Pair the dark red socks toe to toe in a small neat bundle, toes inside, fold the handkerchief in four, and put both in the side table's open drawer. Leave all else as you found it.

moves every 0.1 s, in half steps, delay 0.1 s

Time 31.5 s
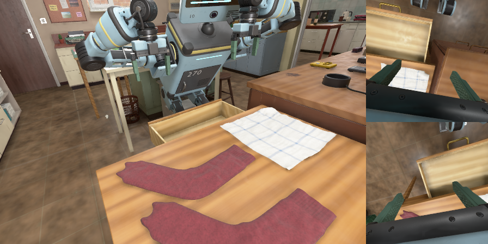C530 R469546417500600500588500547110e404526439 L563539453500600500589500547110e626504494

hold
R500494500 L500494502e500512492
R500478502e499478504 L497478503e497524479
R500460502e499462504 L498462502e489522475
R500452502498500500500e502460502 L498454502e485512476
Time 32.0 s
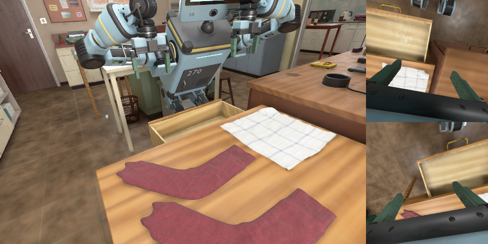C530 R468543417500600500588500547110e404524439 L563535454499600500589501547110e625506492

R500454500e502462500 L500456500e484502482
R500464498e502462502 L500464498e488490491
R500478498502500500500e499468504 L502480498e496484499
R500492498e498482502 L502494498e497490503
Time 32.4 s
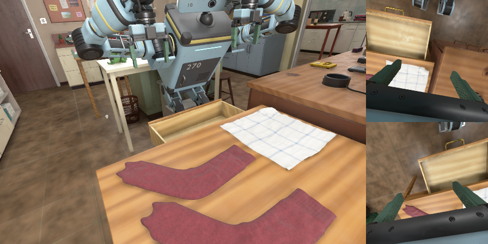C530 R468534417500600500588500547110e404515439 L563527454499600500588501547110e622507489

hold
hold
R500500500
hold
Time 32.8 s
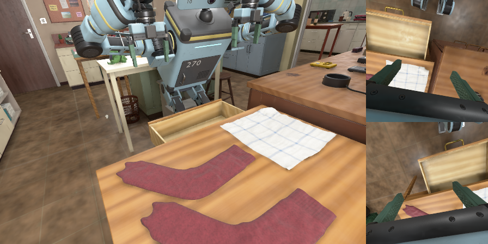C530 R468533417500600500588500547110e404513440 L564527453499600500588501547110e622506489

hold
B502497500
B504493501
B506489501
B508485501
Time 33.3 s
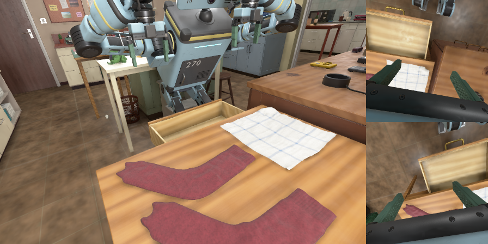C530 R468533416500600500588500547110e403513438 L563526452499600500588501547110e622506488

B510482502
B512479503
B514475503
B516472502
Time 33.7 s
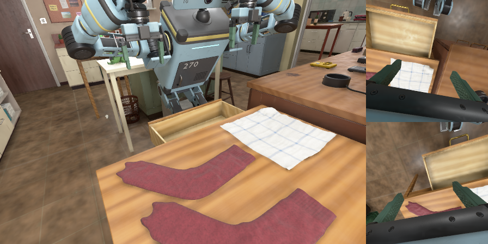C530 R464533408500600500588500548110e399513430 L559526445499600500588501547110e617506481

B518470502
B519468503
B519466504
B520465504
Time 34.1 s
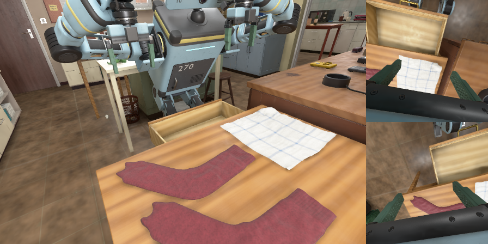C530 R457533395500600500588500548110e392513417 L552526433499600500588501548110e610506469

B521463504
B522462504
B522462504
B522463503
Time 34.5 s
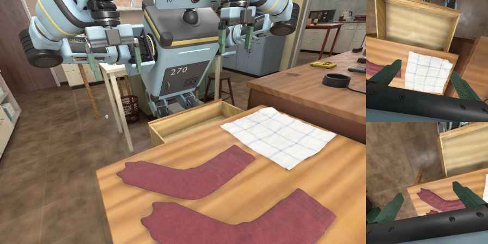C530 R449533378500600500587500549110e384513399 L543526417499600500587501549110e601506455

B521463503
B520464504
B520464504
B520466504
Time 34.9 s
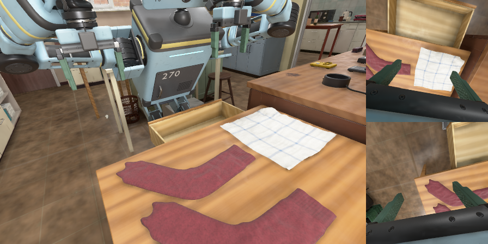C530 R441533362500600500586500550110e376513382 L535526402499600500587501550110e592506440

B519468503
B517471503
B515474502
B513476502
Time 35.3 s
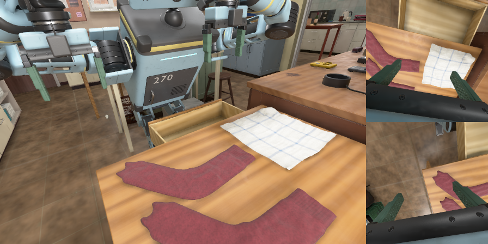C530 R434534347500600500586500551110e369513367 L527526388499600500586501551110e585506427

B511480502
B509483502
B508487502
B506491501
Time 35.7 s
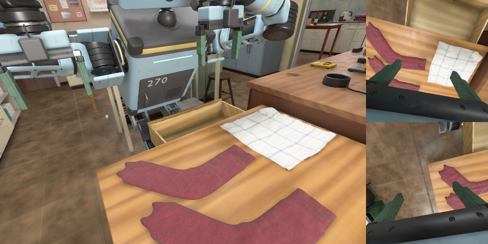C530 R430533338500600500586500552110e364513357 L522526379499600500586501551110e580506418

B503495500
hold
hold
hold
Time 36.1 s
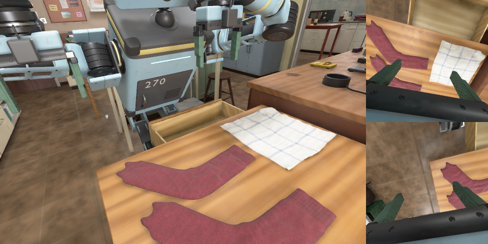C530 R428533335500600500585500552110e363513354 L521526377499600500586501552110e578506416

hold
hold
hold
hold
E510512
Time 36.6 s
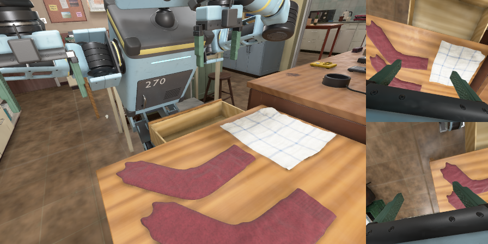C530 R429533335500600500585500552110e363513354 L521526377499600500586501552110e578506416

E531535
E553558
E561567
E548553
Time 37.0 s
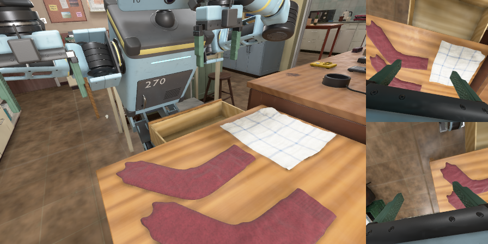C530 R429533335500600500585500552110e363513354 L521526377499600500586501552110e578506416

hold
hold
hold
hold
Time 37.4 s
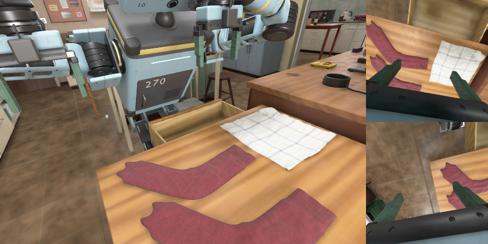C530 R429533335500600500585500552110e363513354 L521526377499600500586501552110e578506416

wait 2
R508508495498502499500 L513508494498500499500e510492511
R518518490498506499497 L527520486498500499497e518484520
R534530483498512496500 L548534475497500498500e531484533
R548540475494518494492 L566546468493500496492e537478543
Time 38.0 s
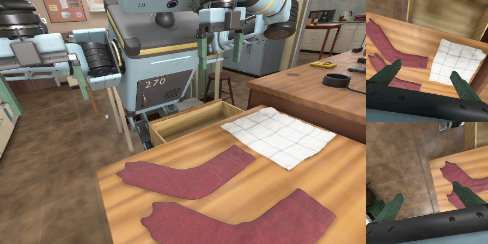C530 R430535334500600500587500550109e364513354 L524528376500600499586500552109e580504418

R554548472494520494500 L578556463491500495500e537480546
R554552472494520494493 L582558461493500496493e535506535
R555552471493520493500 L581558460493500496500e530526523
R556552469493520493492 L581562460491500495492
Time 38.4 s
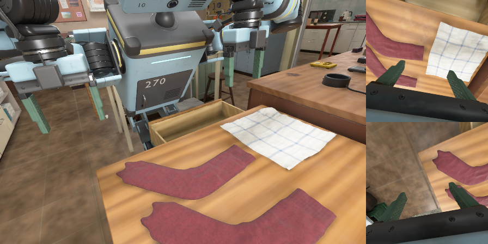C530 R441545328504600495593498537094e368514350 L540540368503600494586500551094e588502427

R556550469492520493500 L583560459491500495500
R555550471494520494493 L579558462494500494493
R553550471494520494500 L577556462492498493500
R549544474494518494491 L570552465493500496491
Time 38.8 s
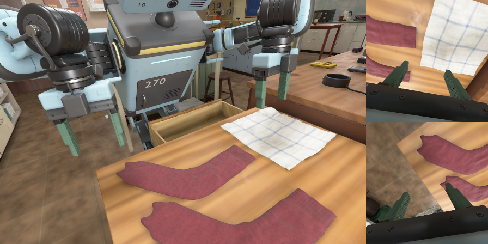C530 R454557322507599490597496522079e376515344 L557553359506599489586500551079e593510430

R538532481494514494500 L553538474495500497500
R523522488496508495500 L533524485
R509510494499504497500 L516510493497500498500
R501502498
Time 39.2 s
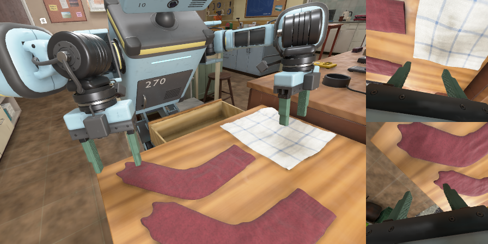C530 R462564317509598485599493512070e382516340 L569562353509599486585500552070e595515431

L500500500
hold
R500500500 L499500497
R507504497502506501500 L498504485498500499500
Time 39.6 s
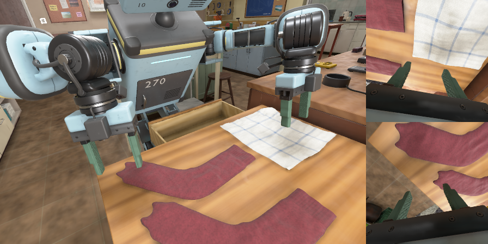C530 R462565317509598485599492511070e382517340 L569563353509598485586500552070e595515431

R514510492504514500500 L495510466497500498497
R524518487507524500500e530496485 L488520439492502498500
R532524482510532499495e541494483 L485528413489502498495
R539526479510536499500 L483532401488502497500
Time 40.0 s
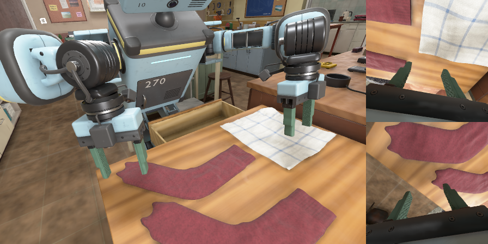C530 R466568315507599488600493498070e386516338 L568565343510598481586501551063e592517426

R540528480510540499494 L484532396486502496494
R539532482512540500500 L484534399484502495500
R536534482512536500496 L484536406487502494495
R527540486508526498500 L487540429490502497500
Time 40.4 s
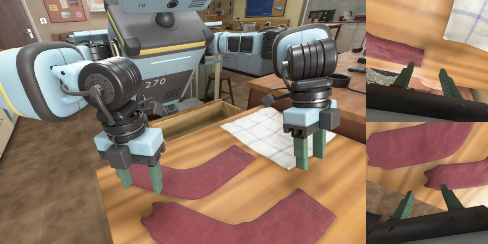C530 R475574311504600495595494468057e397517334 L564573321512595472586504550052e578522413

R518542490504516498500 L491544453492502498500
R509536496501508498500 L497538477
R503526499500502500500 L500526493
R500514500 L500514500
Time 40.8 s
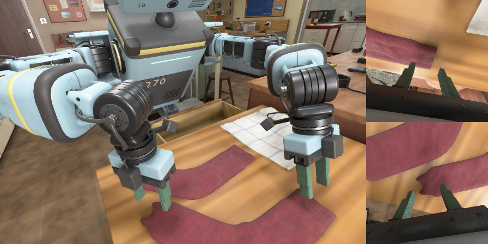C530 R478583309505600498590495458057e402521333 L563582312513594468587505549051e567527406

L500504500500500500497
L500500500
hold
hold
hold
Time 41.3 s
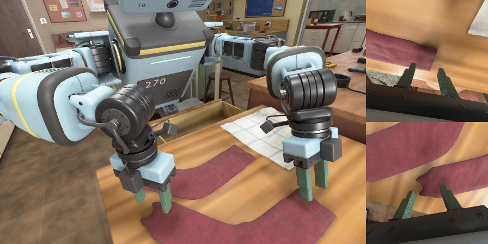C530 R478584309505600498590495458057e402522332 L562583312513594468587505549048e567528406

R500504500 L500504500
R501510498 L500510500
R502518497 L498518499
R503524495 L499524497
R505526496e508506498 L499526497
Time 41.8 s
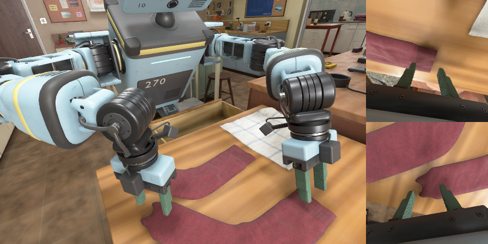C530 R478586309505600498590495458057e402523332 L562585312513594468587505549048e567529405

R504526498e508504498 L500526500
R504520498 L500520500
R501512498 L501512498
L498506499
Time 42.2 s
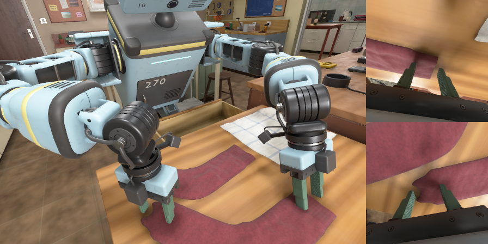C530 R479591308505600498590495458057e404524332 L562590312513594468587505549048e566532405

R500502500
L500500500
hold
hold
R500502500 L500502500
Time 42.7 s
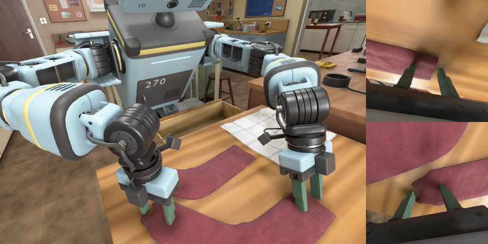C530 R479592308505600498590495458057e404525332 L562591312513594468587505549048e566532405

R500504500 L500504500
R500504500 L500504500
hold
L500502500
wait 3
L500504500
L500508500
hold
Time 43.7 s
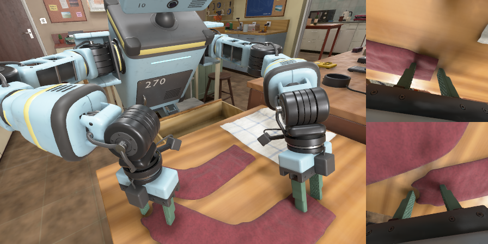C530 R479592308505600498590495458057e404525332 L562592312513594468587505549048e566533405

hold
R502502497 L498508499
R508502495500500500491 L495508497500500500494
R514504492 L490508494
R517504492500500500479 L486508492501500498482
R520506491 L483508490
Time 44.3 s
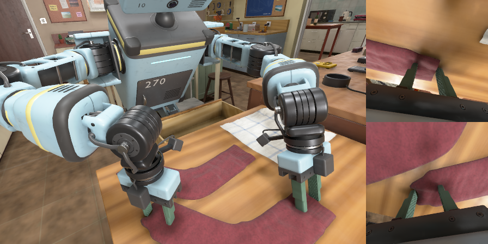C530 R480592307504600498590495458048e406525332 L561592311513594467587505549042e565533405

R520506491500500500490 L486508492501500498490
R517506492500500500490 L488510493500500500490
R510506495500500500490 L491510495502500501491
R504508498500500500491 L495510497502500501493
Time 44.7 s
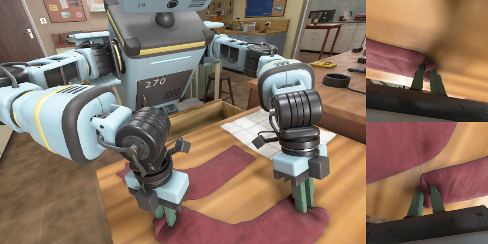C530 R484592305504600498590495458018e410526331 L558592309513594467587505549015e561533403

R500506500500500500493 L497508501
R497498505 L500500504
R497486510 L498490511
R496466518 L497468520501500498495
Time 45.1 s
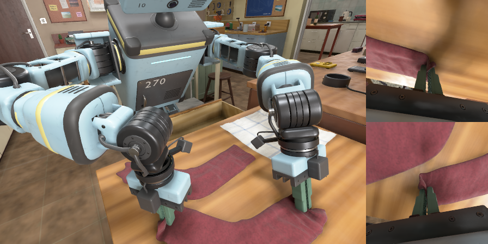C530 R485592306505600497590494458005e410526331 L557591309513594467587505549006e561533403

R492450528e481470505 L492450528502500501500
R479448534500498500500 L483448539507498504500
R465458538499496497500 L468460548511494509500
R446474542499494497500 L450478559518492513500
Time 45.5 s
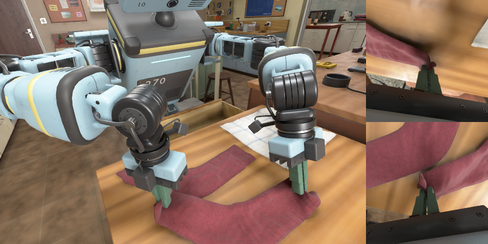C530 R483583311505600497591494458005e406521332 L555583315512595470587505550004e568527406

R434484547499492497500 L438488567526492516500
R428490550499492497500 L432494573527492517500
R430496549499492497500 L435498573525492517500
R445504551499492497500 L447508571521492515500
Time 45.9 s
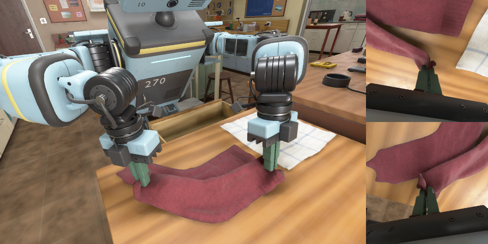C530 R469579321508600496593491463005e389520337 L543579329503599485583505555004e572525408

R463512550e453502523 L462516563515494509500
R477520549501498498500 L477522556509498505500
R488524547 L488526551
R495520535 L494520536
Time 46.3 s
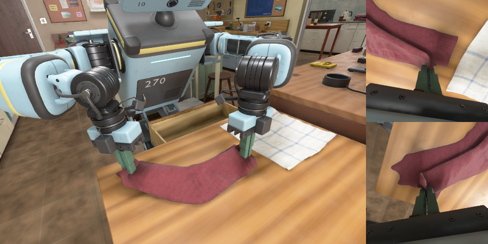C530 R460581332510599496594489467005e378522342 L535581344497600496581505559004e576527411

R498512522 L496514521
R498506511 L499506509502498501500
hold
hold
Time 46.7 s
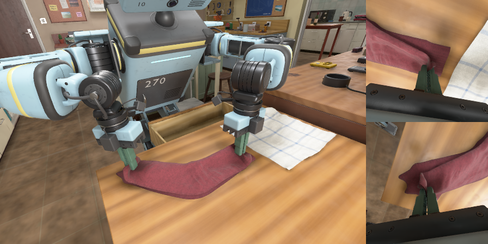C530 R459584337510599496594489467005e377523342 L534584349496600497580505559004e580529414

hold
hold
R501506503 L498506503
R499514506 L499514506
R497524512 L500524512e509504505
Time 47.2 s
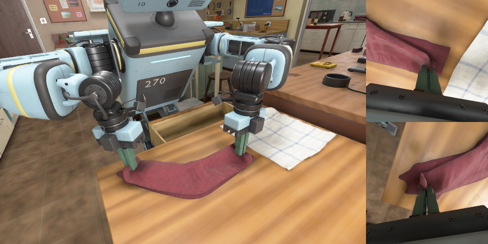C530 R459584338510599497594489467005e377523342 L534584349496600497580505560004e580529414

R498528515 L498528515
R499524513e503504499 L499524513
R498516511 L501516510
R492506509 L507510511
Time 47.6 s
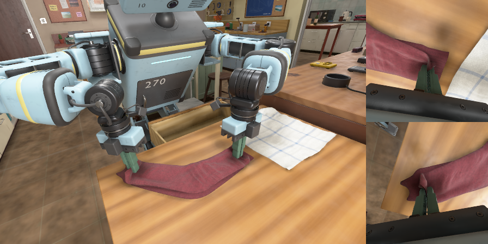C530 R459589340510599497594490467005e377525342 L533590352496600497580505560004e581531415

R484500507500500500540 L511506513500500500536
R481494505500500500540 L515504514
R482494506500500500540 L514502511
R491496504500500500536 L509498505
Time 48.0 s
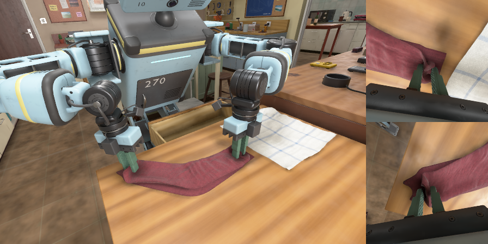C530 R456590342510599497594489467025e374525344 L535591355496600496580505559027e584531418

R497500501
hold
hold
hold
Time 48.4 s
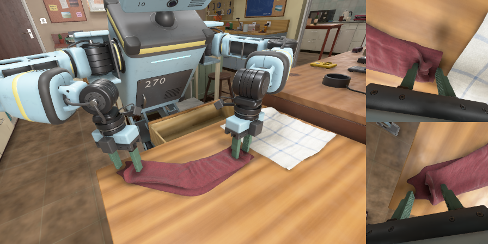C530 R455589343510599496594489467061e373525345 L536590355496600497580505560040e585531419

hold
R500504500 L503488502
R500508500 L509472508500496500500
R500510500 L524452519503490499500
R500512500 L537438527504482498500
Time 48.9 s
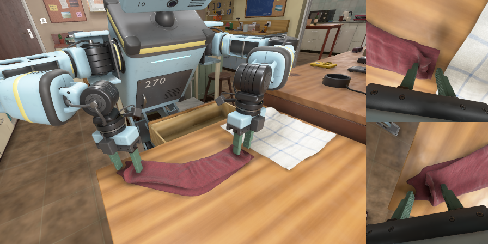C530 R455591343510599497594489467061e373525345 L538586357496600497579505561040e586529419

R500512500 L550434537505472496500
R500512500 L562438545505464496500
R503512499 L571448548504460498500
R507512497500500500492 L576458551503458499500
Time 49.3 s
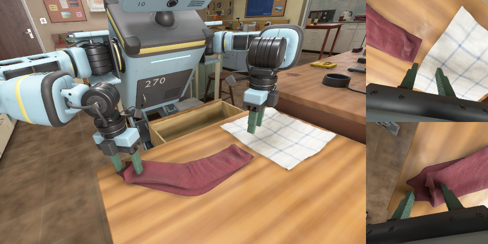C530 R455591343509599496594490467061e373526345 L550572365499600499563501577040e593522427

R515514495 L580470553501456498500
R523514493501500498474 L584476554500456500500
R526514492 L585478552500456500500
R523514493500500496462 L585478552502454501500
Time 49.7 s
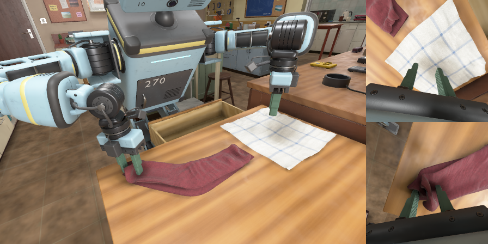C530 R458592341508600496594491467032e377526343 L568566377500600499535501594040e603519443

R518514494 L579478551502456501500e525486571
R509512496e510498495 L571480545500462500500
R501514498 L555486533500472500500
R501512498 L534490521500482500500
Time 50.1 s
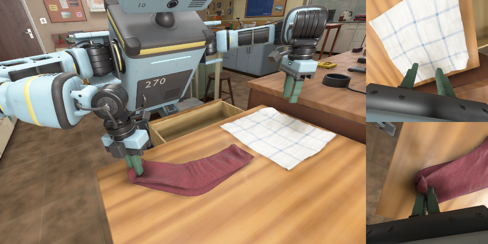C530 R461592340510599496594489467006e379526341 L585561388500600499504501600040e608517459

R504506498 L516496508501490498500
R509496496
R521476492
R530456490
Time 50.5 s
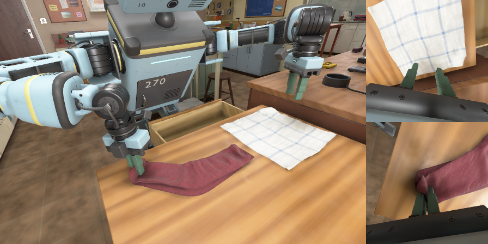C530 R463591340510599496594489466006e380525340 L588560389500600500498500600040e609517462

R532448489
R530450490
R523460493
R514476497
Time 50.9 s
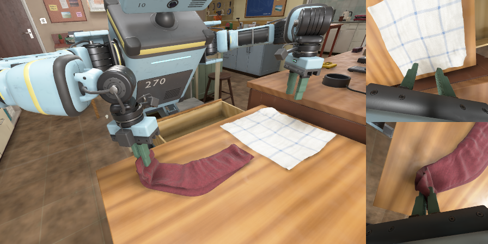C530 R469580337510599496594489467006e386521338 L588560389501600500498500600040e609517462

R507490497
hold
R500500500
hold
R502498501500498500500
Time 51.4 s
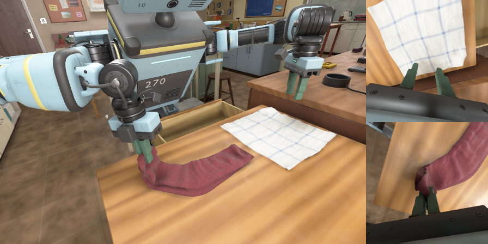C530 R471578337510599496594489467006e388520337 L588560389501600500498500600040e609517462

R509494496501492503500
R522488490501486505500
R542478486500476507500e553482483
R558470482499464509500e575474480
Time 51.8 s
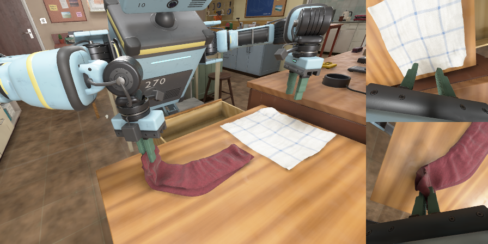C530 R474576336508600498596492474006e391519336 L588560389501600500498500600040e609517462

R568466481500456512500e589472481
R573468481501454514500
R571482492499456518500
R568500504495458520500
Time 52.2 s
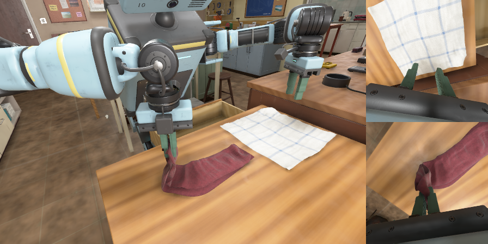C530 R489569332499600499600501506006e410514332 L588560389501600500498500600040e609517462

R568514516493458524500
R565524523492460525500
R562530526492464525500
R558532524491468523500e602504525
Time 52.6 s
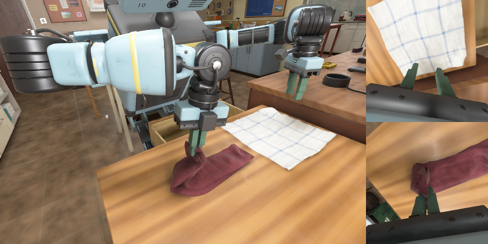C530 R503573335482598492592520535006e434513333 L588560389501600500498500600040e609517462

R549536520493476515500e580510523
R539542517497486510500e559514519
R528544515500494504500e541522513
R522542514
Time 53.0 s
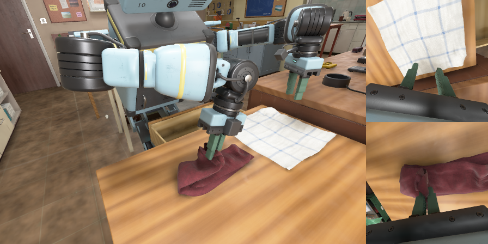C530 R513581340473595485583531547006e452515337 L588561389501600500498500600040e609517462

R514532508
R510522503
R510508506
R512500507500500500512
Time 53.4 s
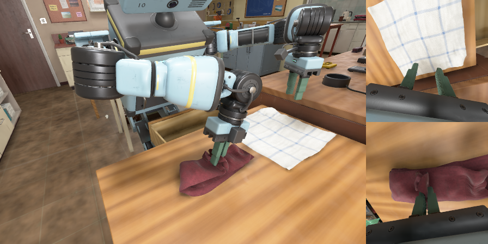C530 R516588341473595485582531547006e456520339 L588560389501600500498500600040e609517462

R512496507
R512496507500500500526
R512486507
R515474509500498500500
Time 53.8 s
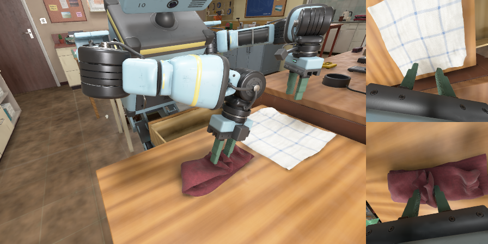C530 R519587343473595485582531547036e459520340 L588560389501600500498500600040e609517462

R526462516502496497500
R539456524505494491505
R555468533509490485500e519484514
R561488537512488480512
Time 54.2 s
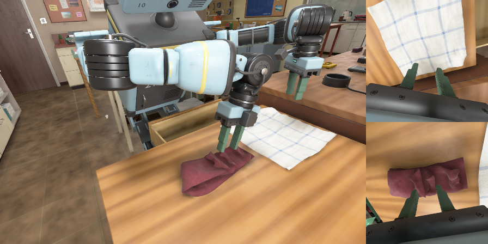C530 R526578347478597486582526551041e462517342 L588560389501600500498500600040e609517462

R553510532512488480500
R535526524511492486508
R519528511505496491500
R507520504502498497500
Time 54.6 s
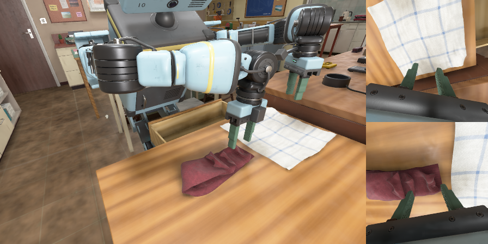C530 R536581353491599494580511559061e465519344 L588560389501600500498500600040e609517462

R502512501
hold
hold
hold
R499504502
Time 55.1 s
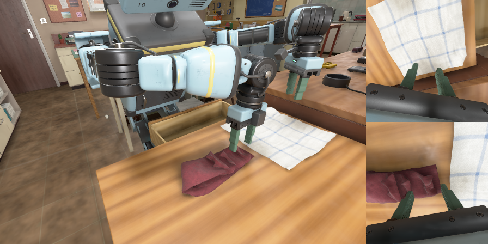C530 R537583354492599494580510559061e465521344 L588560389501600500498500600040e609517462

R501512503
R501522505
R502528508
R502532508
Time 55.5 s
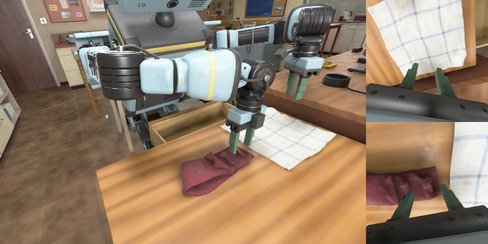C530 R537587354492599494580510559061e466523344 L588560389501600500498500600040e609517462

R502532508
R501524505
R501514503
R498510499
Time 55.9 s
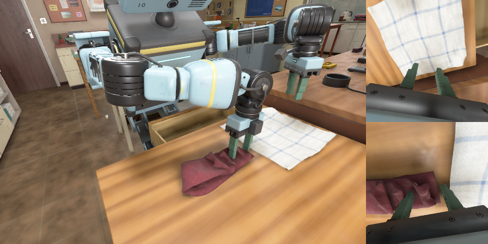C530 R537592356492599494580510559060e467526345 L588560389501600500498500600040e609517462

R495510497499500502492
R486512492499500502500e490494494
R477512484499500502477e487496490
R472512481498500503500
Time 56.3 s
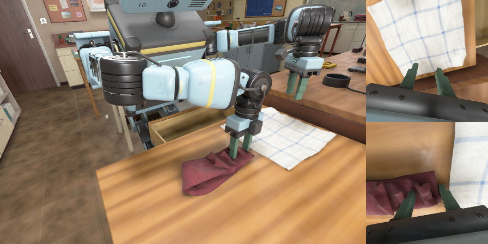C530 R537592356493600495580509559046e466526344 L588561390500600500498500600040e609517462

R474512482498500503462
R481512486
R489512491
R494514494
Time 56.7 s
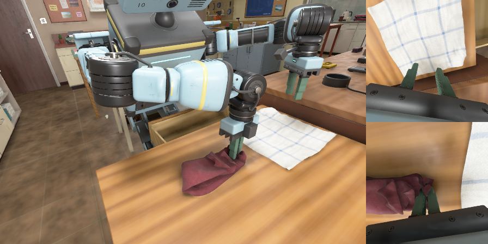C530 R532592353493600494580510559006e462525342 L588560389501600500498500600040e609517462

R493512496
R491506495
R489496491
R482476487
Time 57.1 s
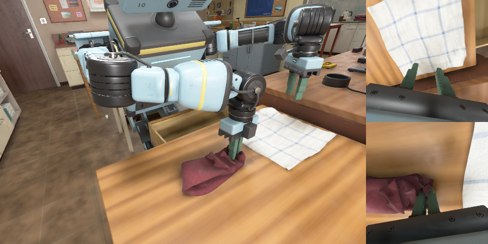C530 R531592352492599494580510559006e461525341 L588560389501600500498500600040e609517462

R477458484
R475448483
R477448484
R482462487
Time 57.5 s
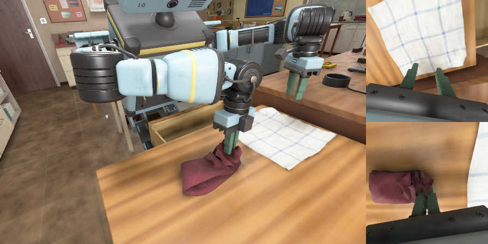C530 R527583348492599494580510559006e456521339 L588560389501600500498500600040e609517462

R489476491e488478497
Re496486500
R498496499
hold
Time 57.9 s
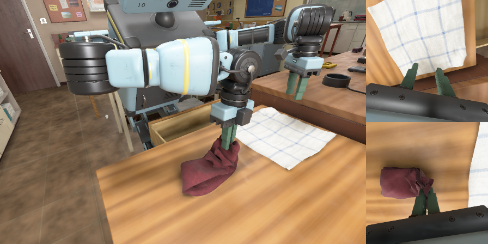C530 R525578347492599494580510559006e453517338 L588561389501600500498500600040e609517462

hold
hold
R494498494502500497500
R484494488508500491500
R468490476514500481500
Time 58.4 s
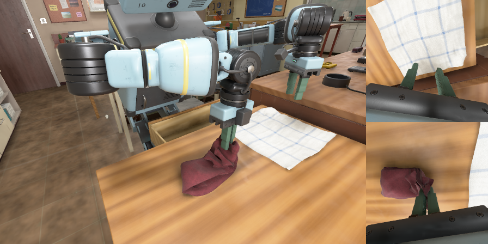C530 R524578346493600494580509559006e452517337 L588560389501600500498500600040e609517462

R456490468518500474500
R448496462523500470500
R445504460525500466500
R447516461523500470500
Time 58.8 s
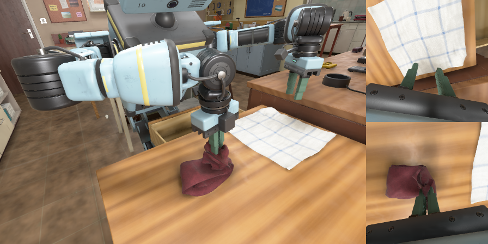C530 R515576340511599507580487559006e433521331 L588560389501600500498500600040e609517462

R454524467519500476500e416534500
R468532476512500484500e444526503
R478534482506500490500
R486528489
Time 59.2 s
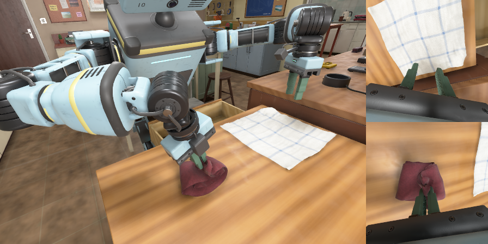C530 R506581333529594521575465555006e413529331 L588560389501600500498500600040e609517462

R493518493
R494508494
R490502494500500500512
R488498493
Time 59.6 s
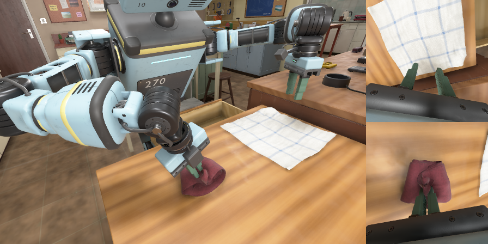C530 R503585331530593522575463555006e410532331 L588560389500600500498500600040e609517462

R488496493500500500523
R489484491
R489472491500498500500
R489456491498494503500
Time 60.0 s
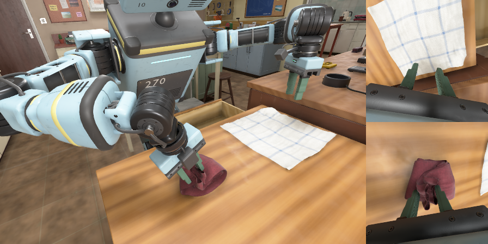C530 R501584329530593522575463555036e408531331 L588560389501600500498500600040e609517462

R491446495493488508500
R502448504487478511500
R513456513482470515503e543458495
R522466518478464517500
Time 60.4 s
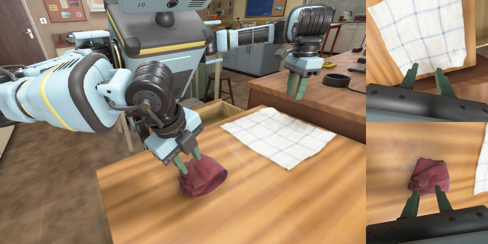C530 R499573328524595519571469564036e410526331 L588560389501600500498500600040e609517462

R528470519477462519503
R528470519479464520500
R525472517480466518504
R518480513484474511500
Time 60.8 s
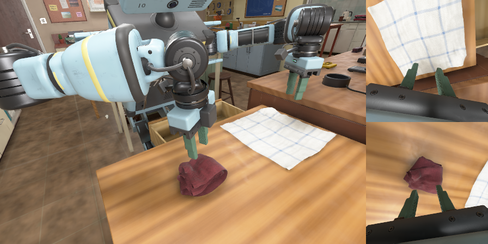C530 R505566332507599508553490584041e424518331 L588560389501600500498500600040e609517462

R511488509490484508500
R505496503495492504500
hold
R500500500
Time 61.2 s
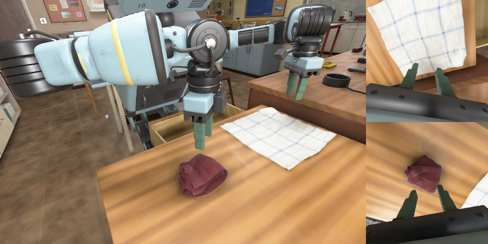C530 R508563334500600500540500591045e431514332 L588560389501600500498500600040e609517462

hold
B499501500
B492504500
B480511500
B467518499
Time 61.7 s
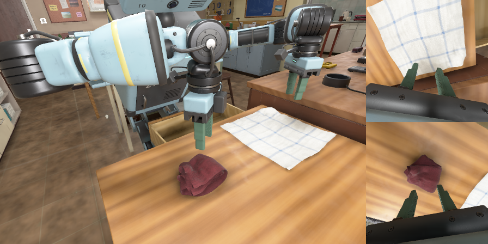C530 R508563335500600500540500591045e431514333 L588561390500600500498500600040e609517463

B457523499
B451526499
B450527500
B455525500
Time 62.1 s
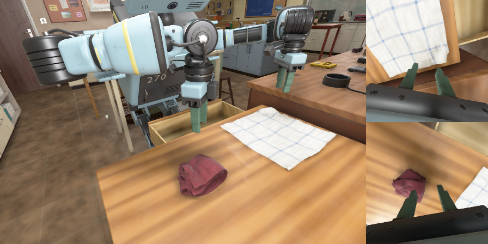C530 R506563355500600500541500591045e429514353 L587560410501600500498500600040e608517483

B465520500
B476513499
B490505499
hold
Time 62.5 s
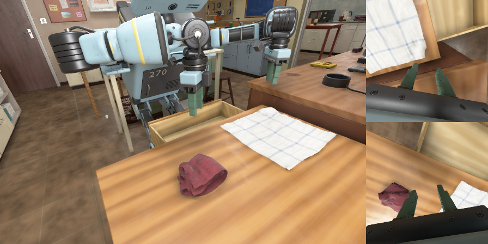C530 R505563374500600499541501591045e429514372 L586560429501600500498500600040e607517501

hold
hold
hold
hold
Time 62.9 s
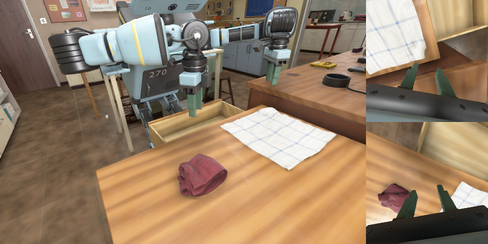C530 R505563373500600500541500591045e428514372 L586561428501600500498500600040e607517501

hold
hold
hold
R513504498500492500500 L505504491500496500500
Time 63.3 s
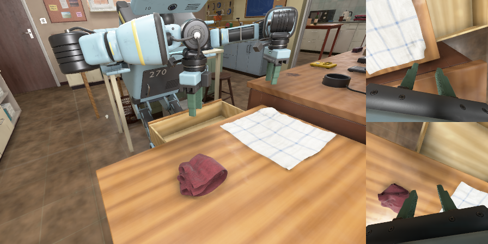C530 R505563374500600500541500591045e428514372 L586560428501600500498500600040e607517501

R531510495501480498500 L511512478500490500500
R557518490500466496500 L518522462500482500500
R578524486500454496500 L527528448500474500500
R593526486500444496500 L530532439500470500500
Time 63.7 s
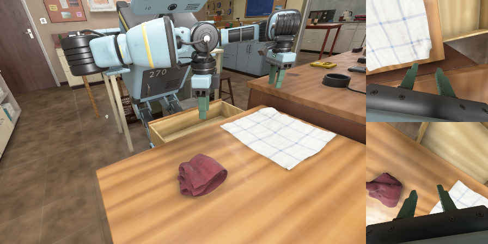C530 R514566372502600500523499597045e434516372 L588564422500600500488500599040e607518498

R597528486499440495500 L532536435498468499503
R600530486499440495500 L532536435498468499500
R595530485499442495500e597516545 L533536438498468499500
R590532487500446493500e593514551 L529536440498470499500
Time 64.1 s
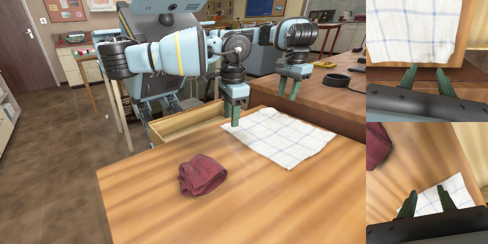C530 R535572369505600503479498598045e454521378 L595571408500600500465500594043e603521486

R580536488500452493500 L525540447498474499500
R552544492498466496500 L519544465499482497500
R530546497499482497500 L511546481499490497500
R514538497498492499500 L503538490
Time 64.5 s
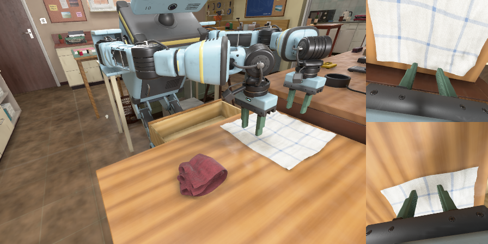C530 R549581367507600505450499587045e472525390 L600581399500600500449500586043e598525476

R504524498498498499500 L500526496
R500512500 L500512500
hold
R500500500 L500500500
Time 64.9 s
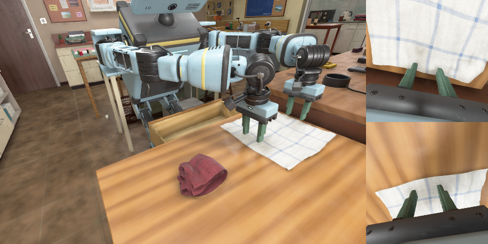C530 R550585367508600505449500586045e474529392 L600586398501600500449500586043e597528475

hold
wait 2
R500504500 L500504500
R500510500 L500508500
R500518500 L500516500
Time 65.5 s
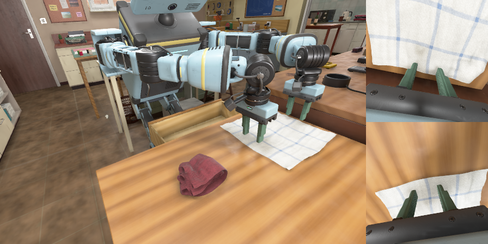C530 R550586367508600505449500586045e474529392 L600586398501600500449500586043e597528475

R500522500 L502524501
R499526502 L502528501
R499524502 L502524501
R498518499 L500518500
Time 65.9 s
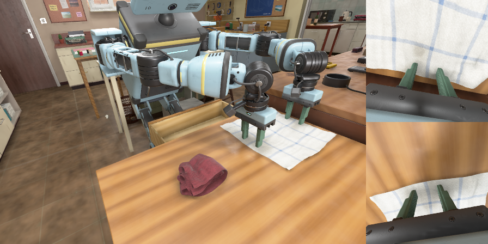C530 R550591367508600505449500586045e474531392 L600591398500600500449500586043e597530475

R498512499 L500512500
R500506500
L500510500500500500503
hold
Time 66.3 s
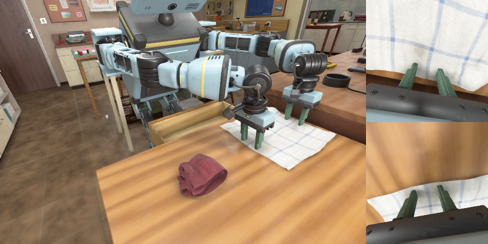C530 R550592367508600504449500586045e474533392 L600592398500600500449500586043e597531475

hold
L500510500500500500497
hold
hold
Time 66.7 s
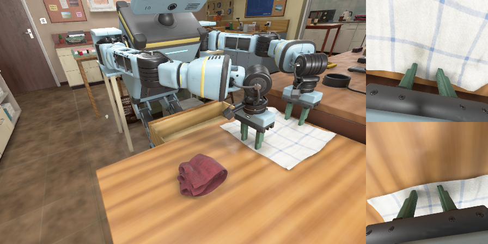C530 R550592367508600505449500586045e474533392 L600592398500600500448500586043e597531475

hold
R501506498500500500493 L501510498500500500497
R502504497 L502508497
R503504495500500500490 L505508496498500499490
R503504495 L505506496
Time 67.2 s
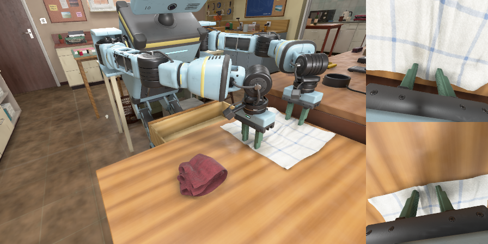C530 R550592367508600505449500586032e474533392 L600592398499600500448500586033e597531474

R503504495500500500490 L505506496501500498490
R503504495500500500490 L505504496501500498490
R503502495500500500491 L505504496500500500490
R502502497500500500491 L504502498500500500490
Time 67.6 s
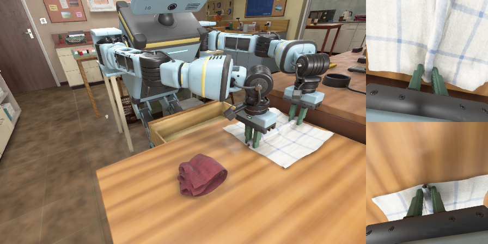C530 R551592366507600505449500586012e476533394 L601592397500600500449500586013e596531473

R502502497500500500495 L501502498500500500495
R501502498500500500495 L501502498498500499495
hold
R501494498 L501494498
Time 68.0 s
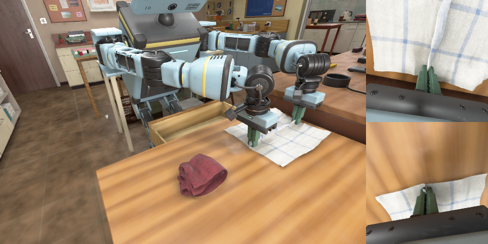C530 R551592366508600505448500586003e477532394 L601592396500600499449500586002e596531473

R502482497 L502482497
R503464495 L503462495
R502448492498500499500 L502446492
R500432484495500497500 L499432483495500497500
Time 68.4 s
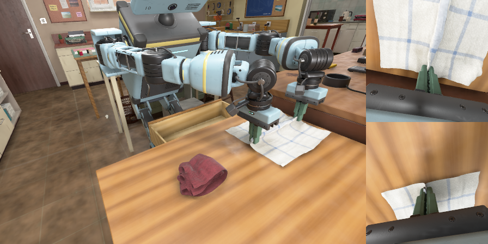C530 R552587365508600505448500586003e477530395 L602586396500600499448501586002e596530473

R494426475491500495500 L496426476491500495500e495458492
R492418467486500492500e465452472 L492418467486500492500
R488418462483502490500e459450468 L488418462485500491500
R486420461483502490500e460452473 L486422461483500490500
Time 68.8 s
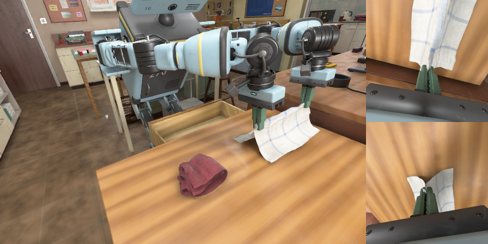C530 R550570359512599496449510585003e474522391 L601570390505600492449509585002e595521471

R486430466485500491500 L487430464484500488500
R490448473488500493500 L489448475488500493500
R494468482493500496500 L495468485493500496500
R498486492497500498500 L500486493497500498500
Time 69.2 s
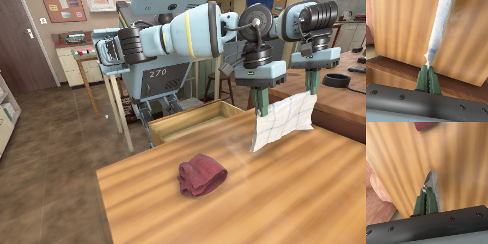C530 R548557352519597486450521584003e466513387 L598556383511598482450521584002e593514470

hold
hold
L500500500
hold
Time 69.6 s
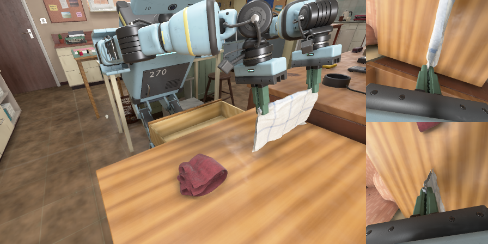C530 R548556352519597485450523584003e465513386 L598555383512597481450523584002e592514469

hold
R494508510 L494508510
R486518524498500499500 L486518524498500499500
R475532541495500497500 L475534541495500497500
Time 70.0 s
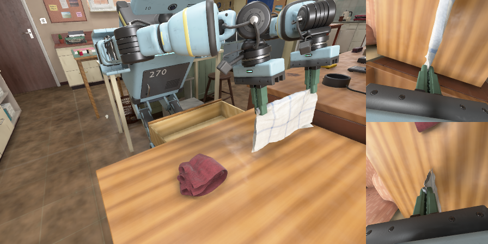C530 R547557353519597485450523584003e464513385 L597557384512597481450523584002e593514470

R467546555493502496500 L467548555493500496500
R462558563493502496500 L463560562493500496500
R462564566491500495500e446518474 L462564563491500495500
R463568564490500494500e456518480 L462568563490502494500
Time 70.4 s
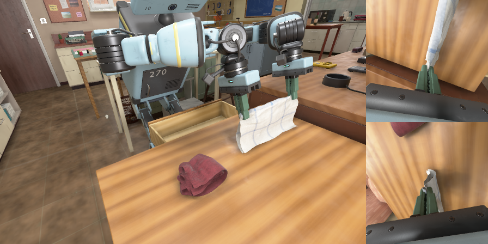C530 R539567365522595479452529583003e452517378 L590567396516596475451529582002e601518482

R466566561488500493500e463522484 L461566561489502496500
R465560558490500494500e474524489 L464562555490500494500
R467554555491500495500e479522492 L468558553490500494500
R472548546493500496500e489520496 L472548546493500496500
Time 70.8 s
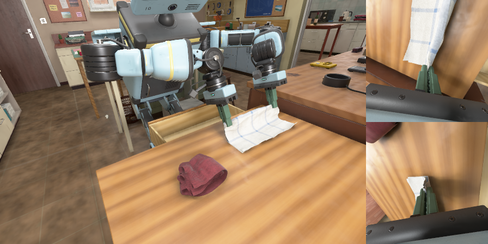C530 R532581378527592471454539580003e443521374 L582581409520592467453539579002e606525494

R478540536495500497500e490518497 L477540538497500498500
R486530524e498514499 L486530524
R493518512 L493518512
R497506510 L495506509
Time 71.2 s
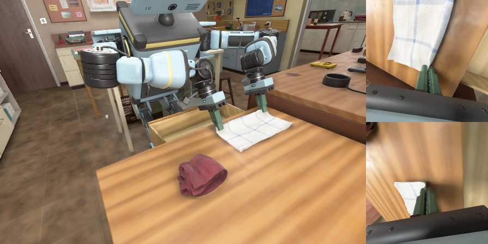C530 R527589385529590468455542579003e441525374 L578588416522591464453542578002e607529500

R497496510500500500512 L495498509498500499512
R494494510 L494494510
R494492510500500500522 L494494510502500501522
R495484509507500504500 L495482509507502504500
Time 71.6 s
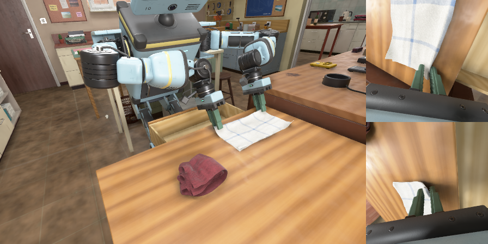C530 R526588387529590468455542579022e441525373 L577588418522590464453543577021e608530501

R492472505514500508500 L496472507514502508500
R486460492519498511500 L498462503520510510500
R478452478521498515506 L498460499524524510500
R471458455518500513500 L502470492523540505500
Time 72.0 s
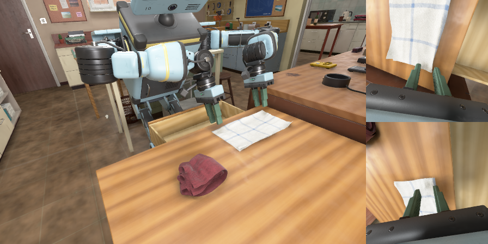C530 R524581387523595478452530582034e440522373 L576582420515595473457531585028e608526500

R467468435513500510511 L508486486516552500505e494484482
R462476423508500510500 L511494481513558498500e494488482
R460478422508500510513 L514498480511560497506
R461478421506500509500 L514500480511562497500
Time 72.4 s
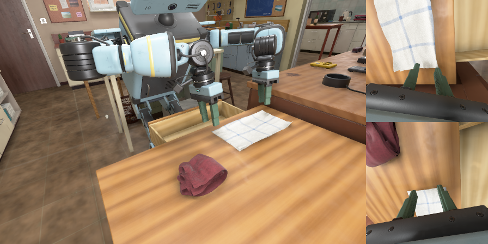C530 R516574373515598488450518585053e432519372 L578578416506598482493519598037e607523497

R463478422506500509512e478488498 L514498480511562497504
R460478422506500509500e487486499 L514496480512562496500
R460478422506500509512e488490500 L514496480512562496503
R461478421506500509500 L515498483511562497500
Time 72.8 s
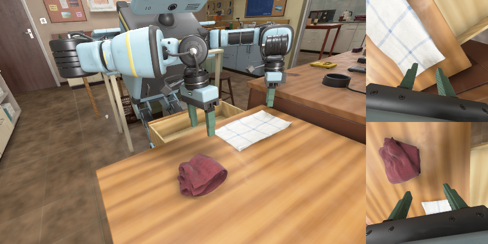C530 R508570356509599493449510585077e427517371 L581578412501599488539510592044e605523492

R461478421506500509513 L515498483511562497504
R465478427505500508500 L515498483511558497500
R465480430505500508515 L513496482511554497505
R474484447503500507500 L510498487508542498500
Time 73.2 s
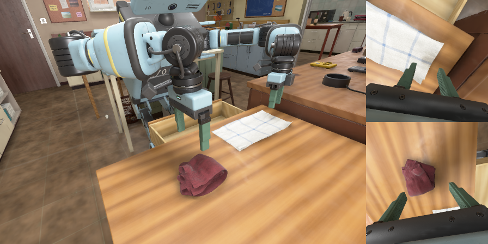C530 R500565339503600498448503585102e428516371 L584578408499600497575503566053e603522486

R484490465502500504500 L508498491505528499500
R491494483 L505500496501514498500
hold
R500500500
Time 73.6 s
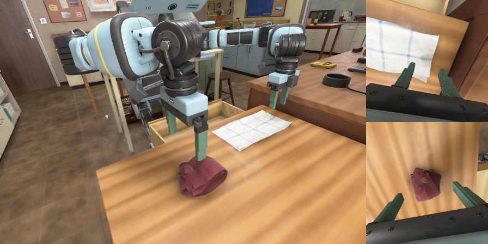C530 R496563332500600501448500585110e431515372 L585577406500600500586500552053e601522482

L500500500500500500500
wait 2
L497512501499502502500
L497526501498502503500
L496544500497502505500e502516504
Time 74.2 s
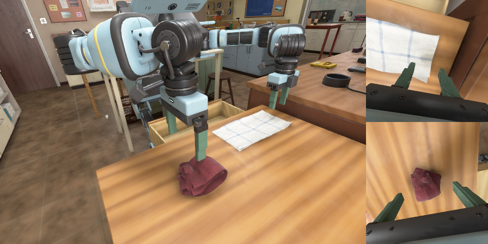C530 R496563332500600500448500585110e430515372 L585578406500600499586501551053e601523482

L496552500497504505500
L496550500
L499540502499502502500
L500528500
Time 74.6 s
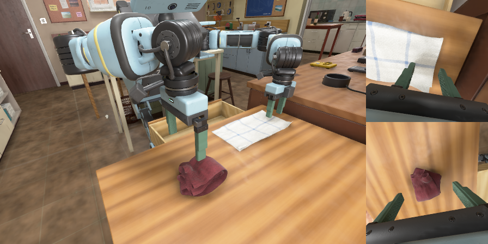C530 R496563332500600500448500585110e430515372 L584588406496600498587504549053e602527483

L500518500
L497508498
L495508497500500500492
L488508493
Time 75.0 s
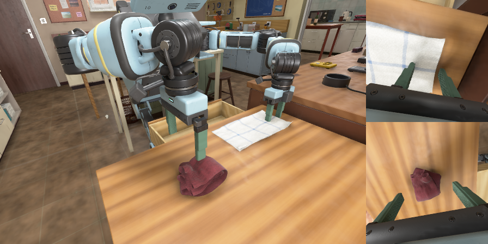C530 R496563332500600500448500585110e430515372 L584592406496600497587504549053e601529483

L478508489498500503480
L475508487
L478508489501500503490
L484510492501500503490
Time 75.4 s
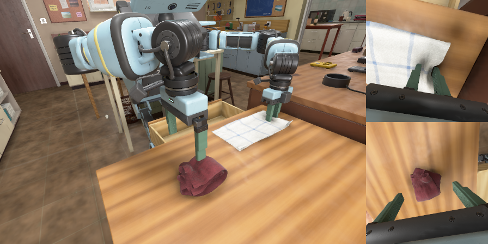C530 R496563332500600500448500586110e430515372 L581592405496600497587505549026e601529481

L489510496499500502490
L494510499500500500492
L497508501500500500494
L494500499
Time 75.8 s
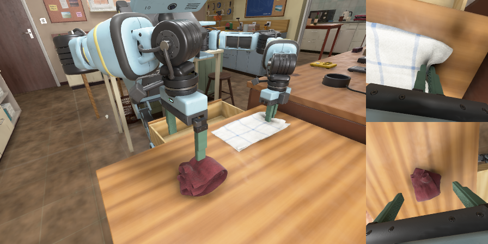C530 R496563332500600500448500586110e430515372 L579592404496600497587505549008e600529480

L487490494
L478468487
L469446481
R500500500 L457434474501500498500
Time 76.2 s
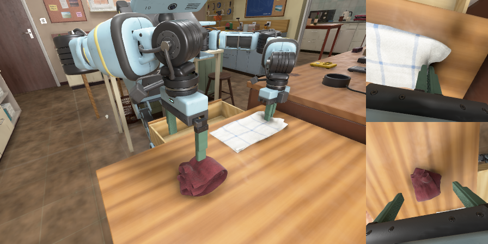C530 R496563332500600500448500586110e430515372 L576589402495600497587505549004e599528478

L448430471502500497500
L441432467503500495500e464456451
L442438468503500495500
L453452474503500495500
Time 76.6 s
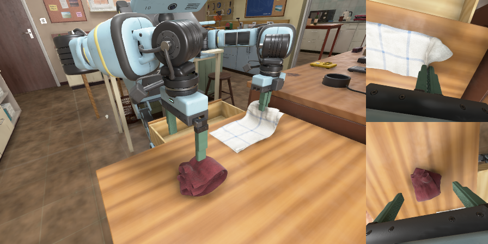C530 R496563332500600500448500586110e431515372 L566574396498600498587503549004e593520470

L468468483
L486486492
hold
L500500500
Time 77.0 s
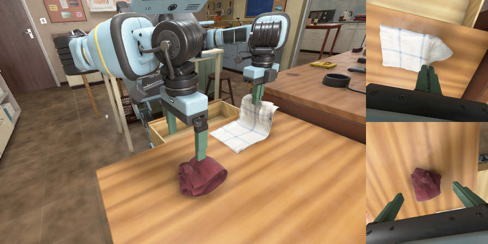C530 R496563332500600500448500585110e430515372 L558567392500600500587500549004e588516463

hold
hold
Le501514498
Le500528496
L498502499e498536492
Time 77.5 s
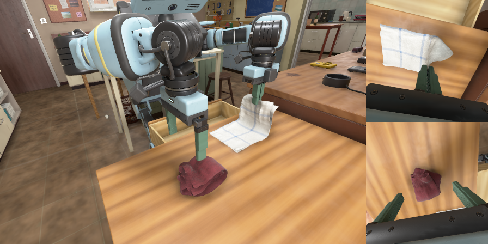C530 R496563332500600500448500585110e430516372 L558567392500600500587500549004e588517463

Le499538495
L497502501e497538493
L491502495501500494500e488522488
L479508488501500487500
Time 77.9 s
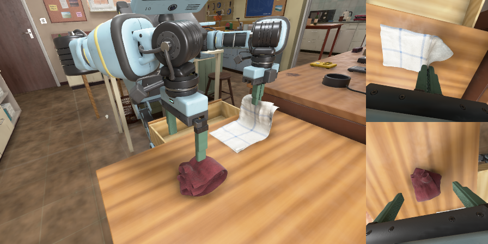C530 R496563332500600500448500585110e430516372 L558567392500600499587500549004e588525462

L462516475501500475500
L446520462501500463500e432468443
L436526459504500455500e409466434
L438532460506500452500e389492428
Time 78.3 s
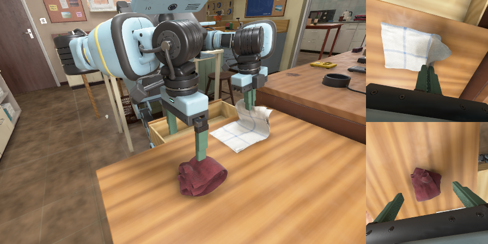C530 R497563332500600500448500585110e431515372 L550570387518598501586484549004e578523453

L443544466507500457500e387520436
L450546470506498464500e392528451
L461546479504498474500
L472542485503500488500
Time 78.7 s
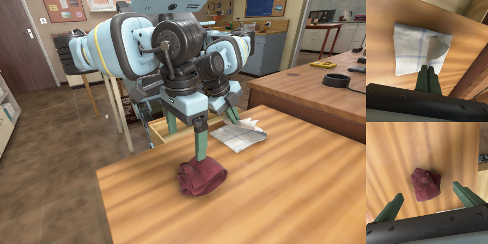C530 R496563332500600500448500585110e431515372 L538579379548588506576456548003e554524440

L485532491
L491522492501502498500
L491510495
L489498496e489508498
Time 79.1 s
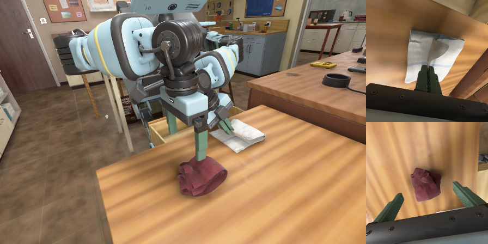C530 R497563332500600500448500585110e431515372 L533586377553585507573450547003e545529437

L493494496e496514500
Le501518503
L500502500e502520504
L498500499500500500512e497518501
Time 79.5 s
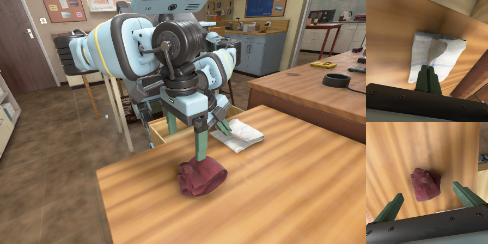C530 R496563332500600500448500585110e431515372 L532586376553585507573450547003e543532437

L494498499e490512497
L490492497499500502520e494502499
L491486495498500508500e507492504
L495478497494500517500e527478505
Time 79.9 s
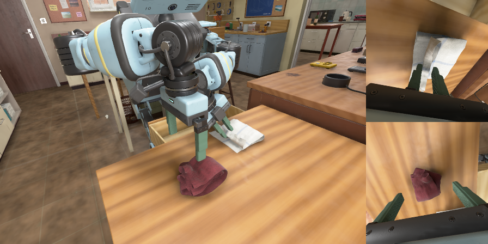C530 R496563332500600500448500586110e430515372 L531585375552585507573451547029e542534437

R502502501 L497470498492500528500e548464510
R505506503 L505466503491502534500e567464517
R512512507 L522472513493502535500
R519518511 L546484525495500535503
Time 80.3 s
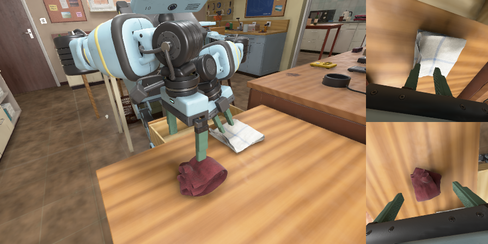C530 R497563333501600500448500586110e431516372 L530579375536593502581468549030e552528439

R524524514 L564498537499500532500
R527524514 L573502542501500529506
R524524514e521506501 L571504541501500526500
R521520512e515502502 L559504533501500522506
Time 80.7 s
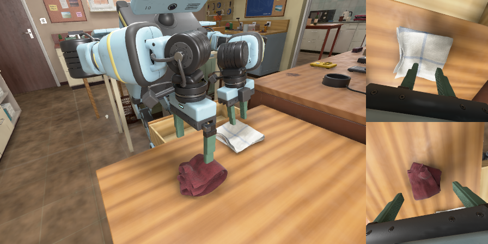C530 R502568335500600500448500585110e434518372 L543577382513599500587489549039e573530450

R514514508 L541502525501500517500
R509510505 L524500514
L510500506501500503500
hold
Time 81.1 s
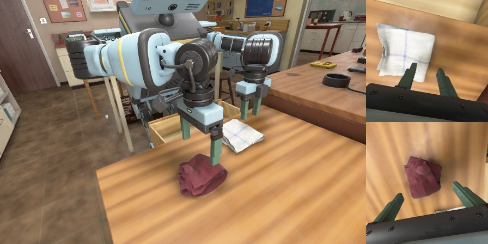C530 R505572337500600500448500586110e436519373 L553577388500600500587500549045e583532458

hold
R502510497500498500500 L498510499
R501526494500494500500 L496520495500498500500
R503544490500490500500 L494534494500496500500
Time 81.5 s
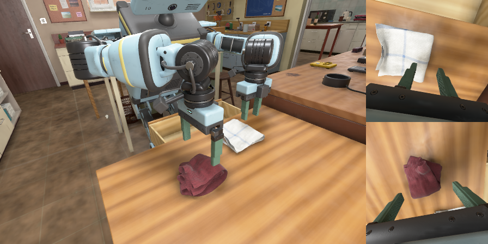C530 R505572337500600500448500585110e437519373 L553578388500600500587500549045e583533458

R503556490500488500500 L494542494
R501558494499490502500 L495544497
R498554499 L497540498500498500500
R498546503500498500500 L498534499
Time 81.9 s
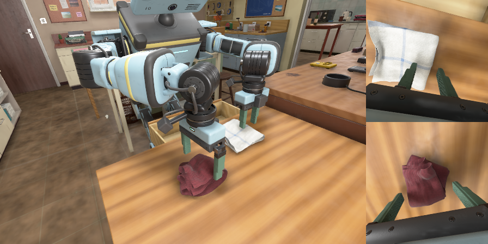C530 R506583336500600500441500581110e438525373 L552586387500600500586500550045e582537457

R497540505 L498528499
R496530502e496508500 L500520500
R497518501 L500512500
R500508500 L500514500
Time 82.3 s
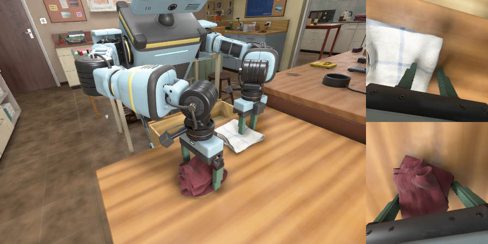C530 R505592336500600500441500580110e438529373 L551591387499600500586501551045e582540458

R502506501500500500491 L500514500501500498496
L498514499
R503504502502500501490 L497514498502500497488
R505504503502500501490 L495514497
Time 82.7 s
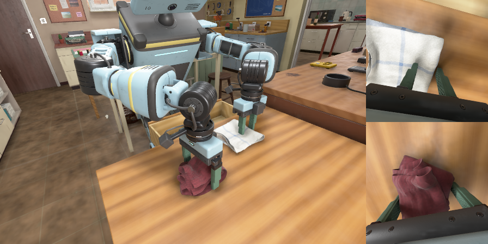C530 R505593337500600499441501580101e437529372 L551591386499600499586501551041e581540457

R504504505502500501490 L498514499504500498490
R504504505502500501490 L497514498503500499490
R502504504502500501490 L500514500501500498490
R505504503502500501490 L500514500501500498490
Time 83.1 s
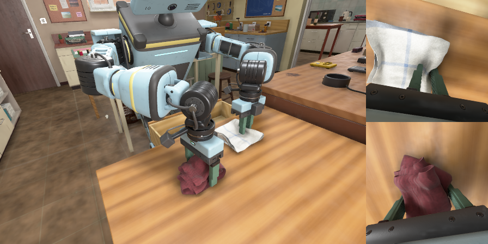C530 R506593337500600499441501581082e438529373 L549591386499600499586501551020e580540456

R503504502502500501490 L502514501502500497494
R502504501502500501490 L503514502504500498495
R499502502502500501490 L502512501503500499500
R499496502502500501490 L500504500
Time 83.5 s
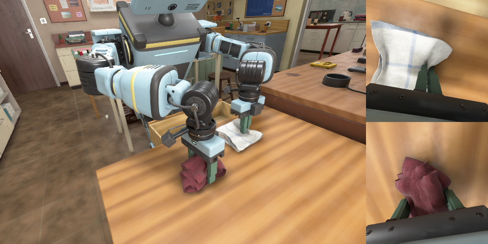C530 R506593337500600499441501581062e438529373 L549591385500600499586501551004e580540456

R498488503502500501490 L497490498
R497472505500500500490 L490466494
R496458507500500500490 L482442491
R494452510500500500490 L477428491
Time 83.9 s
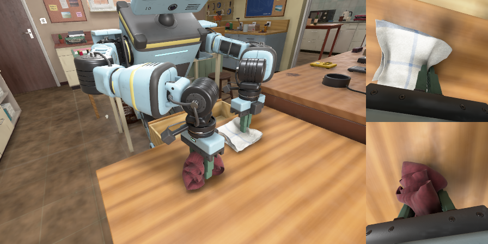C530 R506590338500600500441500581043e437528372 L548588385500600500586500551004e579538455

R491452515500500500490 L476422493
R483452520500500500490 L473414495
R479456527500500500490e468472495 L468410499
R478458529e467472496 L467412501e483436490
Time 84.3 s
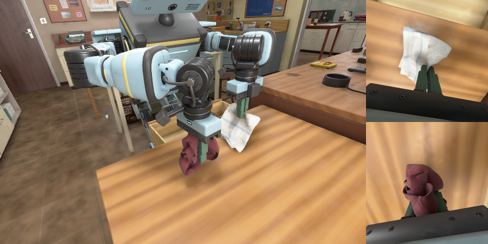C530 R504579341500600500441500581025e433523372 L543572383500600500586500551004e576529451

R479464527e471478499 L471420501500498500500e484426495
R486472520 L479438499e485436498
R492484514502500501494 L488462500
R496494507 L496484500
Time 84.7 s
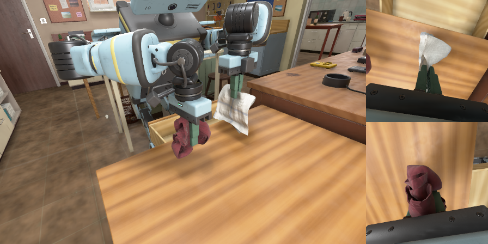C530 R499571347500600499441501581019e426518371 L537554383500600500586500551004e572515450

hold
hold
hold
hold
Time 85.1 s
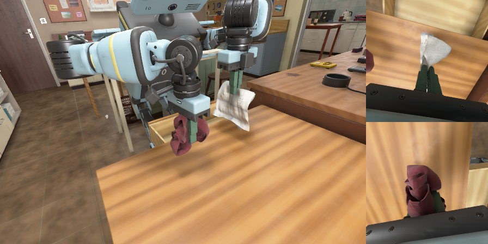C530 R499570348500600500441500581018e426518371 L536552383500600500586500551004e571513450

R491500511 L492502509
R479500527500502500500 L482504522
R462500547 L469506540
R451502566500504500500 L458508554
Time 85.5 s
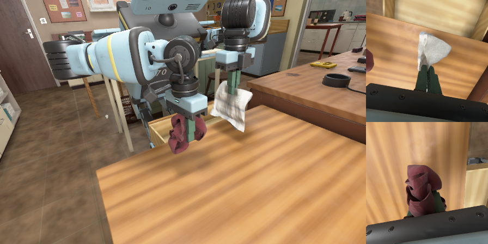C530 R497570350500600500441500581018e422518371 L534553386500600500586500551004e572514450

R441502579e428496503 L450510563e520502514
R437504581503504499500e429494506 L446512566e514482515
R433504584503506499500e431498510 L444512569e514478515
R435504585502506501500e437500511 L444512569
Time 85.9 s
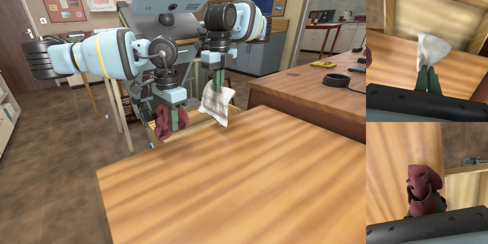C530 R485571366500600499443501582018e408517371 L524555399501600500586500551004e576513453

R435502585502504501506e441502513 L445512567501498503500
R437502581502504501500e444498515 L448512567
R444504574502504501500 L452522560
R456506565502504501500 L457534549
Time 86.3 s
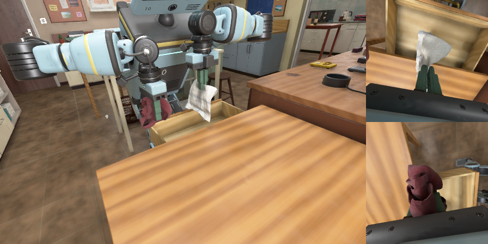C530 R470571384500600500446500584018e394517374 L513558414500600500585500552004e577512454

R477514547 L470560531
R494518529500502500500 L483582513
R509520517 L492596502501500498500
R516522512 L497600501
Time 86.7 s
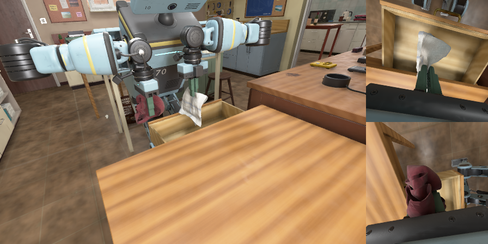C530 R465574395500600500448500585018e390518376 L505570421500600500585500552004e576518452

R526526516 L509598505
R538528523 L525592513e522562518
R551534531 L543584526
R562540537e585512483 L557576534
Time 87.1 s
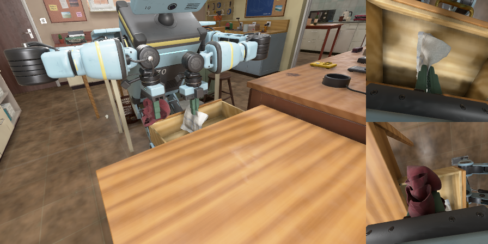C530 R470579399500600500448500585018e398521373 L507591423500600500585500552004e577531453

R565546539e587516487 L562566537501500498500
R565554539e589528493 L561562539503500495500
R563566538e587540499 L562554537505500491500
R558574535e580544504 L560546536506500490500
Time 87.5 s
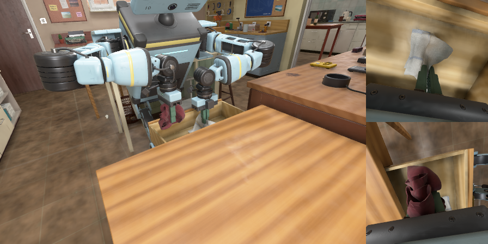C530 R484590407500600500448500585018e417525370 L520606430502600501585498552004e587539463

R548574529 L553538532505500491500
R533570520 L542530528504500493500
R515566509 L529522518
R500562500 L519516511502500497500
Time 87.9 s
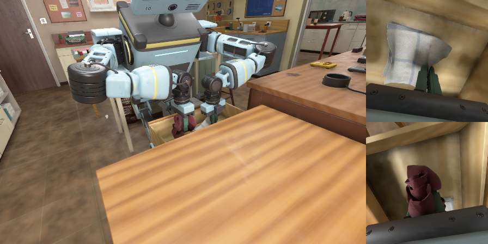C530 R494606414500600500448500585018e431535372 L531615437508600505585491552004e593542470

R491556495 L514512508501500498500
R490552494 L510510506
R493538496 L507508504
R495524497 L505504503
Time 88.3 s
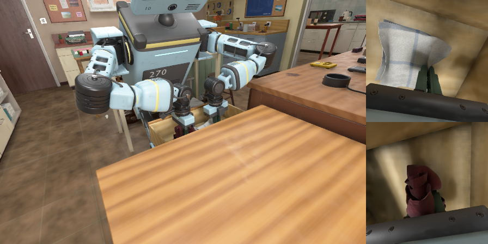C530 R493619413500600500448500585018e431543373 L534618439509599505585490552004e594543473

R497512498 L503502502
hold
hold
hold
hold
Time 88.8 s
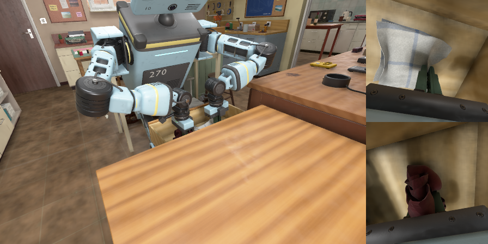C530 R493622413500600500448500585018e430545373 L535619440509599505585490552004e595543474

R500500500500500500510 L502500501500500500504
R500498500500500500509 L505498503
R500496500502500501540 L507496504500500500512
R503496499500500500540e504488498 L507496504
R501496498500500500540e503490499 L507498504500500500513
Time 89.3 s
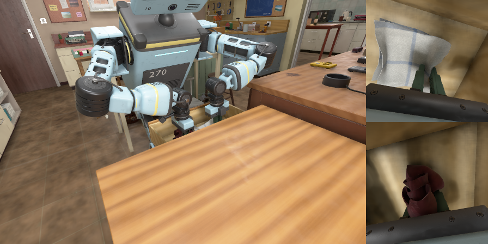C530 R493621413500600500447500585035e430545373 L536618440509599505585490552018e595543475

R500496500500500500540 L505498503
R500496500500500500540 L503496502500500500505
R499488502500500500527 L503490502
R499474502 L505478503
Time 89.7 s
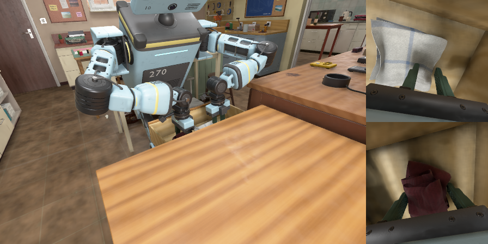C530 R493620413500600500448500585092e430543373 L537618441509599505585490552035e596542476

R500452500 L507458504
R498432499 L509438505499500502500
R495418497 L509424505498500503500
R491412495e486444492 L509416505499500506506
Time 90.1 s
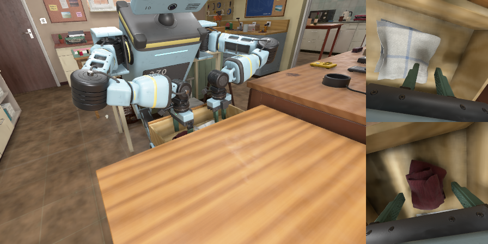C530 R493611413500600500448500585105e429538372 L539609442509600505585490552035e598537478

R490408494e481442493 L507412504498500508500
R488410493e477446495 L505412503496500507509
R486416492e478450498 L504416505496500507500
R487428494e484460500 L504428505498500508510
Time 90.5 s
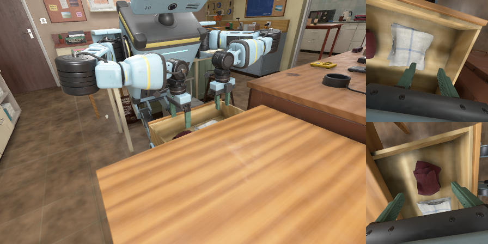C530 R490591411500600500448500585105e425526371 L541590443504600502585496552050e602527484

R491446495e486466501 L503446502
R495466497e490478501 L502466501498500503500
R499484497e496490500 L501484498
R500498500
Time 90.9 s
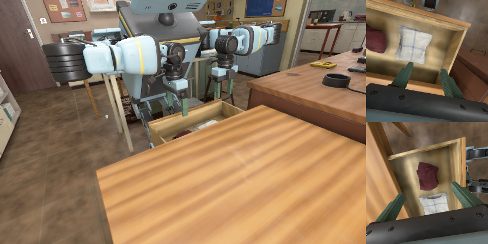C530 R488578410500600500447500585105e422519371 L541578444500600500586500552060e604520489

hold
hold
R500500500
hold
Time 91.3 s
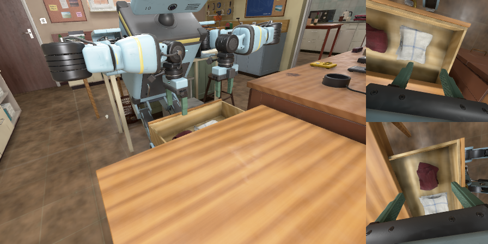C530 R488578410500600500448500585105e422519371 L541577443500600500586500552060e604521489

hold
hold
hold
hold
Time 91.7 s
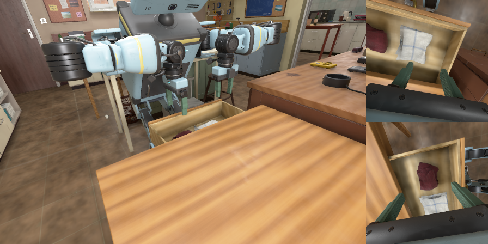C530 R488578410500600500448500585105e422519371 L541577443500600500586500552060e604521489

hold
hold
hold
hold
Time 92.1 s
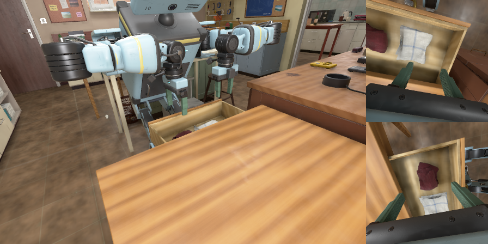C530 R488578410500600500448500585105e422519371 L541577443500600500586500552060e604521489

done
